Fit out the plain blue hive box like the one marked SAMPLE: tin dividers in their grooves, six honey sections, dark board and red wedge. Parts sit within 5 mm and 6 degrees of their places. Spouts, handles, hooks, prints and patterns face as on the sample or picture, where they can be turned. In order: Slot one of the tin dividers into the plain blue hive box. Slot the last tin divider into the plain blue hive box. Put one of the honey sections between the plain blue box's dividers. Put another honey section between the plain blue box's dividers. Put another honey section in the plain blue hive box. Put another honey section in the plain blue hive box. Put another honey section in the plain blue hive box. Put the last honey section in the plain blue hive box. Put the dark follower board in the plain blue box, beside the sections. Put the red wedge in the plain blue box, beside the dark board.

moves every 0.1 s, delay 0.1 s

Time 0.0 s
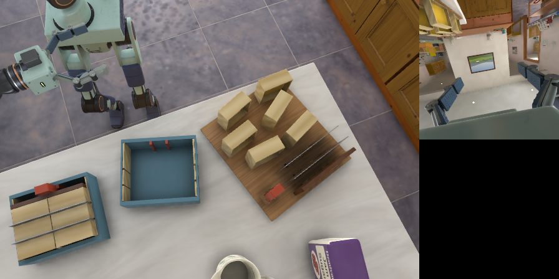C573 R426674365588507547452512587138e346629408

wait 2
B500503500
B501506500
B501508500
B501510500
B501513500
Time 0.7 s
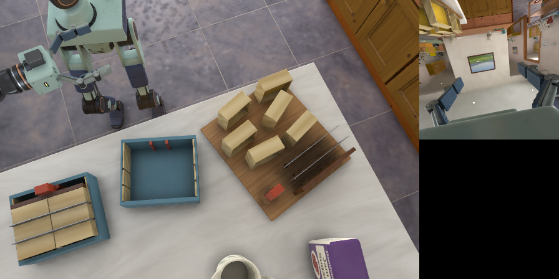C573 R429674365588507547452512587138e349629408

B502516500
B502519500
B502521500
B503523500
B503524500
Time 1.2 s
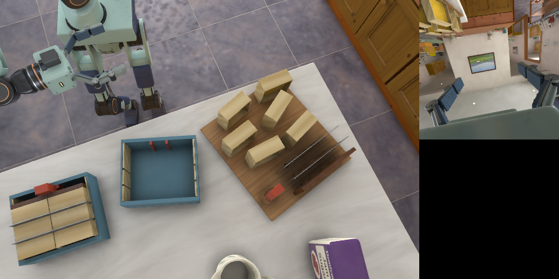C573 R440674365588507547452512587138e360629408

B503527500
B503529500
B503530500
B504532500
B504534500
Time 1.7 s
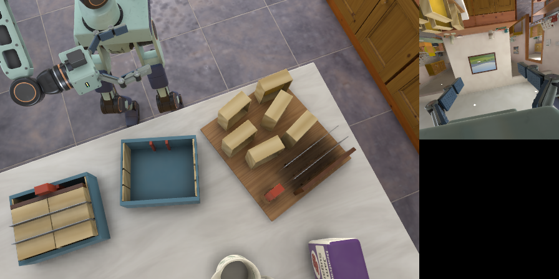C573 R456674365588507547452512587138e376629408

B504535500
B504536500
B504538499
B504538499
B504538500
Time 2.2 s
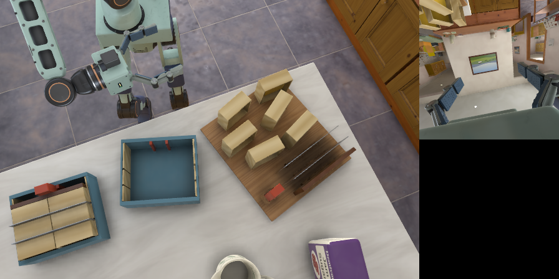C573 R476674365588507547452512587138e396629408

B504539500
B505540500
B505540500
B504539500
B504539500
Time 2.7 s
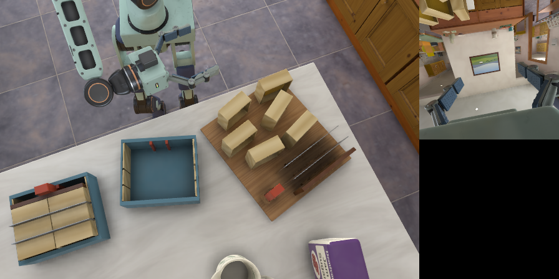C573 R498674365588507547452512587138e418629408

B504539500
B504539500
B504537500
B504536500
B504535500
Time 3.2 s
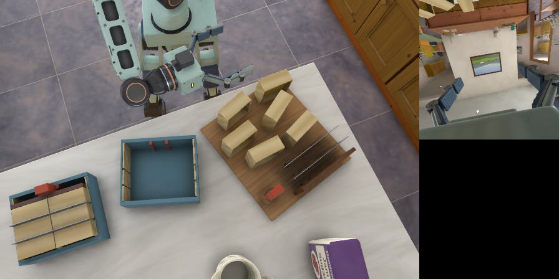C573 R519674365588507547452512587138e439629408

B504534500
B504533500
B504531500
B503529500
B503527500
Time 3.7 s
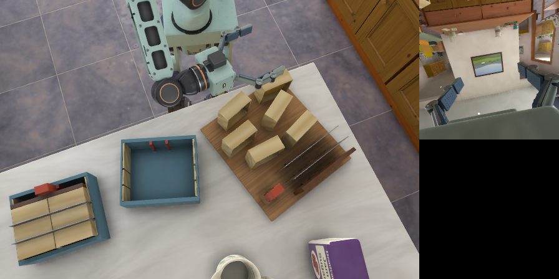C573 R537674364588507547452512587138e457629407

B503525500
B503523500
B502521500
B502518500
B502516500
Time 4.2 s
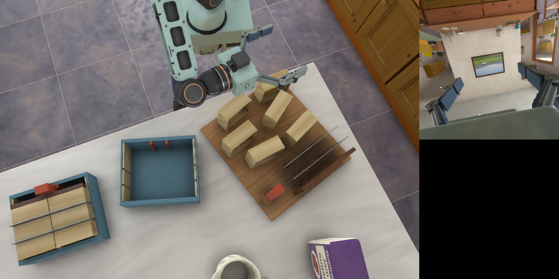C573 R549674364588507547452512587138e469629407

B501514500
B501511500
B501508500
B501506499
hold
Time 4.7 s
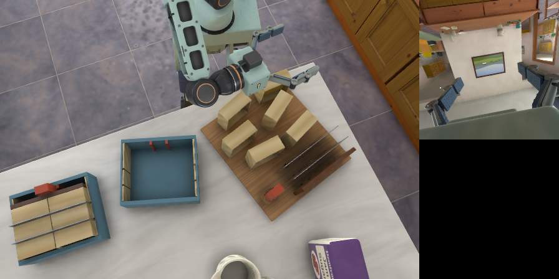C573 R555674364588507547452512587138e475629407

hold
hold
hold
hold
R503505494499500502500
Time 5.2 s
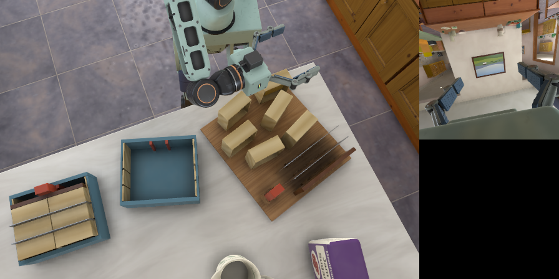C573 R555674364588507547453512587138e475629407

R505510488497500504500
R506512484495500508500
R507512485493500512460
R507512487491500514460
R506511488491501515460
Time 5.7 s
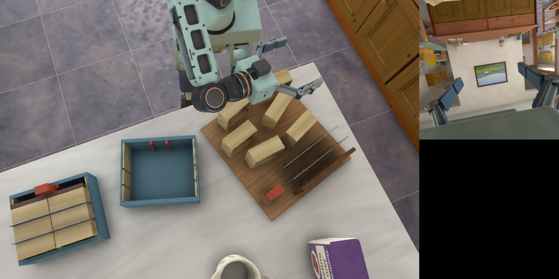C573 R558680357585527546450512586133e478629404

R504510489491501516460
R504509489491501515460
R505509488490501515460
R505510488490500515460
R505510489491500515460
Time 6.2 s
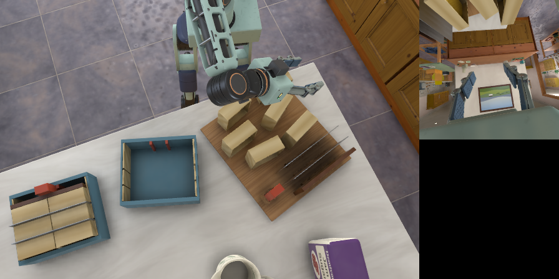C573 R560685350573557538447512584064e487626406

R504510488491501515464
R504510488491501515500
R504509489490500515500
R504509489490500515500
R504509488491501515500
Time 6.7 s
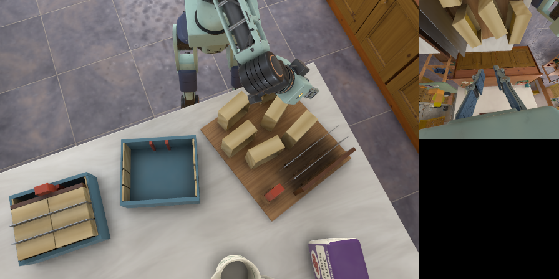C573 R563690344553581525444511582028e494624408

R504509488491501515500
R505509488490500515500
R505509489490500515500
R504509488491500516500
R504509488491500515500
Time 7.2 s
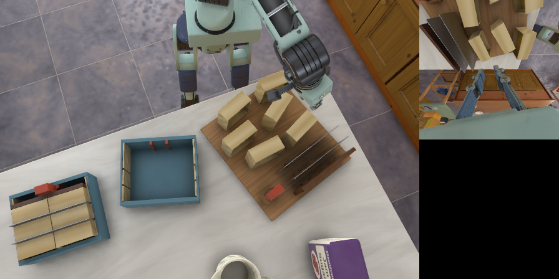C573 R565695337526596510442508581028e502625406

R504509488491501515500
R504509489490501515500
R504509488490500515500
R505510486490500515500
R506512484491500515500
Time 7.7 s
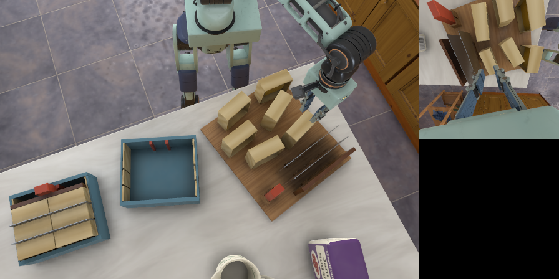C573 R567700330498600493441505581028e512627402

R507513483491500515500
R507513483490500515500
R506513484490500516500e524514486
R506512485490500515500
R505511486491500515500
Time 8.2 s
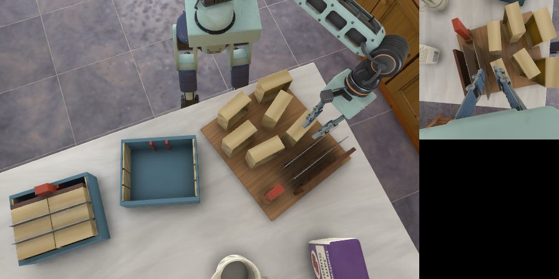C573 R570707321470592476440501580028e525634395

R504510488491500515500
R505510489491500514500
R504510490492500513500
R503512492494500509500
R502513495497500504500
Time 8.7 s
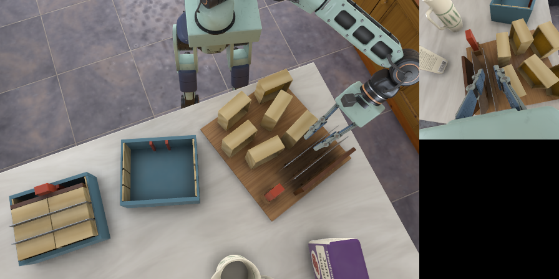C573 R573713315448578464441498581028e539642391

R500508498
hold
R500500500
hold
R500501500
R500506500
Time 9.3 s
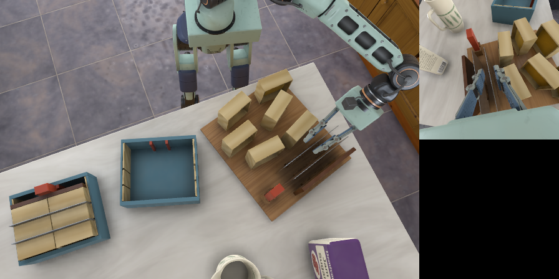C573 R573715315448577464441498581028e540643390

R501511500
R501516499
R501516499
R501515500500500501500
R501512501
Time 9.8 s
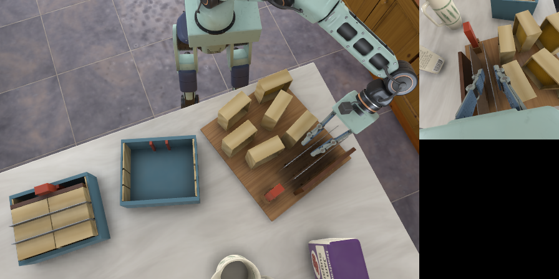C573 R573723314447577464441498581028e541646389

R501508501500500500500
hold
hold
R500500500500500500472
hold
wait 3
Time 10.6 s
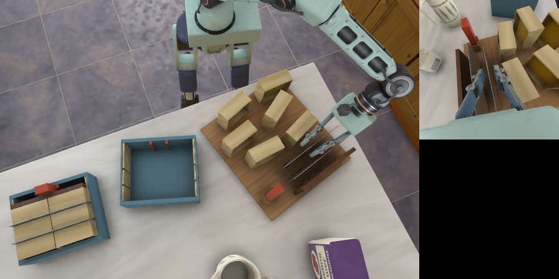C573 R573725314447577464441498581028e542646388

hold
hold
hold
hold
hold
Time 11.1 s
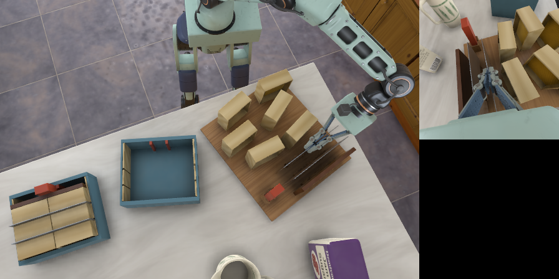C573 R573725314447577464441498581001e542646388

R500490500
R500479500
R501466500
R500456499e495493505
R498450499
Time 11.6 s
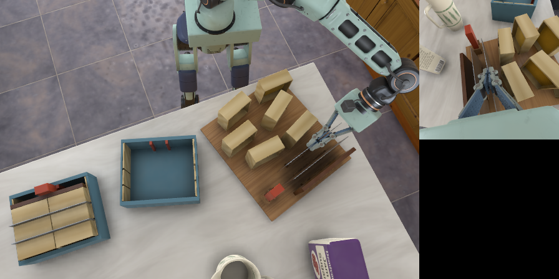C573 R574714314447577464441498581000e540643391

R492450498
R478460495499502500500
R462472491499503500500
R451485488500505500500
R448494487500507501500
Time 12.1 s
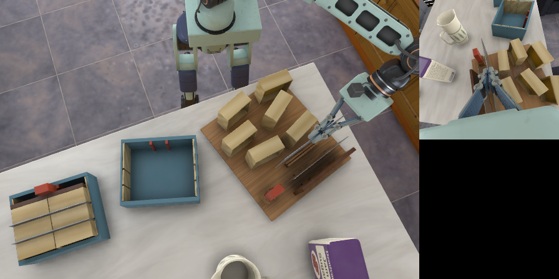C573 R561693312447577465443499582000e532636395

R449500487500509501500
R449502488500509500500e478495497
R447502488499509500500e477495497
R447502488499509500500
R448502488500509500500
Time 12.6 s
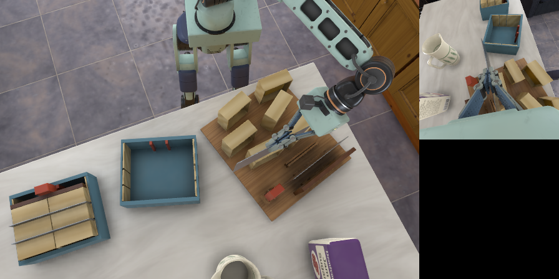C573 R532693305441577473458499591000e520633394

R450501488500509500500
R449501488499509500500
R448502488499509500500
R447502488499509500500
R449502488499509501500
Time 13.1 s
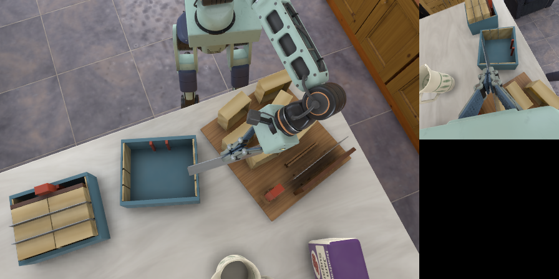C573 R504694299438577484474500597000e512634390

R449502488500509501500
R448502487500508500500e482510486
R447502487499507500500e480510486
R448503488499507501500
R454508490499505501500
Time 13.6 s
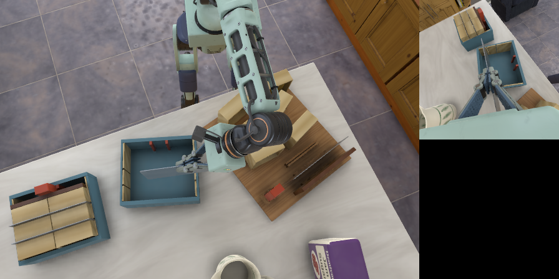C573 R475695292436577493490500599000e503640382

R460514491499503500500
R475517494
R492516498
R500509500500500501500
hold
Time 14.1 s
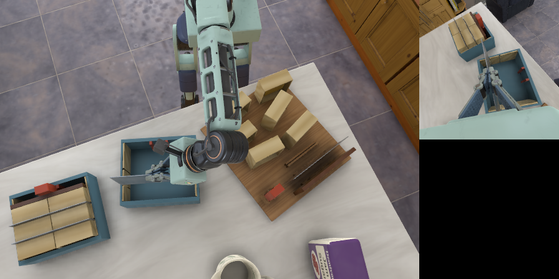C573 R461703289436577495494501600000e499643379

hold
R501500500
R501502500
R500505500
R499506500
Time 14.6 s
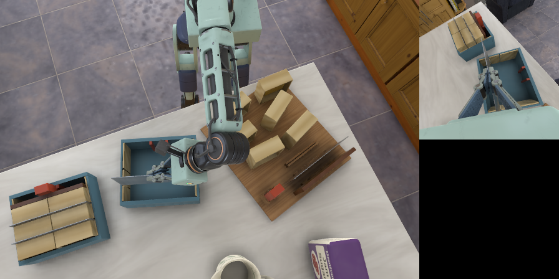C573 R461704289436577496494501600000e499643379

R499505500
R500505500
R500506500
R500506500
R500504500
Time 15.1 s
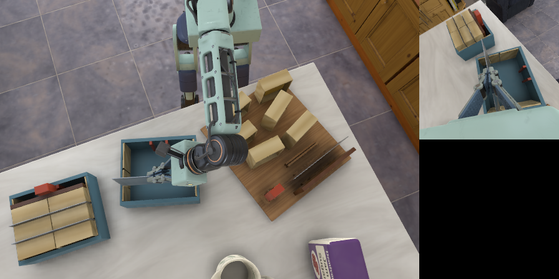C573 R460707289436576496494501600000e499643379

hold
hold
hold
R500507500
R500515500
R500523500
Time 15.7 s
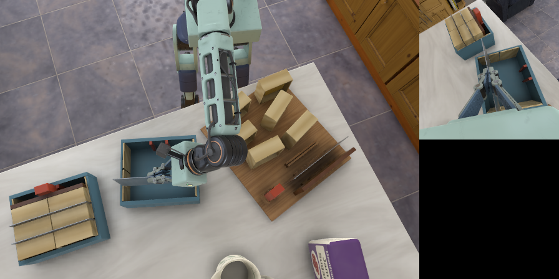C573 R460711289436577496494501600000e499644378

R501528500
R501528501e497506495
R500525501
R499518500
R500511500
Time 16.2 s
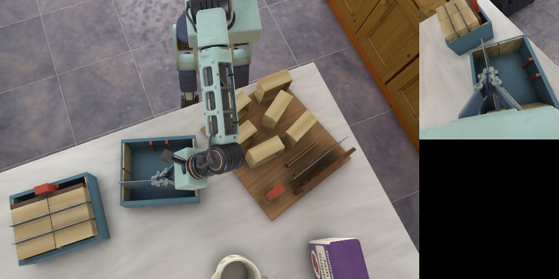C573 R460724289436576496494501600000e498647376

hold
hold
R501501500
hold
R501501500500500500511
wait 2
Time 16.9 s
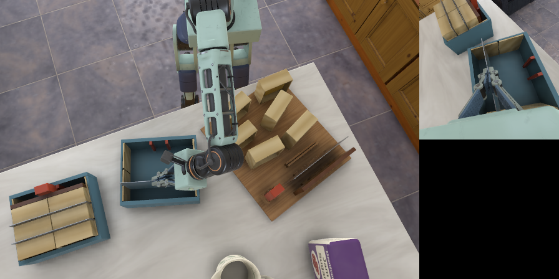C573 R460726289436577496494501600007e498647376

hold
hold
hold
hold
R500490500
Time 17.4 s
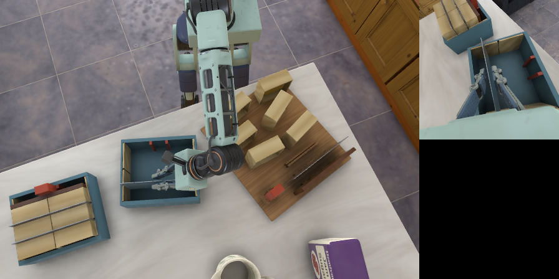C573 R460726289436577496494501600017e498647376

R500479500
R501464500
R504456500
R519458503
R535468506501498500513
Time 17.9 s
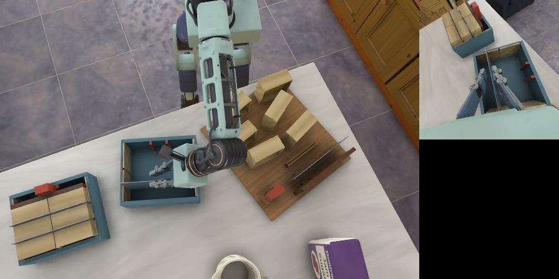C573 R462709289436577495494501600017e500643380

R547482506501496501500
R553494507500494501500e516492509
R555502508500492500500
R555505509501491500500
R554506508501492500500
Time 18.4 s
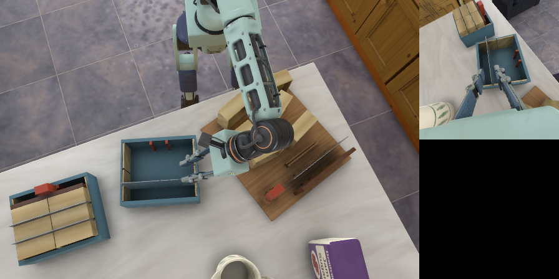C573 R489703293437576489483501599030e510638385

R554506507501492500500
R554505508500491500500
R554505508500491500500
R554505508500491499500e516502500
R554506507501491499500
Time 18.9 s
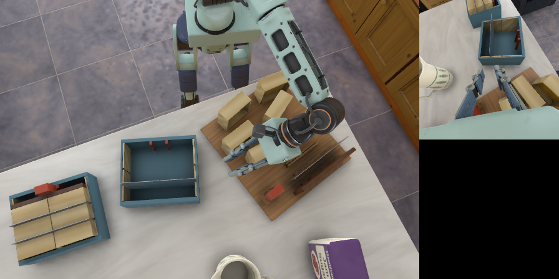C573 R520706297439576478467500594030e520638387

R554506508501491500500
R555506508500491500500
R556505508500491500500
R555505508501491500500
R555506508501492500500
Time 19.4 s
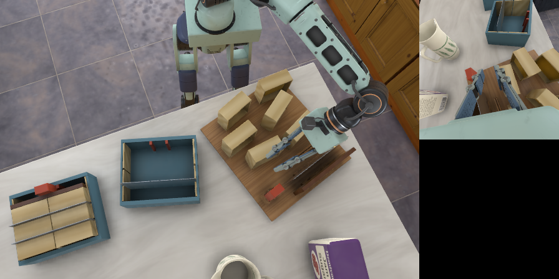C573 R550709301443576469451499587030e533643387

R553506508500493500500e525517496
R552507508500494500500
R547509507500495500500
R533511504
R517512502
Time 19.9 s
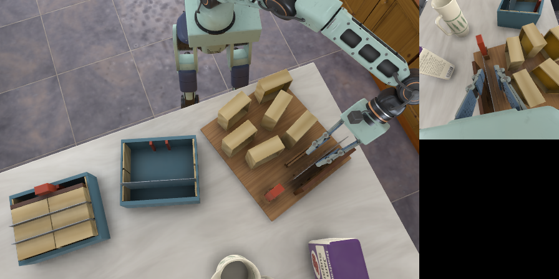C573 R577713305447576464442498581030e547653385

R505508500499499499500
hold
hold
hold
R500505500
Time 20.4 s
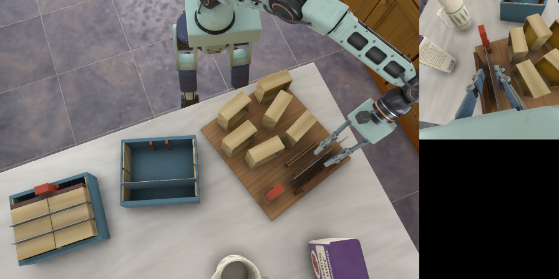C573 R580716305447576463441499581030e548654385

R500511500501500500500
R500515500
R499516500
R499515501501501500500
R500512501
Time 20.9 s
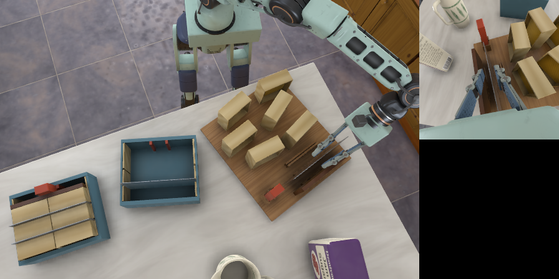C573 R579722306447577464441498581030e548656384

hold
R500501501
R500500500500500499470
hold
R500500500500500500500
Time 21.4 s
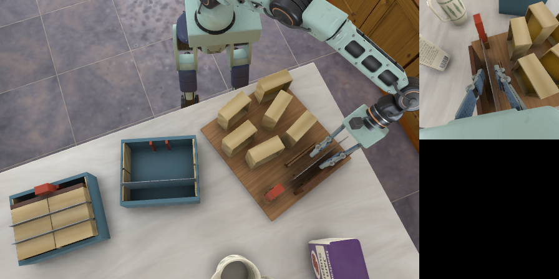C573 R580725306448577464442498581028e548656384

hold
hold
hold
hold
hold
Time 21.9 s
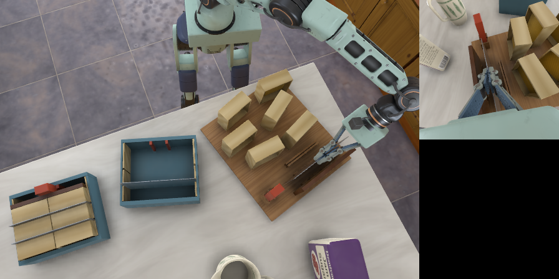C573 R580725306447577464442498581000e548656384

hold
hold
R500490500
R500479500
R501465500
R500454500
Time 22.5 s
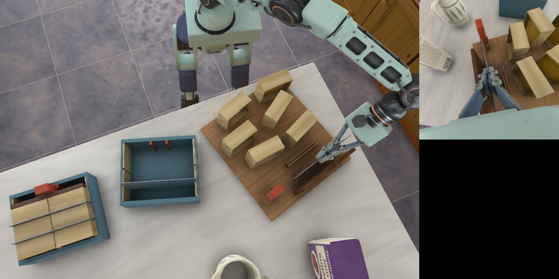C573 R580716306448577464442498581000e548654385

R496448500e498494504
R490448499
R474460498499502501500
R458473497499503501500
R448486497500505500500
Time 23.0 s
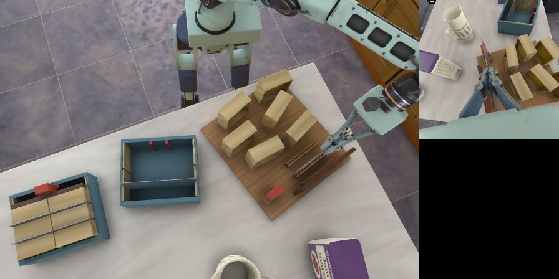C573 R569693305446577465443498582000e541646388

R445495498500507499500
R446501498500509500500
R447502498500509500500e473487502
R445502497500509500500e473488502
R444502497500509500500e475489504
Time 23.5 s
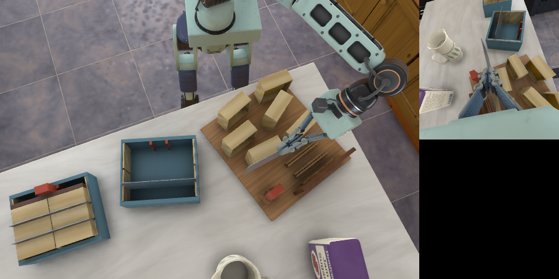C573 R539693304442577473456499590000e525636392

R445502498500509500500
R447501498500509500500
R446501498500509500500
R445502498500509500500
R446502498500509500500
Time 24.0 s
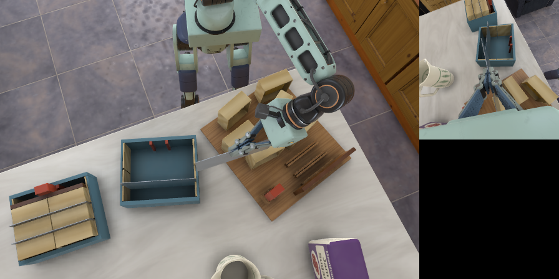C573 R509694303439577483472499596000e514632394

R445501497499509500500
R446501497499508500500
R445502498500508500500e481502496
R445503498500508500500e481503495
R445504497499507501500e483503495
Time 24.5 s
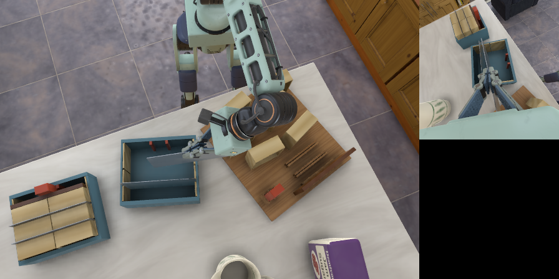C573 R478695302437578493489500599000e504632392

R451507497499505501500
R457512498500503500500
R473517499500502500500
R490517500
R500510500
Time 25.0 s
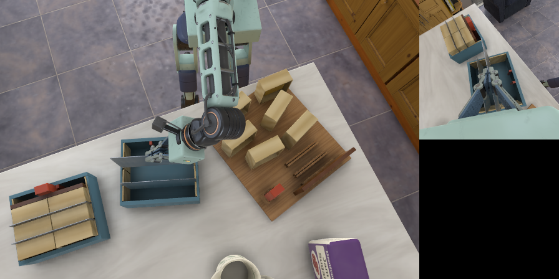C573 R459702301437577496495500600000e498634390

hold
hold
hold
R501500500
R500502500
R500505500
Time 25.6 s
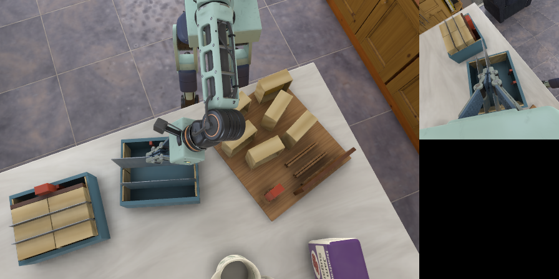C573 R460703301437577496494500600000e498634390

R500506500
R500505500
R500505500
R500506500
R500506500
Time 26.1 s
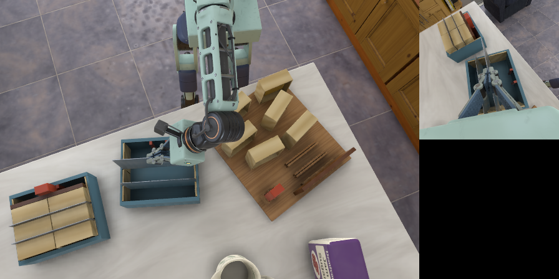C573 R460707301437577496494500600000e498634390

R500503500500499500500
R500501500
hold
hold
R500507500
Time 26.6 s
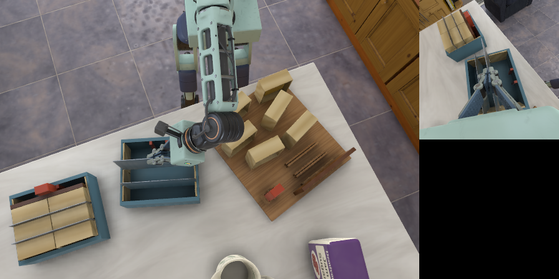C573 R460708301437577496494500600000e498634390

R500515500
R500523500
R501527500
R500528500
R500525500
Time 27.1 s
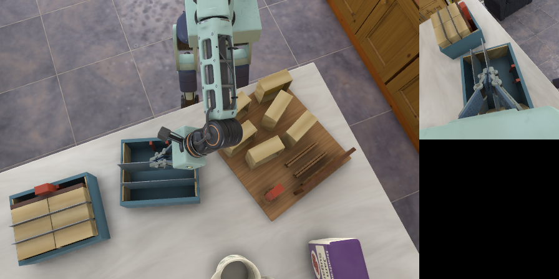C573 R460720301436577496494500600000e499637387

R500518501
R500510501e496502497
R500504500
hold
hold
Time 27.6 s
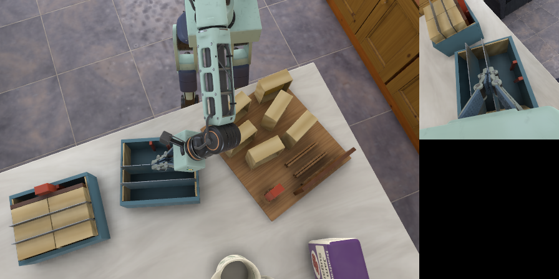C573 R460725301437577496494500600000e498638385

R500501500500500500511
hold
hold
hold
R500498500
R500491500
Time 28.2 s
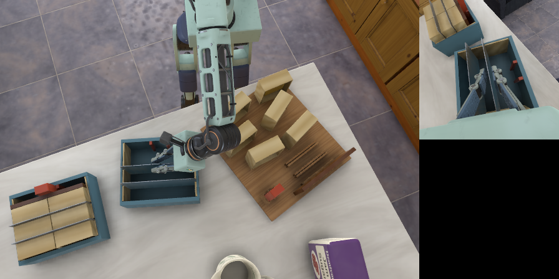C573 R460726301437577496494500600017e498638385

R500483500
R500473500
R500467500
R500471500
R500480500
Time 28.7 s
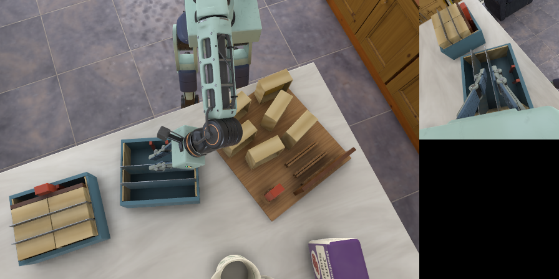C573 R460713301437577495494501600017e498635389

R500490499
hold
hold
hold
hold
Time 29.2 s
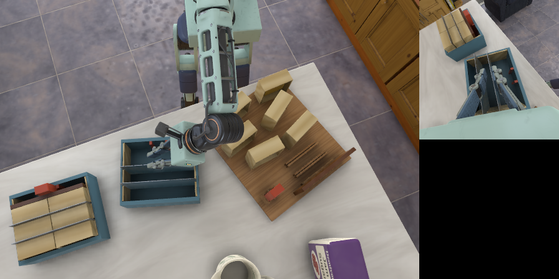C573 R460709301437577496494500600017e498634389

B497497500
B492492500
B486486500
B481480500
B477476500
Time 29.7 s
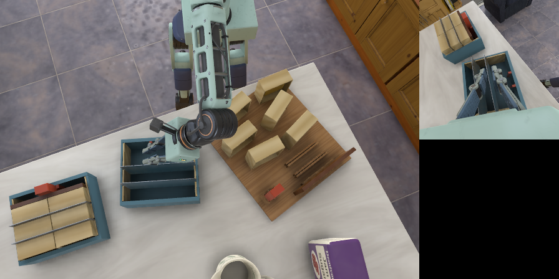C573 R454709306436577496494500600017e492635394

B473472499
B469469499
B467466500
B466465500
B465464500
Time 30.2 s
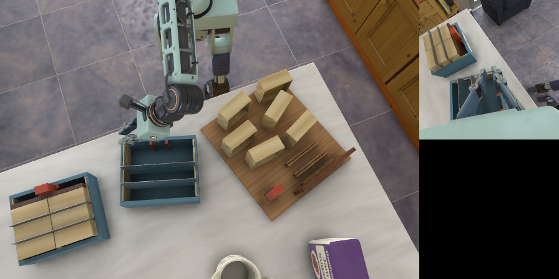C573 R434709321437577496494500600017e473634409

B466465499
B468468499
B470469500
B473472500
B477476500
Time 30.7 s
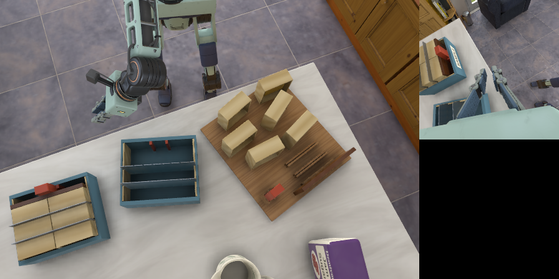C573 R415709337437577496494501600017e454634425

B481481500
B486486500
B491491500
hold
hold
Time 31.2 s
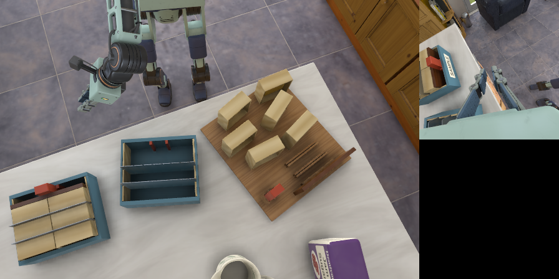C573 R407709343437577496494501600017e446634431

R501500500
hold
hold
hold
R502500500
R509500499500499500500
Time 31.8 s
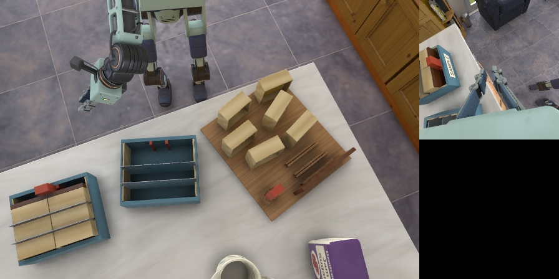C573 R408709343437577496494500600017e447634431

R519501497500497500500
R530502495500493500500
R538502493499487500540
R535501494499484501540
R531501495499483501540
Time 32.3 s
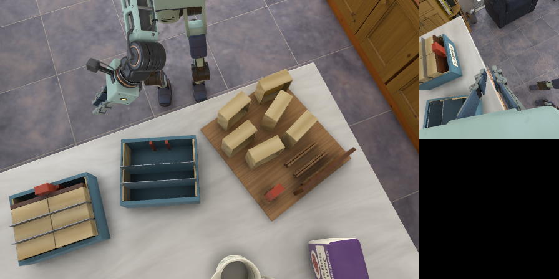C573 R422710340438577486479501598024e451632434

R529502495499482500540
R529501495499481500540
R527501495499482500540
R528502495499482500540
R528502495500481500540
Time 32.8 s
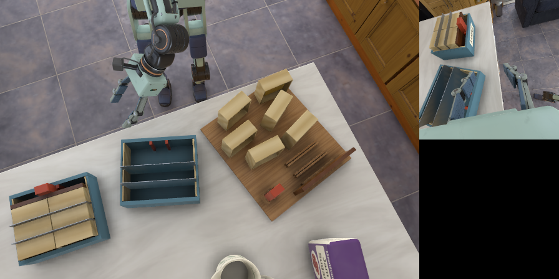C573 R437711337445576464448502585092e453627442

R528501496500482500528
R527501496499483500500
R528501495499482500500
R528501495499482500500
R528501495499482500500
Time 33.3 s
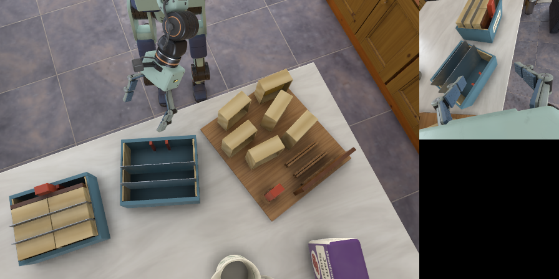C573 R453711334460574447422503562127e454624448

R528502496499482500500
R528502496499481500500e494498506
R528501495499482500500e494498504
R528501495499482500500
R529501496499482500500
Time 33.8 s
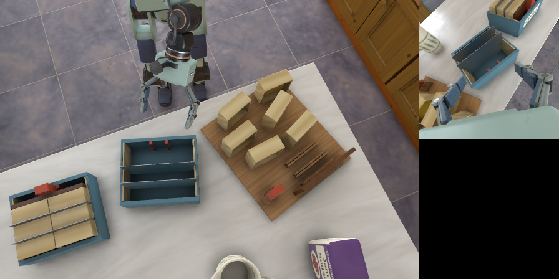C573 R468712332480573435405503532127e452623451

R528502496499482500500
R527501496500482500500
R529502495500481500500
R529502495499482500500
R528502496499482500500
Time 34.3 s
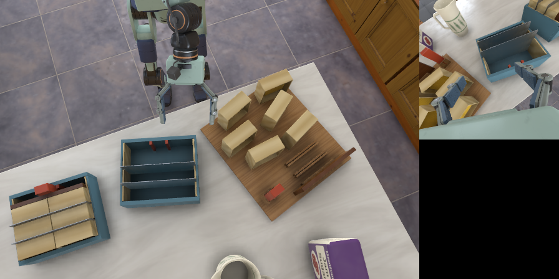C573 R484713329503572431400502497127e450624449

R528501496499482500500
R528501496499482499500
R530501495499482499500
R531501495499482500500
R536502495499481500500
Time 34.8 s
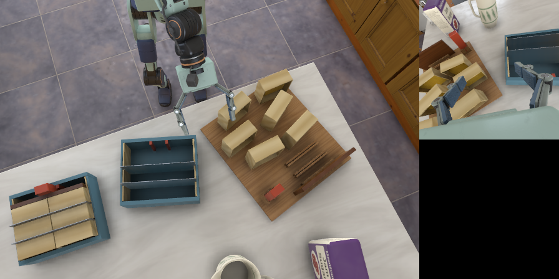C573 R500713326526571435407501464127e440629440

R539505495499482500500
R540509494499484500500e490525468
R537513495499488500500e497523471
R523517497499493500500e502516481
R509517500e504507492
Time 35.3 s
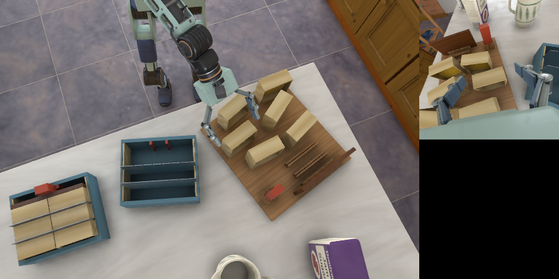C573 R520718323543571444421500439127e437640425

R501510501e502502498
Re501500500
hold
hold
R499505499
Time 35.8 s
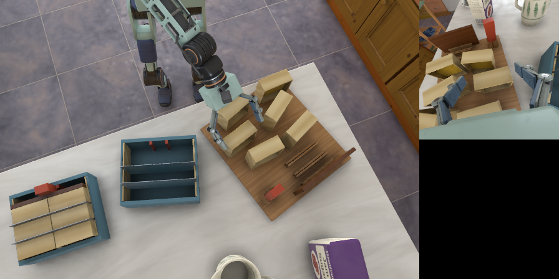C573 R521722323543570444421500439127e437641425

R498509498501499500471
R499507499
R499502499
hold
hold
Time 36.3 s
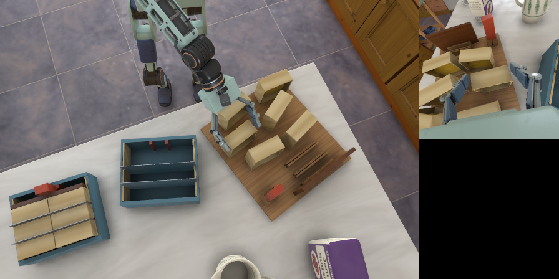C573 R521724323544571445422500438102e437643423

hold
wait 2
R500491500
R500480500
R500467500
R499458499
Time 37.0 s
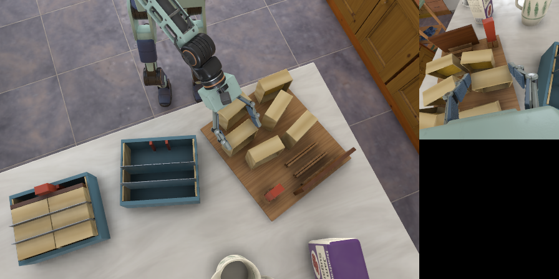C573 R521719323544571445421500438102e435641425

R498451499
R494450497500501500500
R482458491500503500500
R468469484501505500500
R459481479502508500500
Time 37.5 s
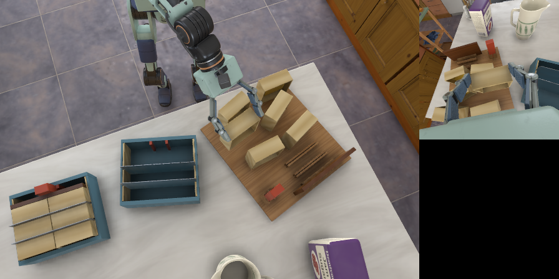C573 R515694321542571444420500441102e432638429

R454491477503511501500
R454497477503513502500e496503497
R452499477503514502500
R451500476504514502500
R452500477504513502500
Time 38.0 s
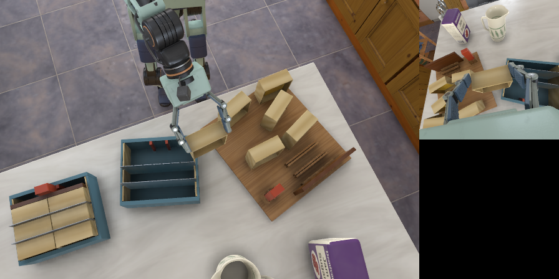C573 R489690308527576441408502460102e430640427

R453500477503513502500
R452499477503514502500
R453499477503513501500
R454500477502511501500
R455502478502510502500
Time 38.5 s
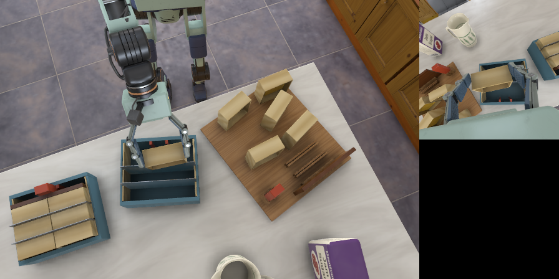C573 R463690296512580442401502483102e432647420

R459503481502509502500
R474507487501506501500
R486509493500503501500
R495507497
hold
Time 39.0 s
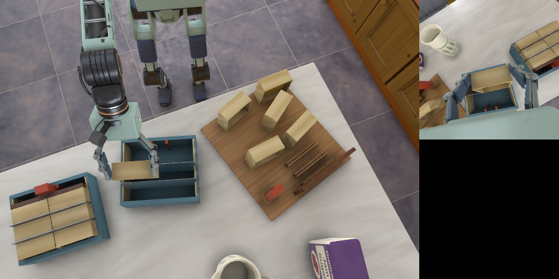C573 R447693289504582443400500494102e433654414

hold
hold
hold
R500499502
R500499503e495499502
R500502502
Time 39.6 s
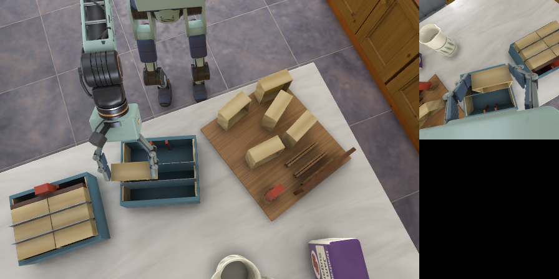C573 R447693289503582443400500494102e432653414

R500506501
R500508500
R500506499
R500504496
R501503495
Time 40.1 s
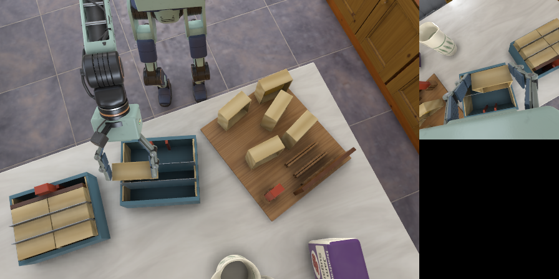C573 R447696289504582443400500494102e431654414

R501503498498500500500
R500503503496500500500
R498505506494500500500
R499509508494500499500
R500513509493500499500
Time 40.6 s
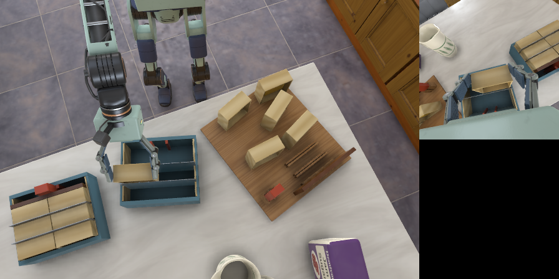C573 R447699290503578437400500494102e426648420

R499514509493499499500
R499513508494499499500
R499510505496500499500
R501511502
R500514501
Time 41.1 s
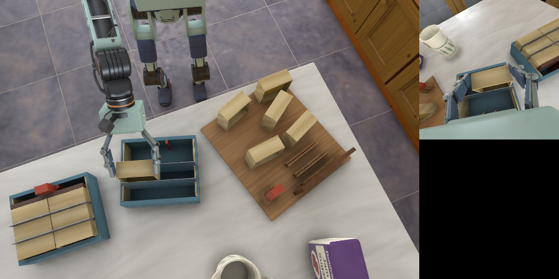C573 R447705293505571429400501494102e424643427

R499520500
R499525500
R499527500e498506494
R499526500e498506495
R497521501e499505495
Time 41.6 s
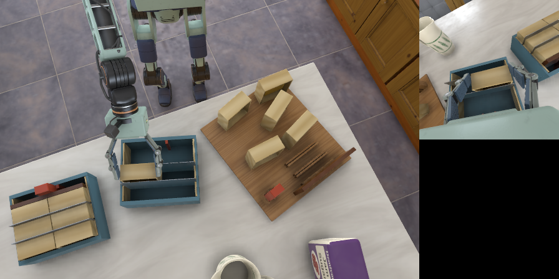C573 R446718293505571429400501494102e423646424

R498516501
R499511500
R500507500
R500503500
hold
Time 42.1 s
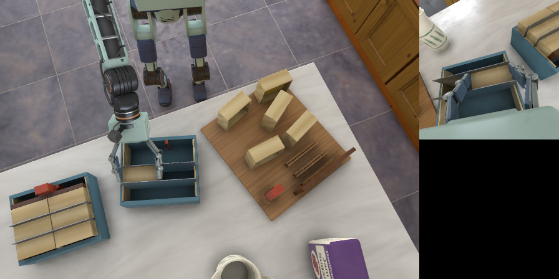C573 R446725293505571429400501494102e423647423

hold
R500500500500500500512
hold
hold
hold
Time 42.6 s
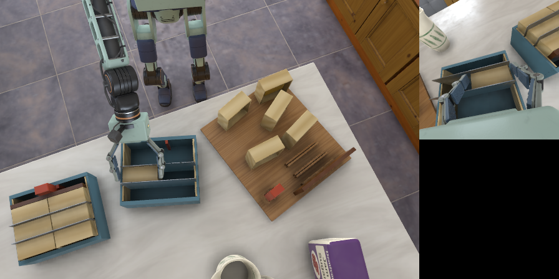C573 R446725293505571429400500494114e423647423

hold
hold
R500491500
R503481501
R517476504500499500500
R533478507500497500513
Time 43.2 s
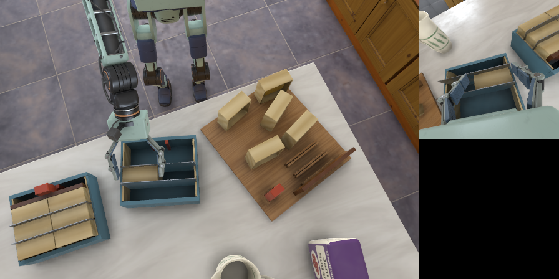C573 R448718294505571429400501493114e424644425

R547486509500495501500
R552495511500494501500
R555501512500494500500e517496499
R553502512500493500500e514498497
R554503512500492500500
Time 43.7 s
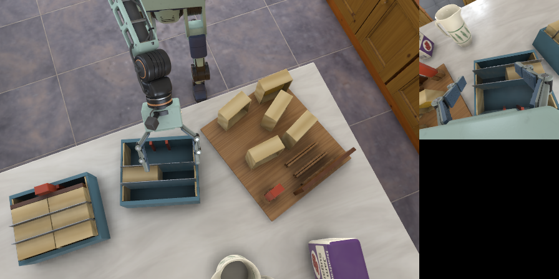C573 R476715300512571430402500482127e434641425

R555502511500492500500
R554503512500492500500
R554503512500491499500
R555503512500491499500
R555503512500492500500
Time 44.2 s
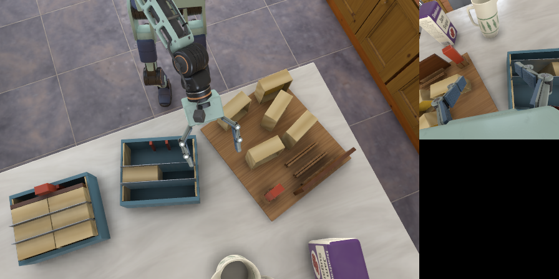C573 R506716306523570433406500467127e445641423

R554503512500493500500e519508492
R553503511500494500500e519509491
R550504510500494500500
R547505510500495500500
R531510508500497499500
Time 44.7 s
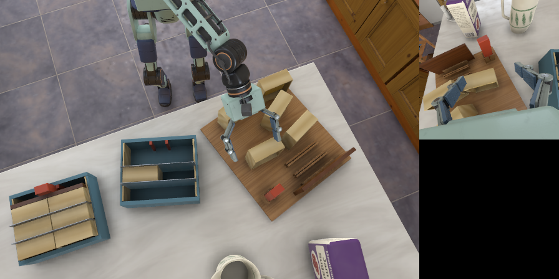C573 R535719311530571436410499457127e457646418

R517511504500498499500
R505508501
hold
hold
R500499500
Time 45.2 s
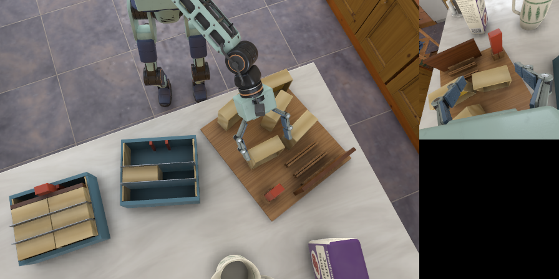C573 R539722312532571437411500455127e459647417

hold
R501504499
R501507499500500500471
hold
R500501500
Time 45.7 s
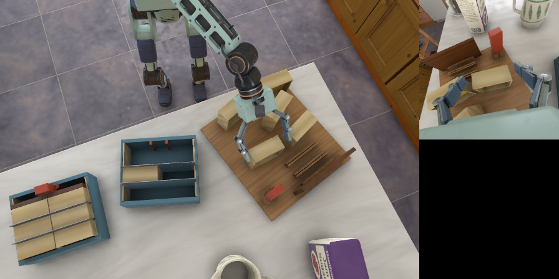C573 R540724312532571437411500455117e460647417

hold
hold
hold
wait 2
R500491500
R500481500
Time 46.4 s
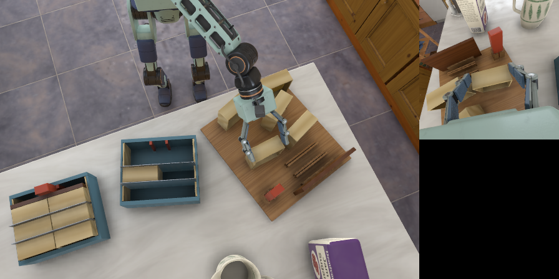C573 R540722312532571437411500455102e460647417

R500468500
R500458499
R498451499
R494450498e493495505
R481458493500502500500e489496503
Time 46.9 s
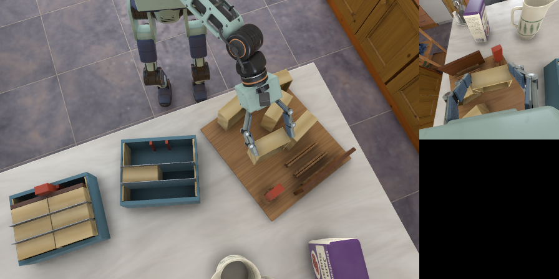C573 R538700312532571437411500455102e457644420

R467469488501504500500
R456482484503507501500
R451493483504509501500
R451499483504510501500
R451501483504510501500
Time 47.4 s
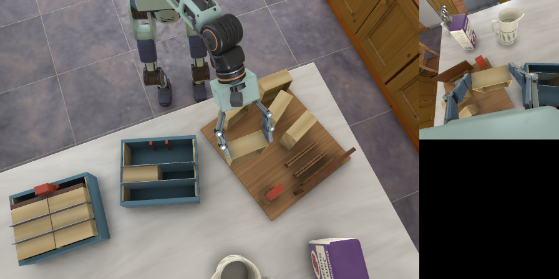C573 R516691304523575437406501467102e450643421

R449502483504511502500e491507494
R450503483504511502500
R451502484504511501500
R451501484504510501500
R454502485504509502500
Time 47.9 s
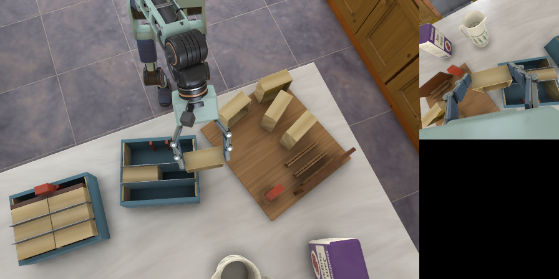C573 R488692296509580441401501487102e446648417

R458502486503508501500
R469502489502505501500
R479500493
R490500496
hold
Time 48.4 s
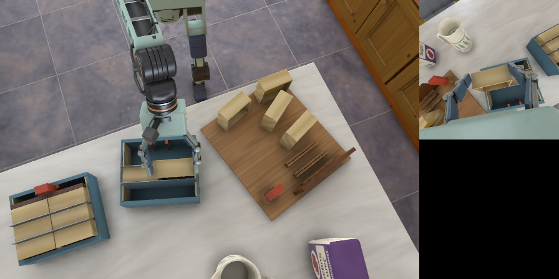C573 R473692291504582443400501494102e445652413

hold
hold
hold
R500504502
R500507503
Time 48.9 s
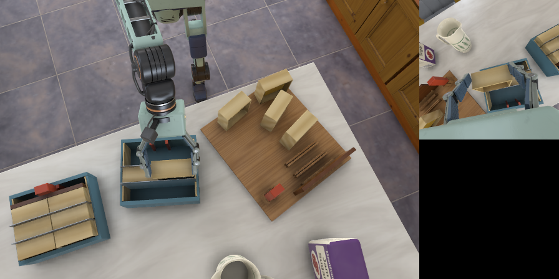C573 R473693291504582443400500494102e445652413

R500507502
R500506500
R501505497
R500503495499500500500
R500502498498500500500
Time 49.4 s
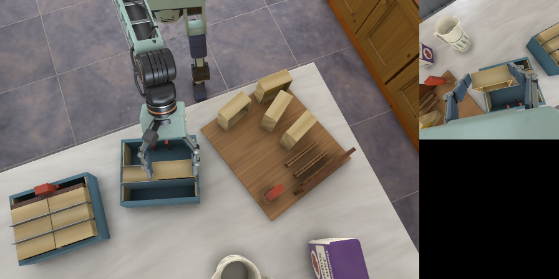C573 R473696290504582443400500494102e444652413

R500503503496500500500e488490509
R500506506494500499500
R499510508494500499500
R497513509493500499500
R496514509493500500500
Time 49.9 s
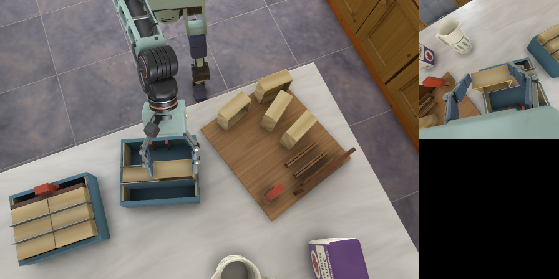C573 R472700293504575434400500495102e438644421

R497512508494500500500
R499510505497500499500
R499512502
R500515501500500500500
R501519500
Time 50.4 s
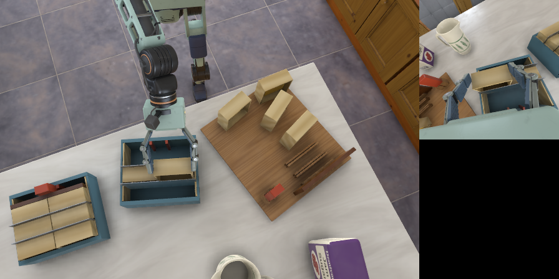C573 R471708295504571429400501495102e437641425

R501522500
R500524500
R501524501
R500519501
R501515501
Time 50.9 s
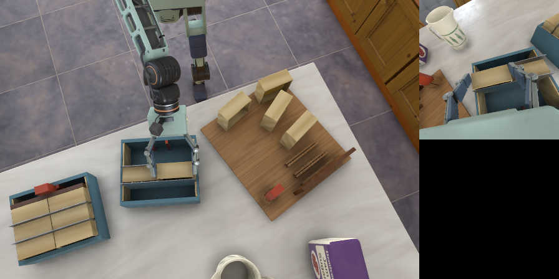C573 R472720295504571429400500495102e439642422

R501510500
R500506500
R500503500
hold
hold
R500501500500500500512
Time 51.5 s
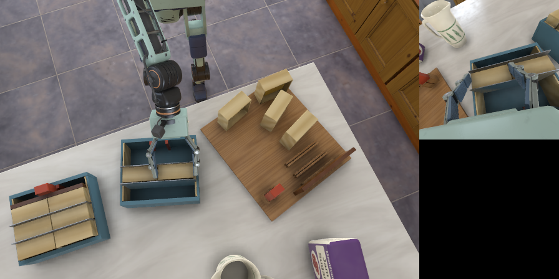C573 R472723295504571429400500495102e440643422

Re495502499
hold
hold
R500499500
hold
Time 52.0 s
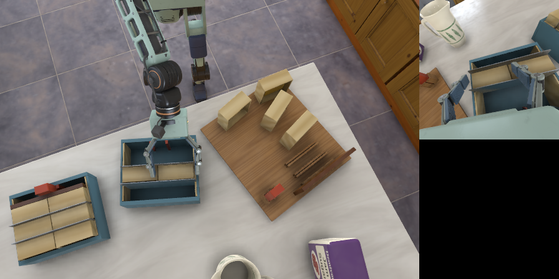C573 R472723295504571429400500495114e439643421

hold
R500490500
R502481502500499500513
R511477513500496500500
R521480525500493500500
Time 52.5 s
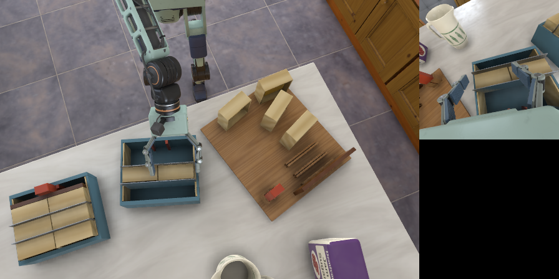C573 R474717298506571429400500492124e438641424

R530487534500489500500
R534497540500486500500
R534503540500484500500
R536505542501482500500
R536505541501481500500
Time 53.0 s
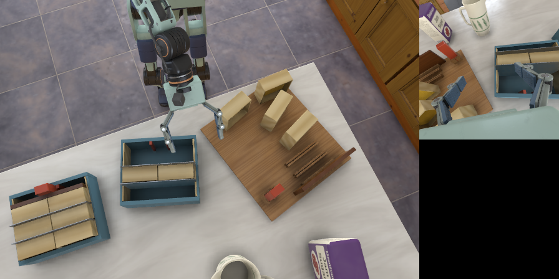C573 R492714318524570433406499466127e435632436

R536505540501482499500
R536505541500483499500e484500507
R536506542500484500500e488500505
R533507539501486500500e491502502
R529509534501487500500
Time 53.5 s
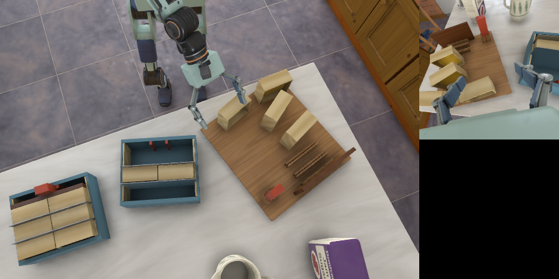C573 R511717341543570443420499439127e430631441

R520511523501491500500
R511512512501495499500
R505508505
hold
R500500500500500500500
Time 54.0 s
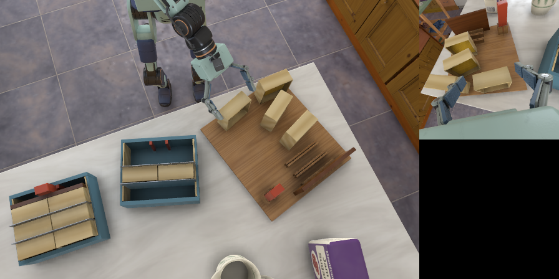C573 R517722347548570448426500432127e429632439

hold
hold
R500506499
R500510499500500501471
R501508499
hold
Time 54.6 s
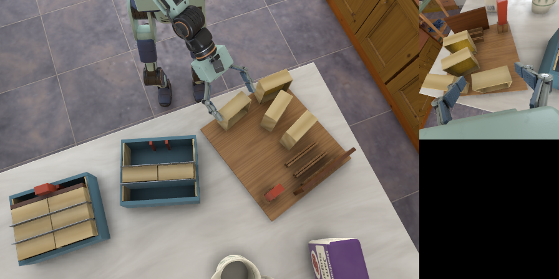C573 R517724347547571448426499432124e431632438

hold
hold
hold
hold
R500500500500500500495
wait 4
R500490500
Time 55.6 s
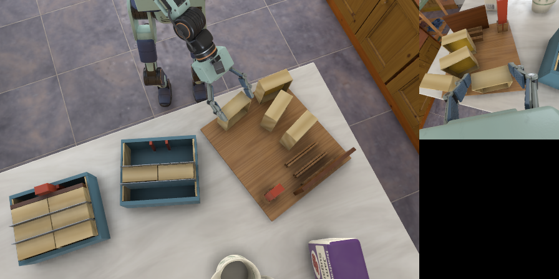C573 R517725347547571448426499432102e432632438

R500479500
R500466500
R500456499
R498450498e483501508
R494450494e484502505
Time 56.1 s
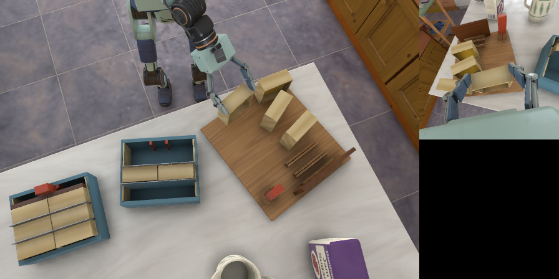C573 R517705347547571448426499433102e424631443

R483459482499503499500e486505500
R473471471500505499500e489507496
R466484464500508500500e494506494
R463493462500511500500e499504494
R462498461499513500500e503503494
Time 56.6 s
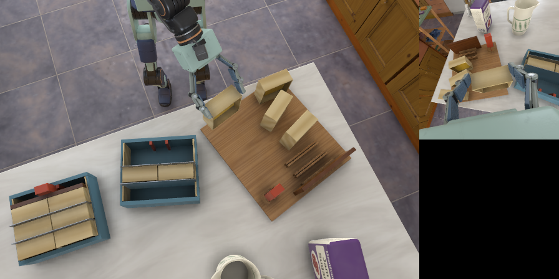C573 R502691332541571443419500442102e419635440

R462499461499513500500e505503493
R460500461499514500500e505504490
R461500461500514500500
R462500462500513501500
R461500461499513501500
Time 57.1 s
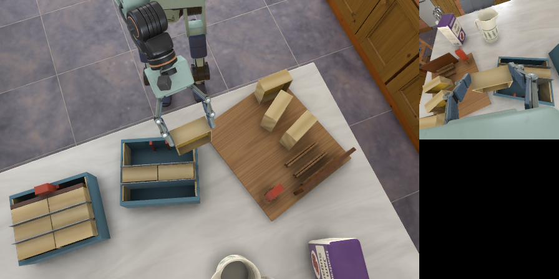C573 R480691311526571435407500463102e422638434

R461500461499513500500
R462499462499513500500
R461499461499512501500
R462500462499511501500e506522475
R464502464499510500500
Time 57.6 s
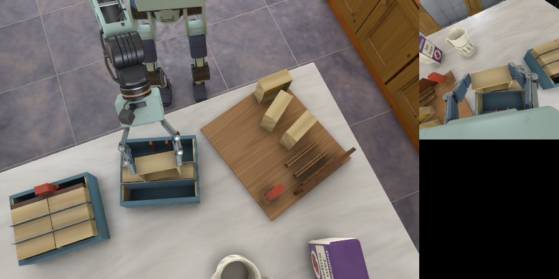C573 R459690290510571431401500485102e425648422

R467504467499508500500
R477507477499505501500
R488509488499503501500
R496506496
R500501499
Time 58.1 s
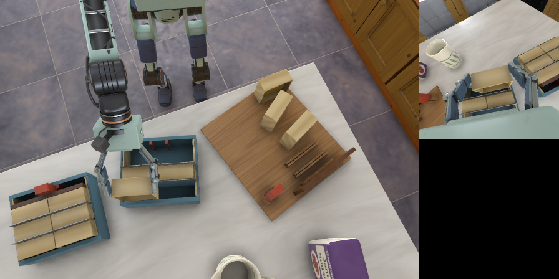C573 R448694279504571429400499494102e428656414

hold
hold
R500500502500500499500
R499500503
R499505503
R499511502
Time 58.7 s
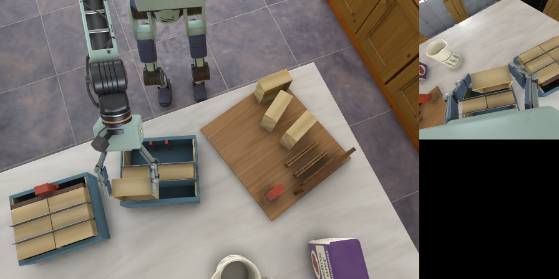C573 R448694280504571429400500494102e427655415

R499515501
R500516502
R501516504
R500514504501500500500
R499511502
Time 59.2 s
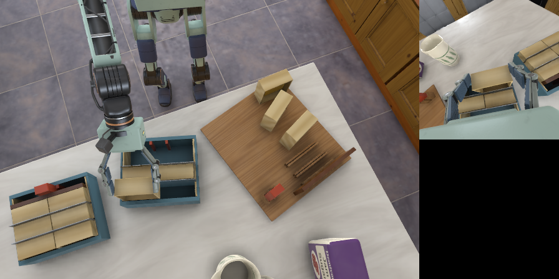C573 R448702281504571429400500494102e425654416

R499510501
R500511500
R500514500
R500520500
R499525500e493507498
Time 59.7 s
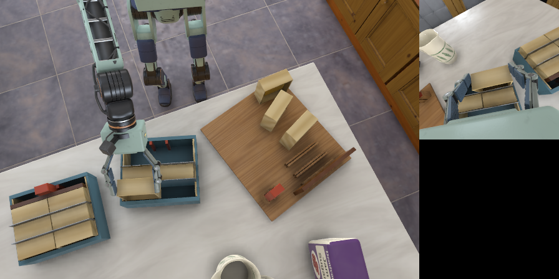C573 R447709281504571430400500494102e424656415

R498527500e493508497
R498526499
R498521499
R499516500
R500510500
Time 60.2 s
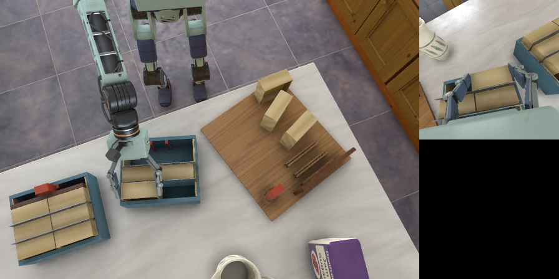C573 R446723281504571430400500494102e422659414

R500507500
hold
hold
hold
R500501500500500499512
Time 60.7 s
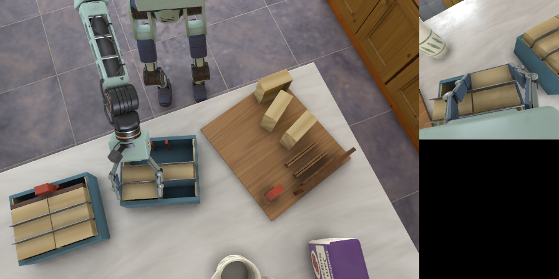C573 R446725281504571430400500494102e422659413

hold
hold
hold
hold
hold
R500491500
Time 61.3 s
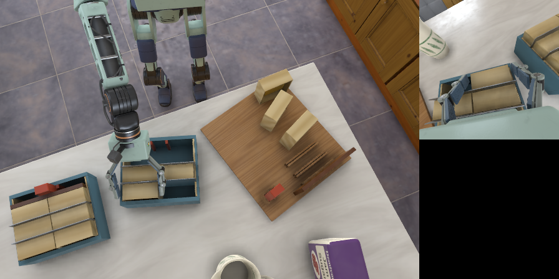C573 R446725281505571430400501494114e422660413

R502481501
R515475507500499500500
R530477513500497500513
R543485518500495501500
R549494521500494501500e513484508
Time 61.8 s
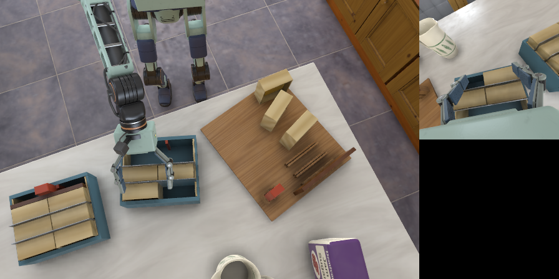C573 R458715286507571430401500490127e426652417

R551500522500492500500
R551501521500491499500
R551501521500490500500
R551502522500489500500
R550502522500489500500e507497500
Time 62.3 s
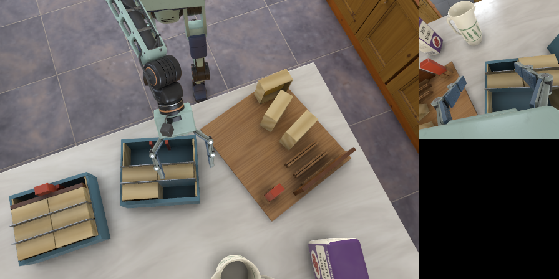C573 R486715297519570432404500473127e432646420

R550502522501490500500e508499499
R550502521501490499500e510500498
R550502521500490500500e511500498
R551502522500490500500
R550502521500490500500
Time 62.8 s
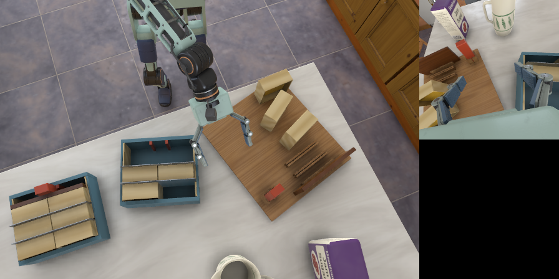C573 R514716309531571437411499455127e439646419

R550502521500489499500
R551502522500489499500
R550501522500490500500
R550501522500490500500e517508492
R550502521500491500500e518510491
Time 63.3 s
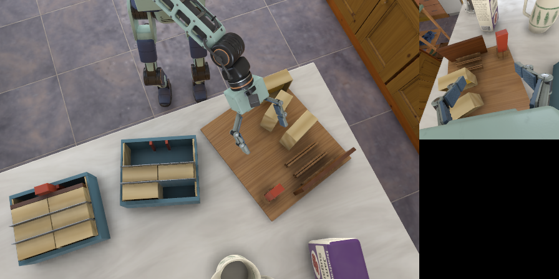C573 R543717321543571444421500438127e448648416

R548503520500492500500
R548503521500493500500
R544505519500495499500
R530509512500497499500
R514511506
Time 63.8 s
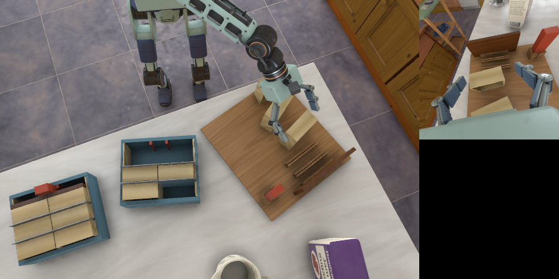C573 R566720330549571449428500430127e461652414

R505507503
hold
hold
hold
R500504498
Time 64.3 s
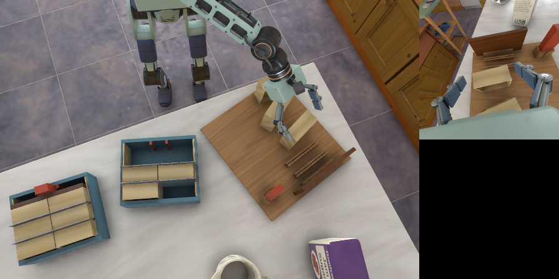C573 R568722331550570449428500430127e462652414

R501508497500500501471
hold
R501501499
hold
R500500500
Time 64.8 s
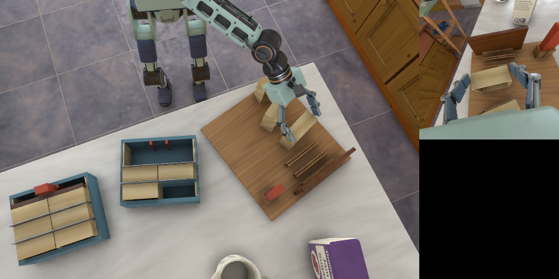C573 R568724330549571449428499430102e463653413

hold
hold
R500500500500500500495
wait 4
R500491500
R499480500e494498500
R496466498
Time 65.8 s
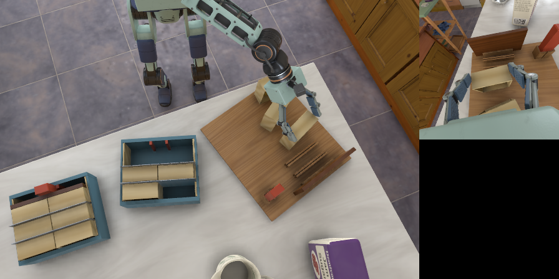C573 R568720330549571449429499430102e462653413

R490459494
R478460488500502499500
R466468481500505499500
R457478476500508500500
R454486475500510500500
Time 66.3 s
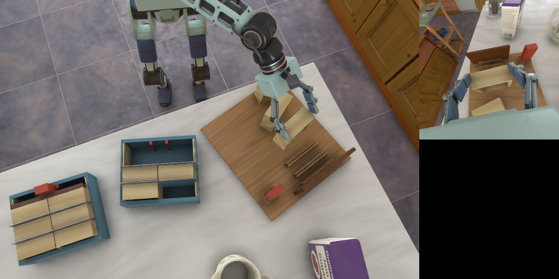C573 R553701323546571446424500435102e454648416

R453490475500511500500e484495505
R453491475500512500500e487496504
R453491474500513501500e490496504
R453491474500513501500
R453491474500513500500
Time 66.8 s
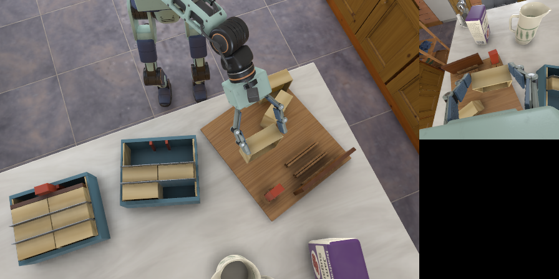C573 R527696309532571437411500454102e447645418

R452491475500513500500
R453491475500512501500
R454491475500512501500
R453491475500513500500e495506495
R453491475500512500500
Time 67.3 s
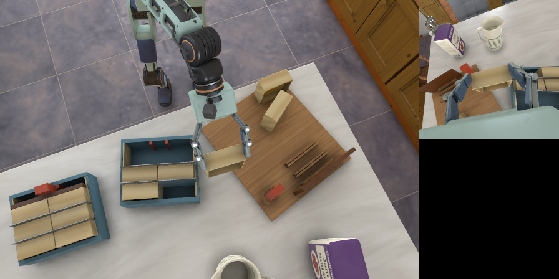C573 R501691295516571432403500477102e444647418

R452491474499511500500
R454493475499510501500
R455498476500508501500
R461504479500506500500
R475511486499504500500
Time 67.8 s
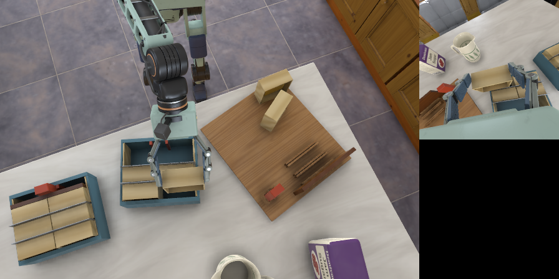C573 R476689283505572431400500493102e442653412

R491515495
R500510500
hold
hold
hold
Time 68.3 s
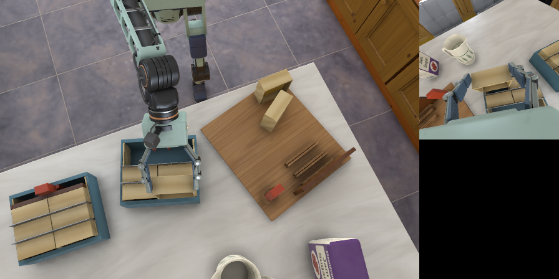C573 R473693281504571430400500494102e441654412

R500499502
R499500503
R499505503
R499511501
R500515501e494501500
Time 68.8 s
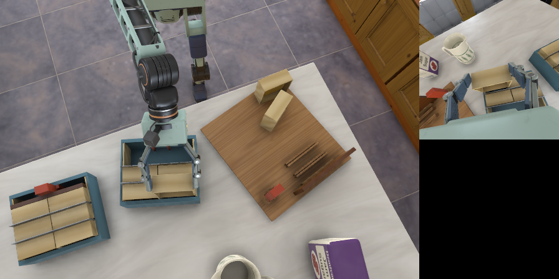C573 R473695282504571430400500494102e440653413

R500517503e493501501
R498516504e493499502
R496513503
R497511502
R499510501
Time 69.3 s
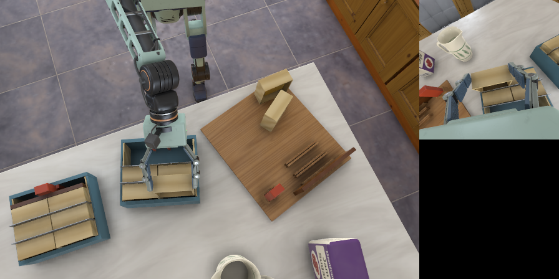C573 R472703284504571429400500494102e437652414

R500511500
R500514500
R500520500
R501523500
R501524500
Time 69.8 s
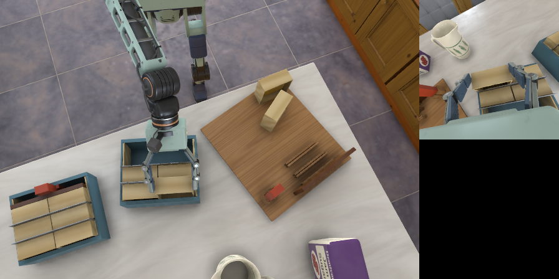C573 R472713283504571430400500494102e436654413

R501522500
R501519500
R500514500
R500510500
R500507500
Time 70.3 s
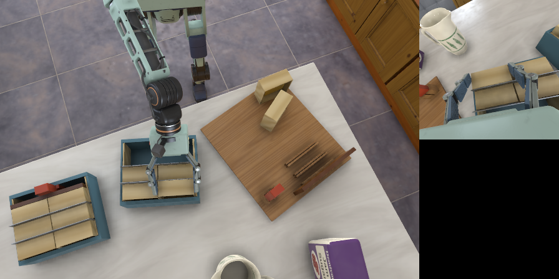C573 R472722283504571430400499494102e437655412

hold
hold
hold
hold
R500500500500500500512
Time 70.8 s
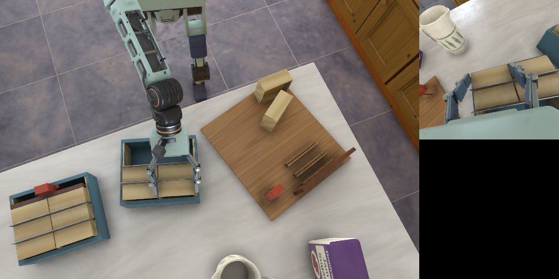C573 R472723283504571430400499494102e437655412

hold
hold
hold
hold
hold
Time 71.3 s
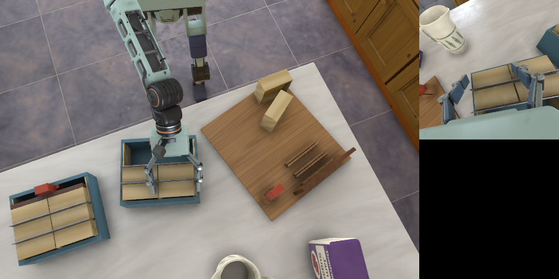C573 R472723283504571430400499494114e437655412

R500491500e497500500
R502482501
R511477510500498500500
R523479520500496500513
R533486528500493500500
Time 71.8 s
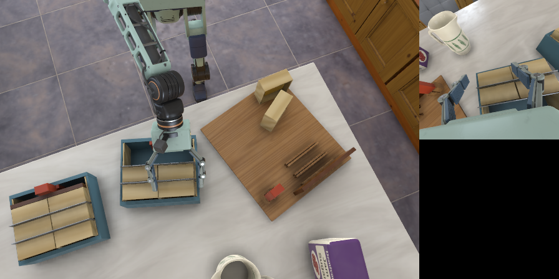C573 R478714288506571430400500491114e437651415

R538495532500489500500
R539501533500486500500e494488513
R540503534500485500500e491492510
R540503534501484499500e492493508
R541503535501483499500e493495507
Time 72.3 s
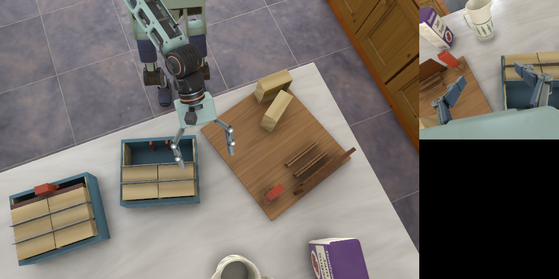C573 R499714305523571433406499467127e435643422

R541504534500483500500e493498504
R541504534500484500500e493501501
R540503534501484500500e493503499
R540503534501484499500e494505497
R540504534500484499500
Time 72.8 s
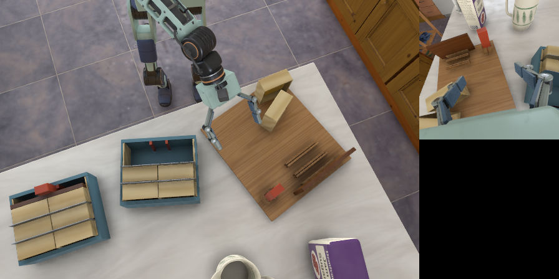C573 R522715324542571443420499440127e432643424

R540504535500484500500
R540503534501485500500
R540504534501487499500
R538506532500489499500
R533507529500491500500e509505493
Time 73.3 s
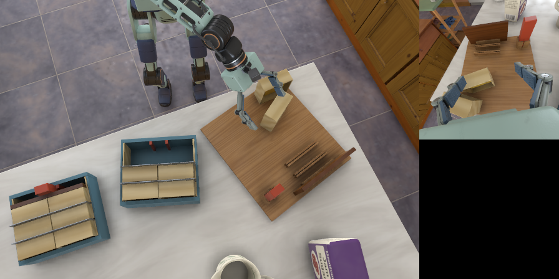C573 R544718343556570456439499421127e435645421

R522509520500494500500e507505493
R511511510e505503496
R504508504e503502498
R500503501501499500500e501501499
Re500500499
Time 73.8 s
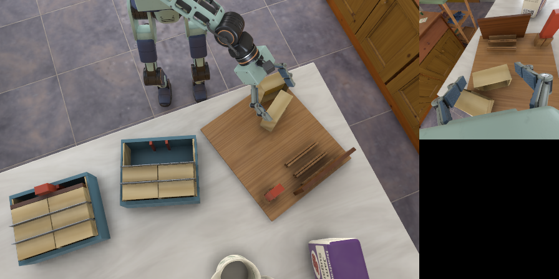C573 R551722348558571460443500418127e438646419

hold
R501501499
R501503499
R501506499
R501507499
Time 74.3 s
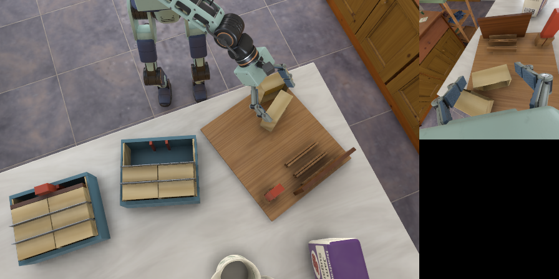C573 R551723348558571460443500418127e438646418

R501507499
R501504499500501500500
hold
hold
R499500500500500500471
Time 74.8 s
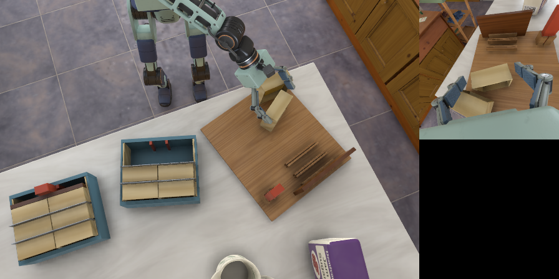C573 R551725348558571459443500418127e440646418

hold
hold
hold
hold
hold
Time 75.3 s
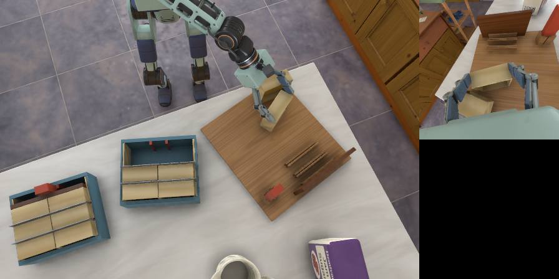C573 R551725348558571460443500418102e439646418

R500500500500500500495
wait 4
R500491500
R499480499
R491469496e486500504
R481464492500501500500e479499506
R468470486500505500500e477495511
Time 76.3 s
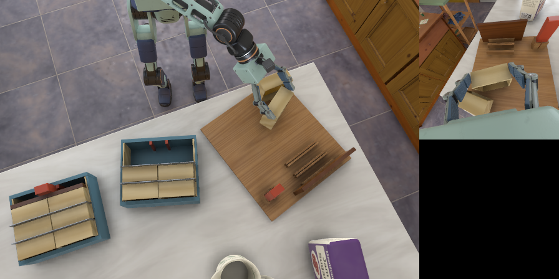C573 R547713346558571459442500418102e434646420

R458478482500509500500e477492515
R453485480500511499500e479489519
R451489480500513500500e485487521
R451491480500514500500
R450491480500515501500
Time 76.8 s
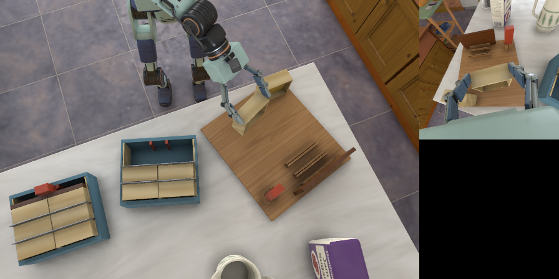C573 R521704336548570448426500433102e424640431

R450491480500515501500
R451491480500515500500
R449490479500515500500e495492514
R449490479500515501500e496494511
R449491479500515501500
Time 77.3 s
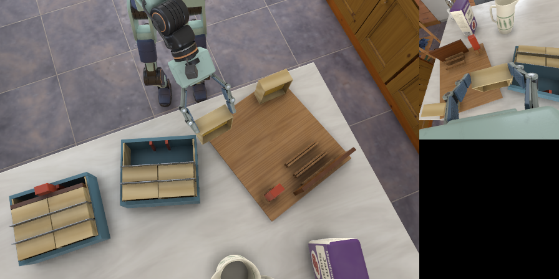C573 R493699325531571437410500456102e421635439

R451492480500515500500
R451490480500515500500
R449490480500515501500
R450491480500514500500e498501500
R450491480499513500500e495504497
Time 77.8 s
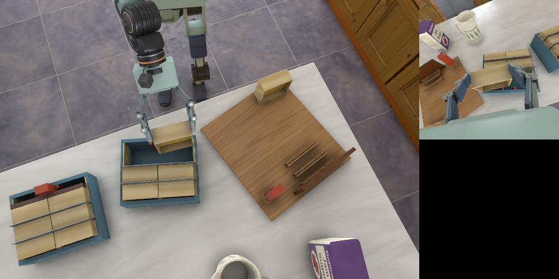C573 R466694314513571431402501482102e421633442

R452494481500511501500
R458496483500508501500
R470502488499505500500
R483507494
R494506498
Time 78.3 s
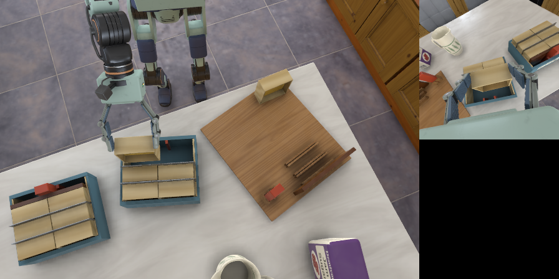C573 R446694307504571429400501495102e417636440

hold
R501500500
hold
R500500500500501500500
R500499502
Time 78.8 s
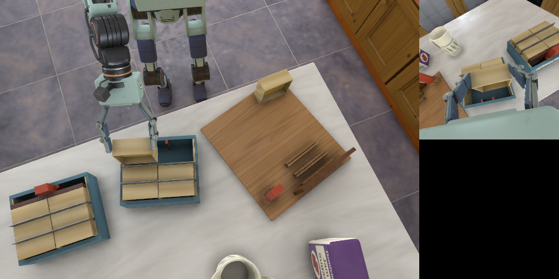C573 R446694307504571429400500495102e418636440

R500499503500500501500
R499505503
R499512501
R500515499
R500517499
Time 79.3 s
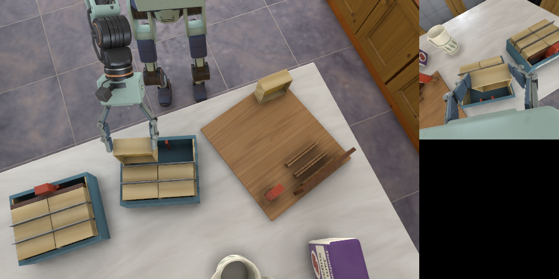C573 R446698308503571429400499495102e418636440

R500515499
R500513499e498503496
R501511500e498503496
R501510500
R500511500
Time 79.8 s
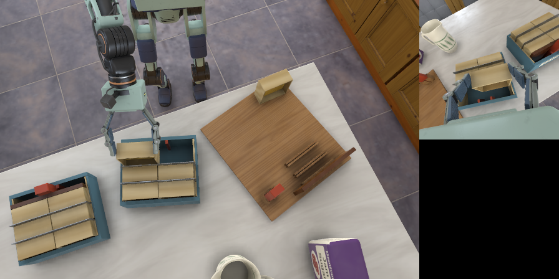C573 R446705307503571429400499495102e418637438

R500514500
R499519500
R498524500
R498527499
R498527499
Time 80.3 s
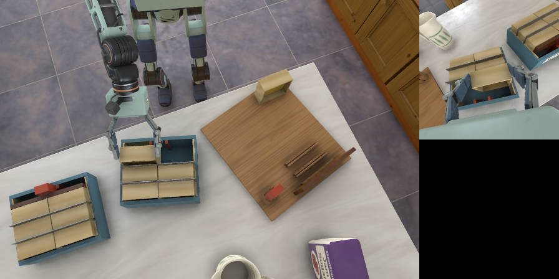C573 R445717307503571429400499495102e419638435

R499522499e500506492
R499515500
R499510500
R500507500
hold
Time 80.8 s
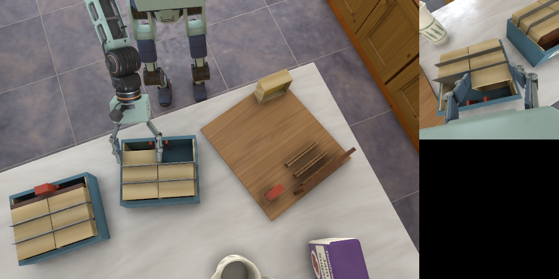C573 R445725306503571429400499495102e420640433

R499501500
hold
hold
hold
R500500500500501500512
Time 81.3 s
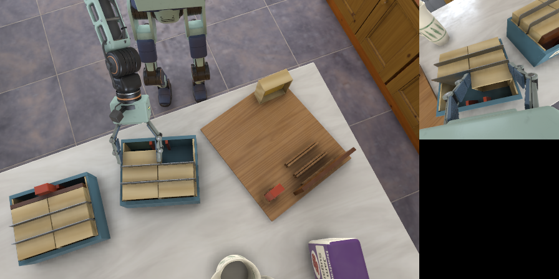C573 R445725306503570429400500495102e419640433

hold
hold
R500500500
hold
hold
R500491500
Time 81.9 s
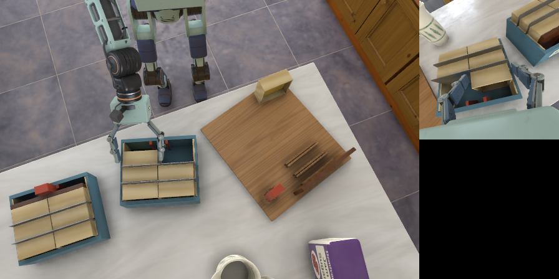C573 R445725306503571429400500496114e420640432

R502482501
R512477508500499500500
R525477515500498500513
R535485522500498500500
R541494526501497500500e519484514
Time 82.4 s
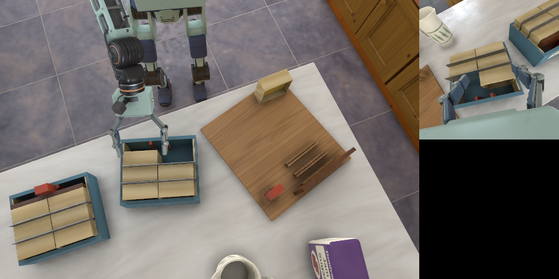C573 R452715311504570429400500494116e424634439

R545499527501496500500e519486513
R545501527500495500500e520487512
R544502527500494500500e519489512
R545503529500494500500e519490512
R543503528501495500500
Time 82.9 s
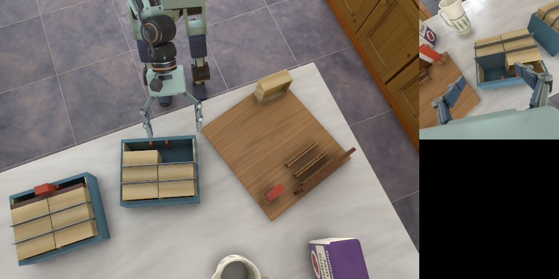C573 R477715326510570430401500486127e435627446

R544502527501495500500
R544502527500494500500
R543502527500494500500
R544502528501494500500
R544502528501494500500e511498503
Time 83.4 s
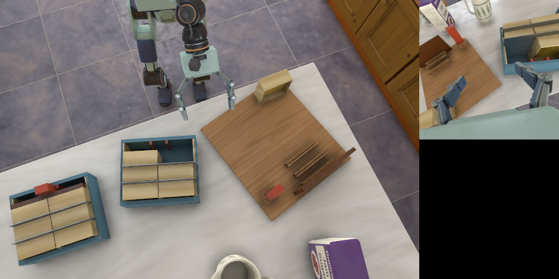C573 R501716341517570431403499476127e446623451

R545503528500494500500e511499501
R543503527500495500500
R544502527500495499500
R544501527500494499500
R544502528500495500500
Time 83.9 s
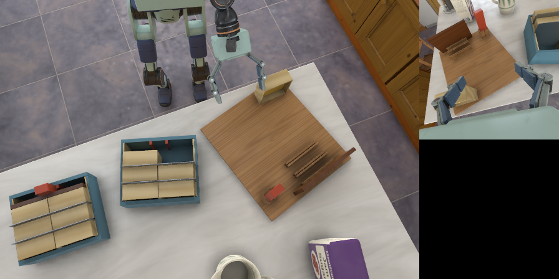C573 R526717356524570433406500466127e453623451

R543503527501496500500
R541504525501496500500e512506488
R536506522500497500500e512507486
R524509515
R513510508
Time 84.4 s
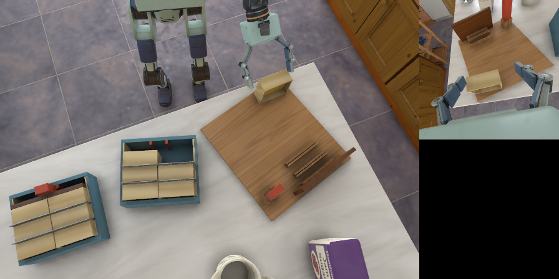C573 R548719369528571435408499460127e460626446

R505507503
hold
hold
hold
hold
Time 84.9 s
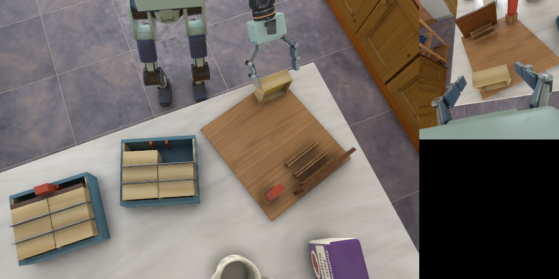C573 R550722370528571435408500460127e461626444

R501504499500499500500
R502507499500499499471
R501506499
hold
hold
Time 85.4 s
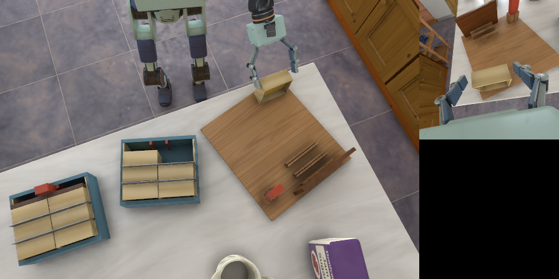C573 R550724370529570435409500459109e461627443

hold
hold
R500500500500500500495
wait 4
R500491500
R499482498
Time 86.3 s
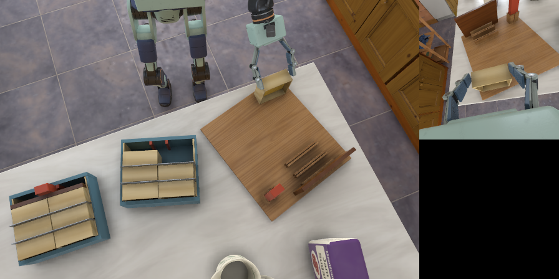C573 R550722370529570435409500459102e461627444

R490475492
R480472483500502500500
R470475475500503500500
R464482471500504500500
R461486468500505500500e484498504
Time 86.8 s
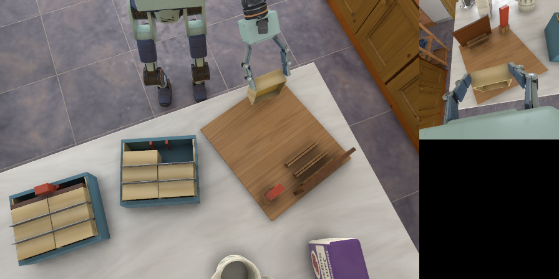C573 R538710360527571434407501463102e454623451

R461489468500506500500e485500499
R459490467499507500500e487501498
R459490467499507500500
R460490468500507500500
R460490468500507500500
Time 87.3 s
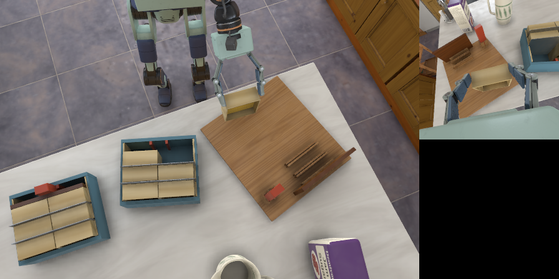C573 R516704343519571432403501474102e446623450

R460490468500507500500
R460490468499507500500
R460490467499507501500
R460490468500506500500e485508487
R460490469500506500500e484510486
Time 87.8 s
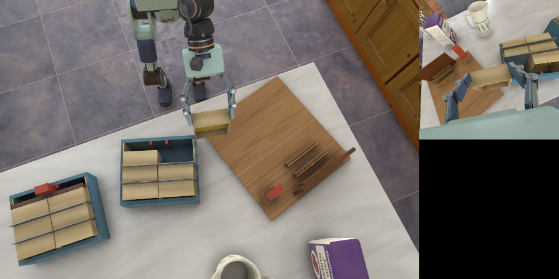C573 R493698325510571430401501486102e439627444

R460490468499506500500e486510486
R464490470499505500500e488510486
R466491473499504500500e489510487
R475494480499503500500e491508490
R484496487e494506493
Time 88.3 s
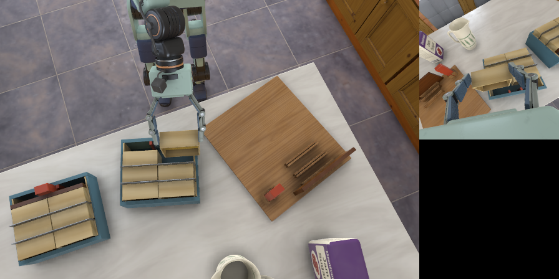C573 R474694310505571429400501495102e431632437

R493497493e498503497
hold
hold
hold
R500500500
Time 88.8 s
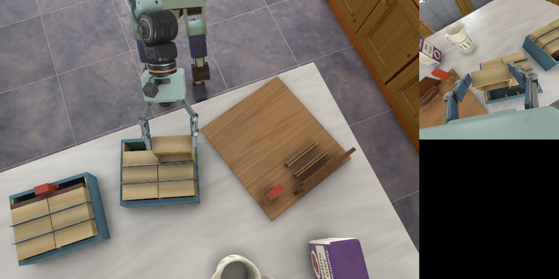C573 R472693308504570429400501495102e431633436

hold
R499500501
R498500502501499501500
R498502502
R499508501
R500514501
R501516500
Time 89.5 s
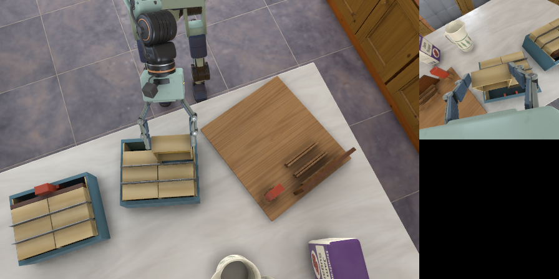C573 R471696309504571430400500494102e431633436

R499517499
R498515499
R497512499
R498510500
R499510500
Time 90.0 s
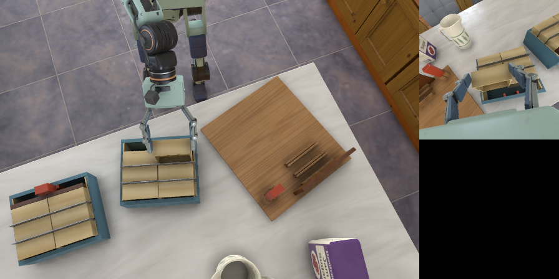C573 R471703309504571429400500494102e431634435

R500513500
R501516500
R501520500
R500523499e501505493
R500525499e501506492
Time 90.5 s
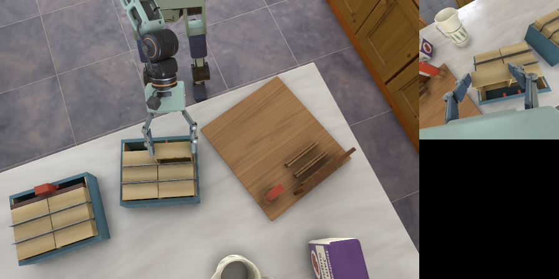C573 R471712308504571429400500494102e432636432

R501521499e502504493
R501517500
R501512500
R500508500
R499504500
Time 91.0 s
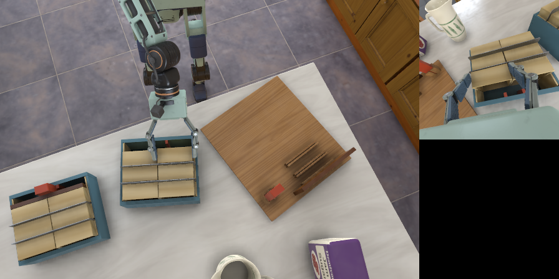C573 R471722308504571429400500494102e433637429

hold
hold
R500500500500500500512
hold
hold
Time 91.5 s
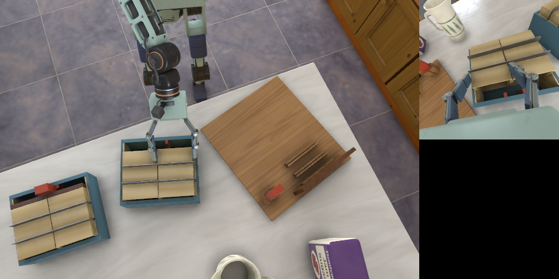C573 R471723308504571429400499494112e433637429

hold
R500497500
R500491500
R500483500
R500477500
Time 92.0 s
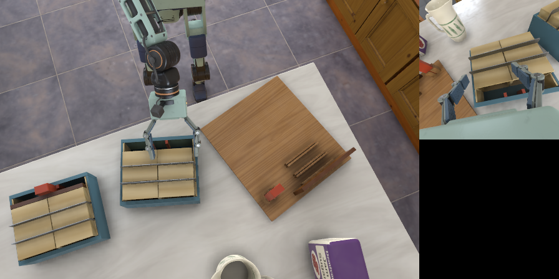C573 R471719308504571429400500494114e433637431

R500478500
R500483499
R499489499
hold
hold
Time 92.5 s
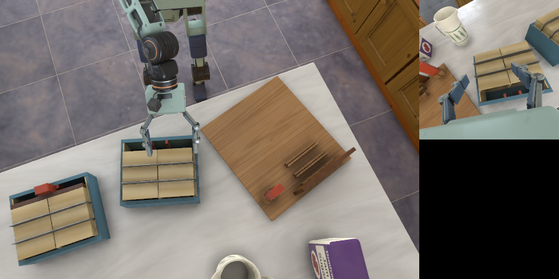C573 R471711308504571429400500494114e432635433

hold
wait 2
B501502500
B503506500
B504509500
B505513500
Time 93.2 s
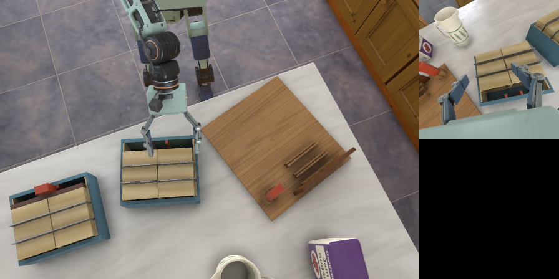C573 R473711307504571429400500494114e434635432

B507516500
B509520500
B510523500
B511526500
B513529501
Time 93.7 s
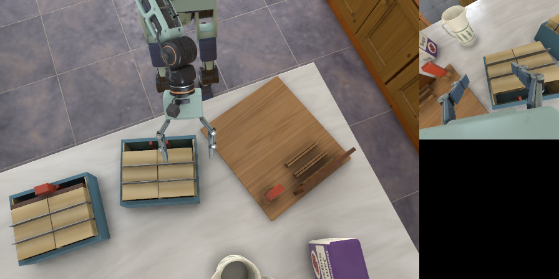C573 R485711303504571429400500494114e446635428

B514531501
B515533500
R501500500 B515534500
B516536500
B516537500
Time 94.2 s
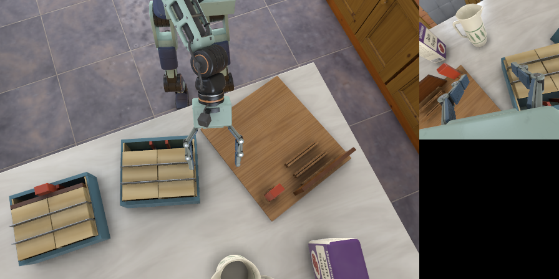C573 R504711297504571429400500494114e465635422

B516538500
B516538501
B517538501
B517538500
B516537500
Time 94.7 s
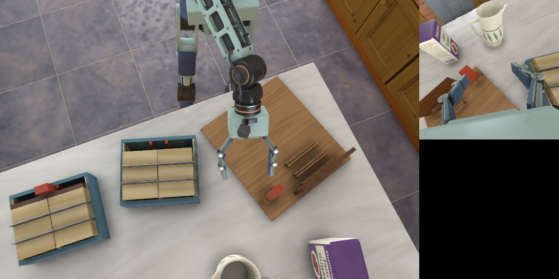C573 R527711290504571429400500494114e487635415

B515536500
B515534500
B514531500
B513530501
B512527501
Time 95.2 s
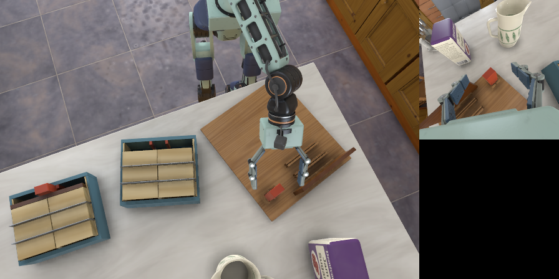C573 R546711284504571429400500494114e506635409

B511525500
B510522500
B508518500
B506515500
B505511500
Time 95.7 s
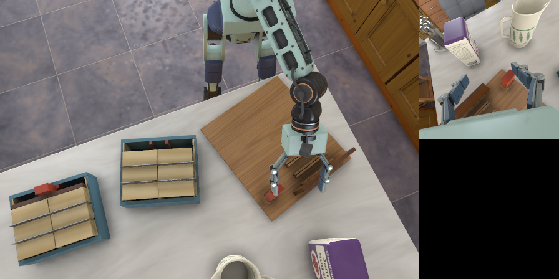C573 R558711280504571429400500494114e518635405

B503507500
B502504500
hold
hold
hold
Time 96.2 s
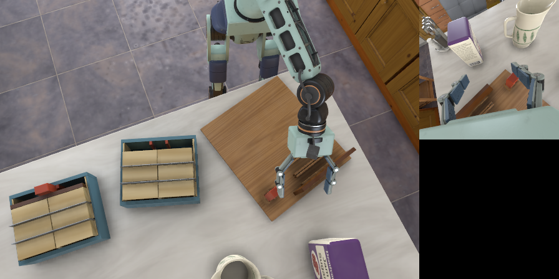C573 R560711279504571429400500494114e520635404

hold
hold
R505501504500503500500
R511502508500506500460
R515502509500510500460
R513502509500514500460
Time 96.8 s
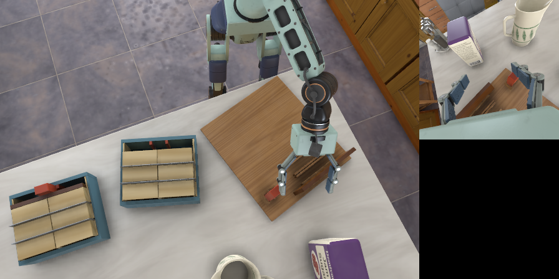C573 R563712282500571429400500500112e526633405

R512502509500517500460
R513502510500518500460
R516503511500518500460
R518504513500518500470
R519503514500518500500
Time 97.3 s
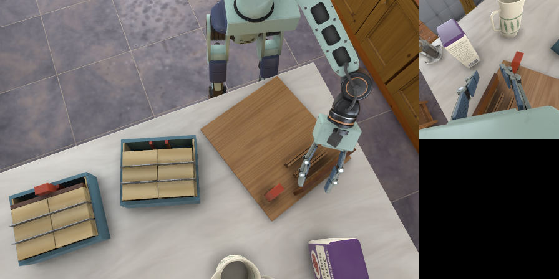C573 R571713287478571433405501532046e541634402

R520504514500518500500
R519504513500519500500e526516484
R516504511500518501500
R514504511500518501500
R513504510500518500500
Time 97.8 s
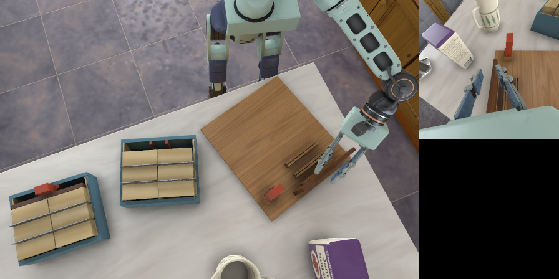C573 R581715294456571444422501562038e556643394

R510504507500517500500
R507504505500515500500
R505507505500510500500
R504509504500505500500
R501506501
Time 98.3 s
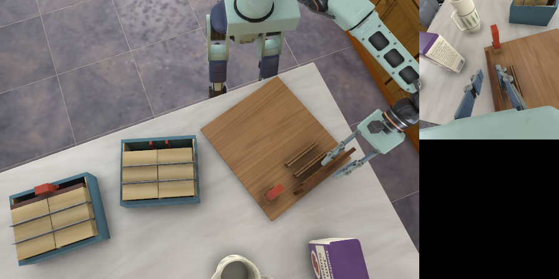C573 R585718298444571458440501580038e565652389

hold
R500500500499500500500
hold
hold
R500505500501500500500
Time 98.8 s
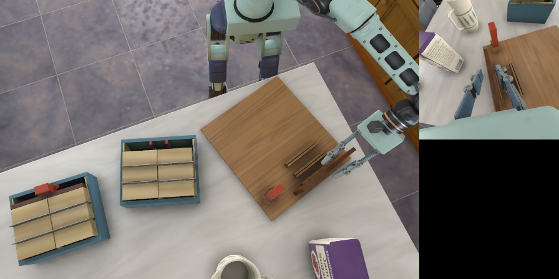C573 R586719298443571458441501581038e566652389

R500509500
R500511500
R501509500
hold
R500501500
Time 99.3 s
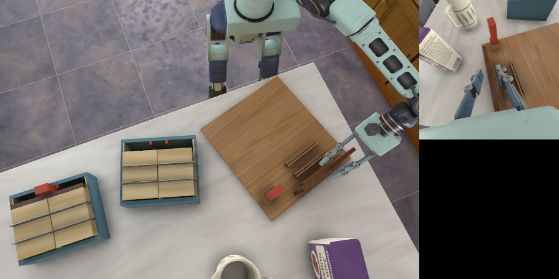C573 R586723298443571458441500581038e566653388

R500500500500500500462
R500500500
hold
hold
hold
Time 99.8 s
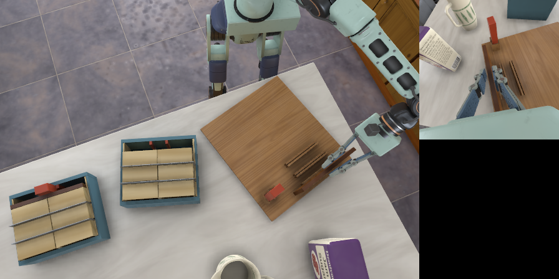C573 R586723298443571458441500581011e566653388

hold
hold
hold
R500490500
R500479500
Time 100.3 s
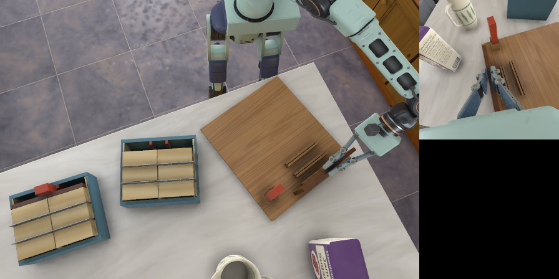C573 R586723298443571458441500581010e566653389

R500465501e498494504
R500456500e498493505
R499450500e502493506
R497447500e503493507
R485453502500501501500e494488509
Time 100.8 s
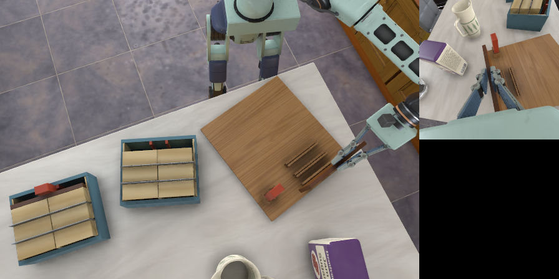C573 R586701298443571459441500581010e566649392

R469462503e483481511
R456478505500503501500e474479512
R449490507500506500500
R447498507500507500500
R446501507500508500500
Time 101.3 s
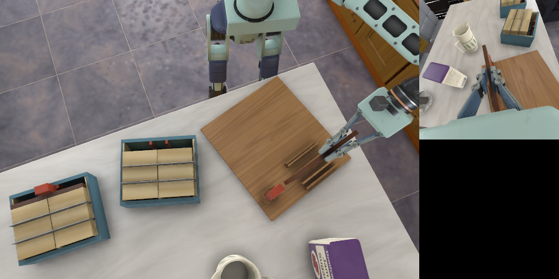C573 R565687301441571462446500584010e553638399

R446502507500509500500
R446503507500509500500
R448503507500508500500e478492508
R446502507500508500500
R446502507500509500500
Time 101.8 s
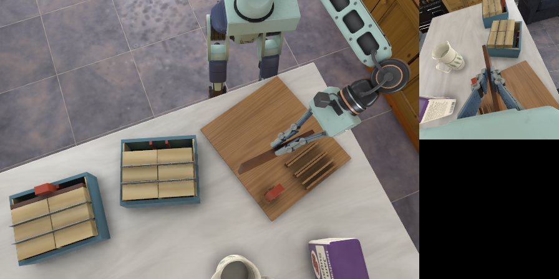C573 R536688305435571471460501592010e541633404

R447502507500509500500
R446503507500508500500
R446502507500508500500
R447501507500508500500
R447502507500508500500e482502500
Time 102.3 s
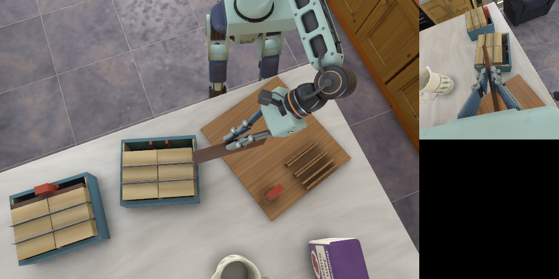C573 R506690309432571482475501597010e533631407

R447502507500508500500
R447503507500508500500
R447503507500507501500
R448503506500506501500
R449504507500505500500
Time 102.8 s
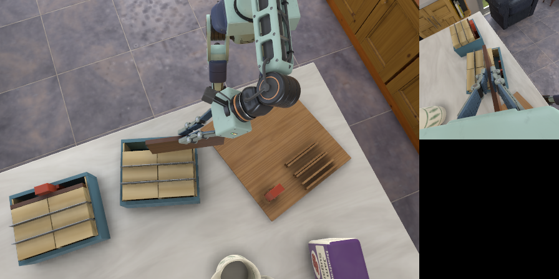C573 R477691313430571492489501599010e524633406

R455506506499504500500
R470508504e487503499
R485510502500501501500
R495507501
hold
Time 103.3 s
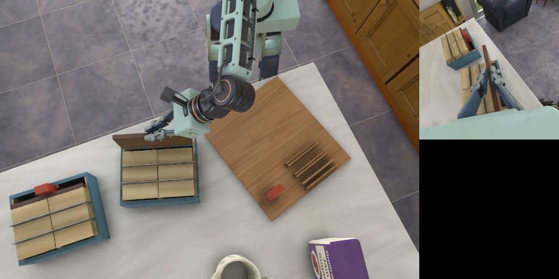C573 R459696316430571496495501600010e518635405

R501499500
hold
R500501500
R500506501
R500512502
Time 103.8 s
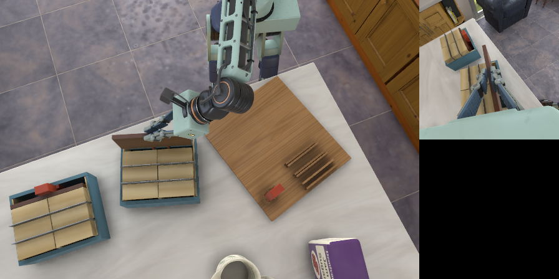C573 R459696316429571496495501600010e518635405

R500515501
R500514500500499499500
R500513500
R500512501
R501513499
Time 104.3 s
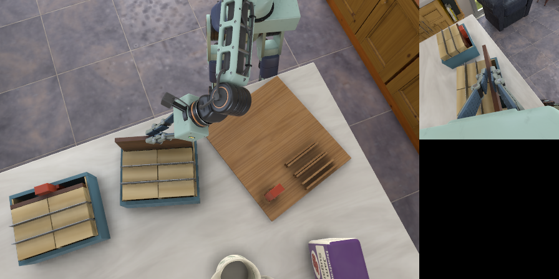C573 R459704316430571495494501600010e518635405

R501514499
R500518499
R500520498
R501522497
R501521498
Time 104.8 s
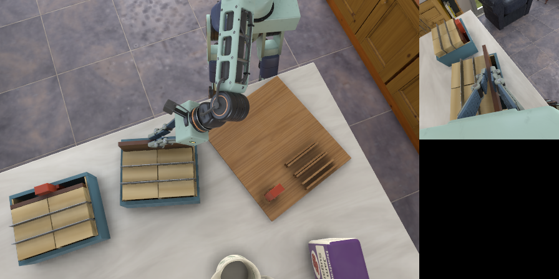C573 R459713315430571495494501600010e517638402

R500518499
R500513499e495505496
R500509499
R500506500
R500502500
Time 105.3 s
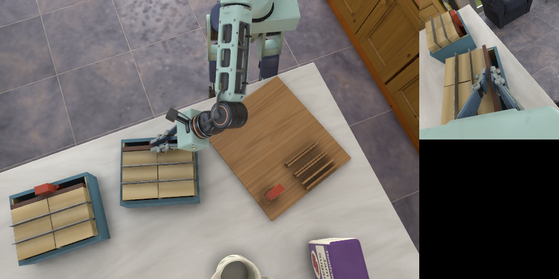C573 R459721315430571495494501600010e516640399

hold
hold
R500500500500500500513
hold
hold
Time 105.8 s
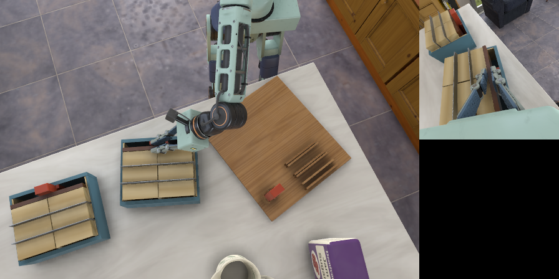C573 R459722315430571495494501600023e516640399

hold
hold
hold
R501491500
R503481499
R515475494500499500500
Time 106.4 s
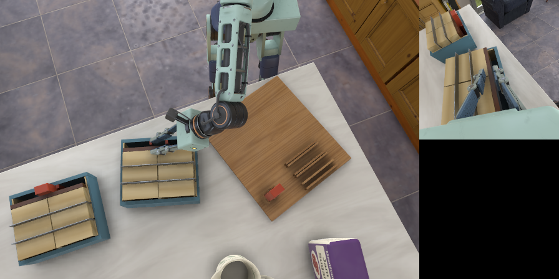C573 R460718314430571495494501600023e517639400

R529477489500497500527
R541483485500494501500
R548491483500492501500
R549497482500491500500e513499497
R550499481500490500500e512500497
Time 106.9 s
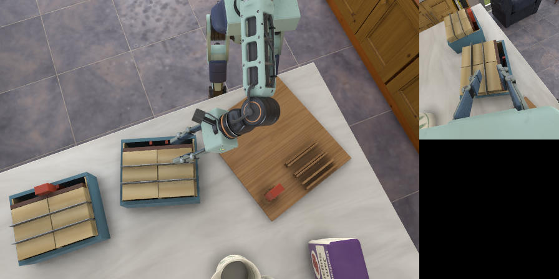C573 R482710306431571487482501598050e525637400

R551499481500489500500e514501496
R550499482500489500500e514501496
R551499481500488500500
R550500481500488500500
R551500481500489500500
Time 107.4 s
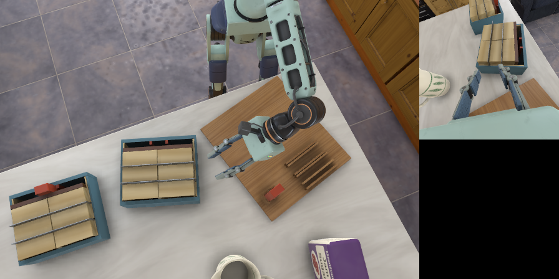C573 R509709296435571472461501592050e533638397

R551499482500489500500
R551499481500489500500
R549500482499491500500e515511489
R548501482499492500500
R544503484500493500500
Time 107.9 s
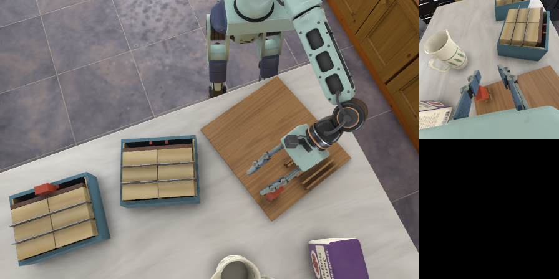C573 R537709285441570461446501584050e542644391

R530507489500495500500
R516511494
R505507498
hold
hold
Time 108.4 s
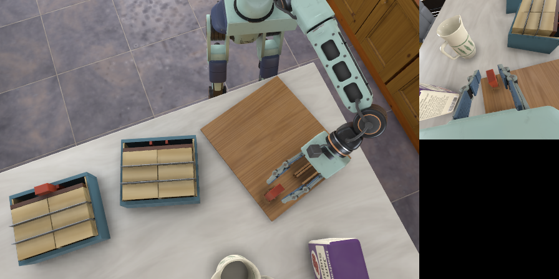C573 R546712282442570458442501582050e547648388

R499500500
hold
hold
R500507500500499499500
R499515499
R499517499501499500500
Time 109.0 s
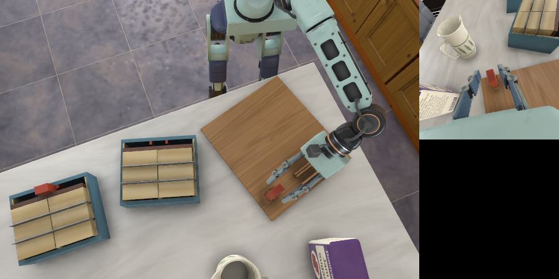C573 R545714282443571458441501581050e546648388

R500515499
R500508500
hold
R500500500
R500500500500500500460
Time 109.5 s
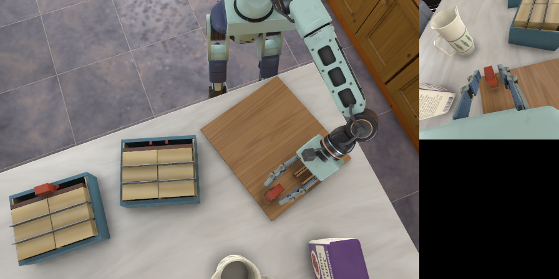C573 R545720282443571458441501581050e546649387

R500500500500500500460
R500500500500500500460
R500500500500500500462
hold
hold
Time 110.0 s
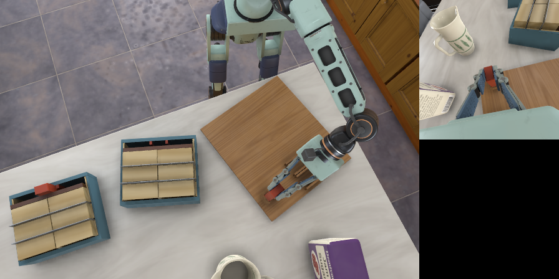C573 R545720282443571458441500581022e546649387

hold
hold
R500491500
R500480500
R500466500e497494505
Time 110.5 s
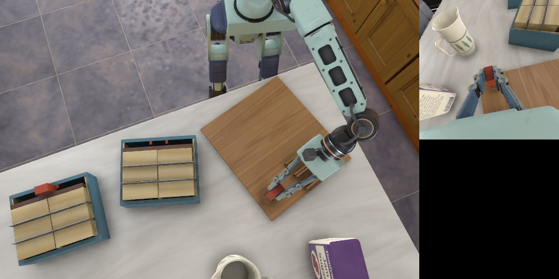C573 R545716282443571458441500581022e546648388

R500457500
R498451501
R494450503
R480458508500502500500
R465471514500504500500
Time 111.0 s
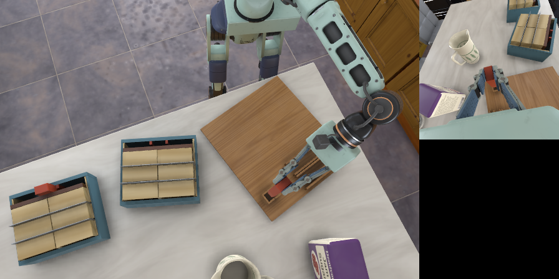C573 R541691284443571459442501581022e545643393

R455483517500507500500
R452492520500510500500e481488514
R451499521500511501500e481490512
R451501520500511501500
R450501521501512500500
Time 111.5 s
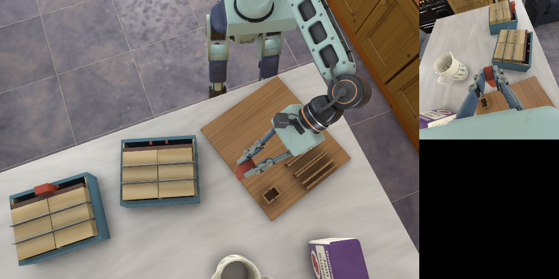C573 R515687294437571468456501590022e535635401

R450501521501512499500
R450501521500512500500
R452501521500511501500
R452501520500511501500
R451501520500512500500e484500504
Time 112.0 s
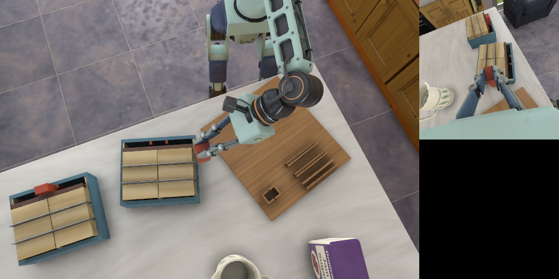C573 R488687306432571483476501597022e528633405

R451501520500511500500
R452502520501509500500
R454503520501508500500
R459504517500506500500
R472508512500504500500
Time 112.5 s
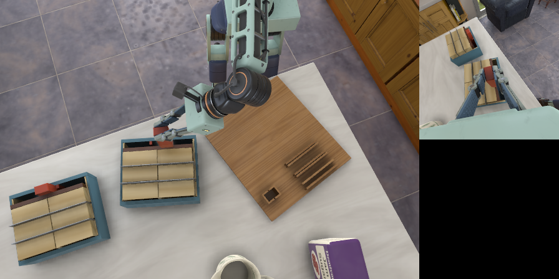C573 R463689317430572495493500600022e520633407

R485510507
R496507502500501501500
hold
R501500500500500500500
hold
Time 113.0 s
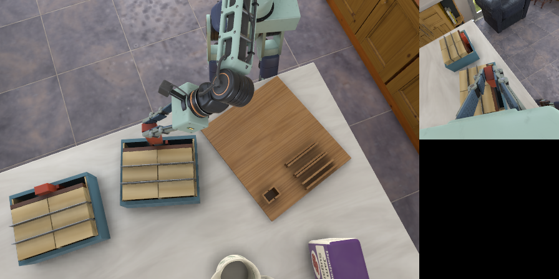C573 R459692319430571496495500600022e519633408

hold
R500499501
R500500502
R500507502
R500513501
R500516499
R500515499
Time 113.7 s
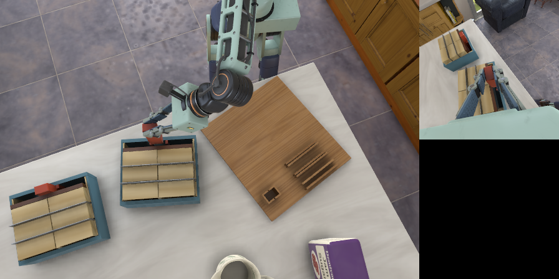C573 R459695319430571496495500600022e519633408

R500515500
R500514500e495503499
R500516500
R500520500
R501522500
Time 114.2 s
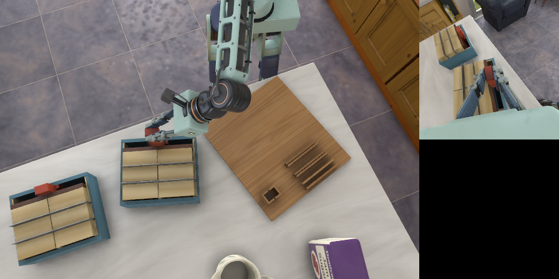C573 R459704319430571497495500600022e517635406

R501525500500499499500
R499530499
R499531499
R500526500
R500522500
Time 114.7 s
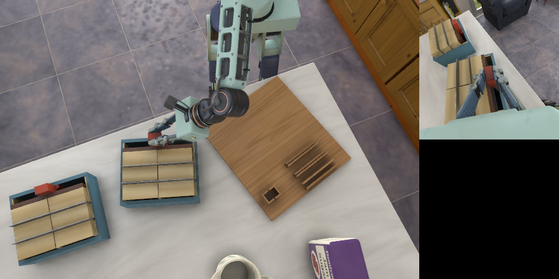C573 R459714319429571496494500600022e517636404

R500520500
R500519500
R500517500
R500515500
hold
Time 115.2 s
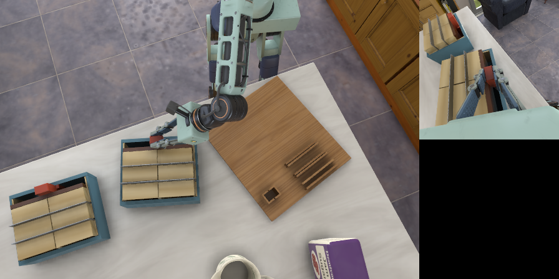C573 R459720319429571496494501600022e517638402

hold
R500508500
R500505500
R500502500
R500500500
R500499500
hold
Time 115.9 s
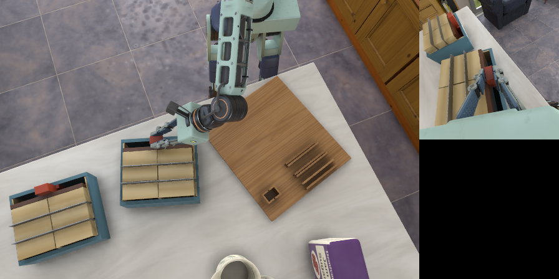C573 R459720319429571496494500600022e517637403

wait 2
R500499500501500499521
hold
R500500500
hold
R500500500
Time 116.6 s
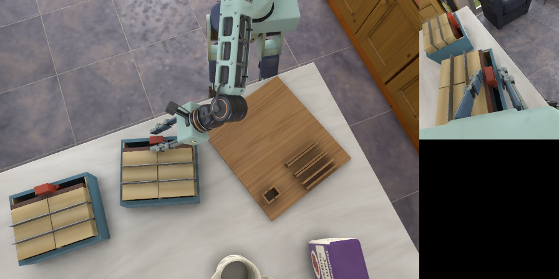C573 R459720319430571496494500600043e517637403

R500493500
R500484500500500500540
R501472503500500500540
R502463507500500500540e501489515
R503459515500501500540
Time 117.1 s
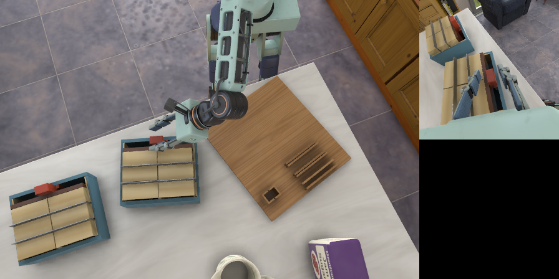C573 R459711320430571496494500600062e518634407

R504459522500501500540
R505462525500500500540
R505468524500500500540
R503477518500500500528
R502485511
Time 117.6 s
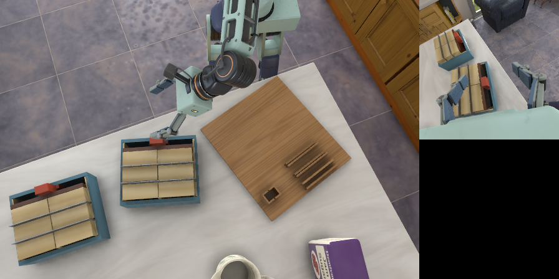C573 R462691331430571495494501600131e523625421

R501493505
hold
hold
R500501500
hold
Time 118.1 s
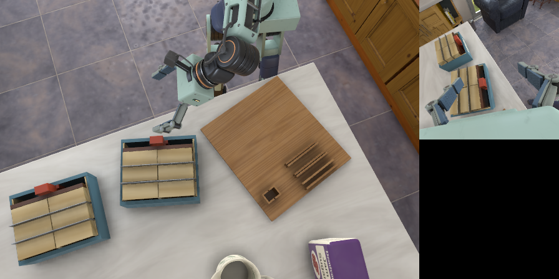C573 R462688333430571496494500600138e524625422

hold
hold
hold
hold
hold
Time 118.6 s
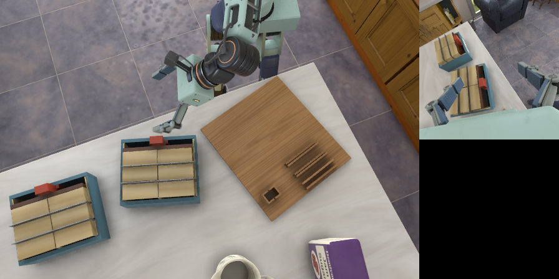C573 R462688334430571496494500600138e524625422

hold
hold
hold
hold
hold
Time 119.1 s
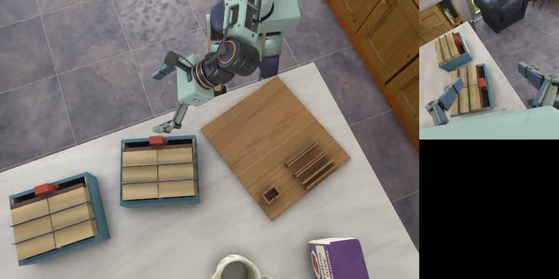C573 R462688334430571496494500600138e524625422

done
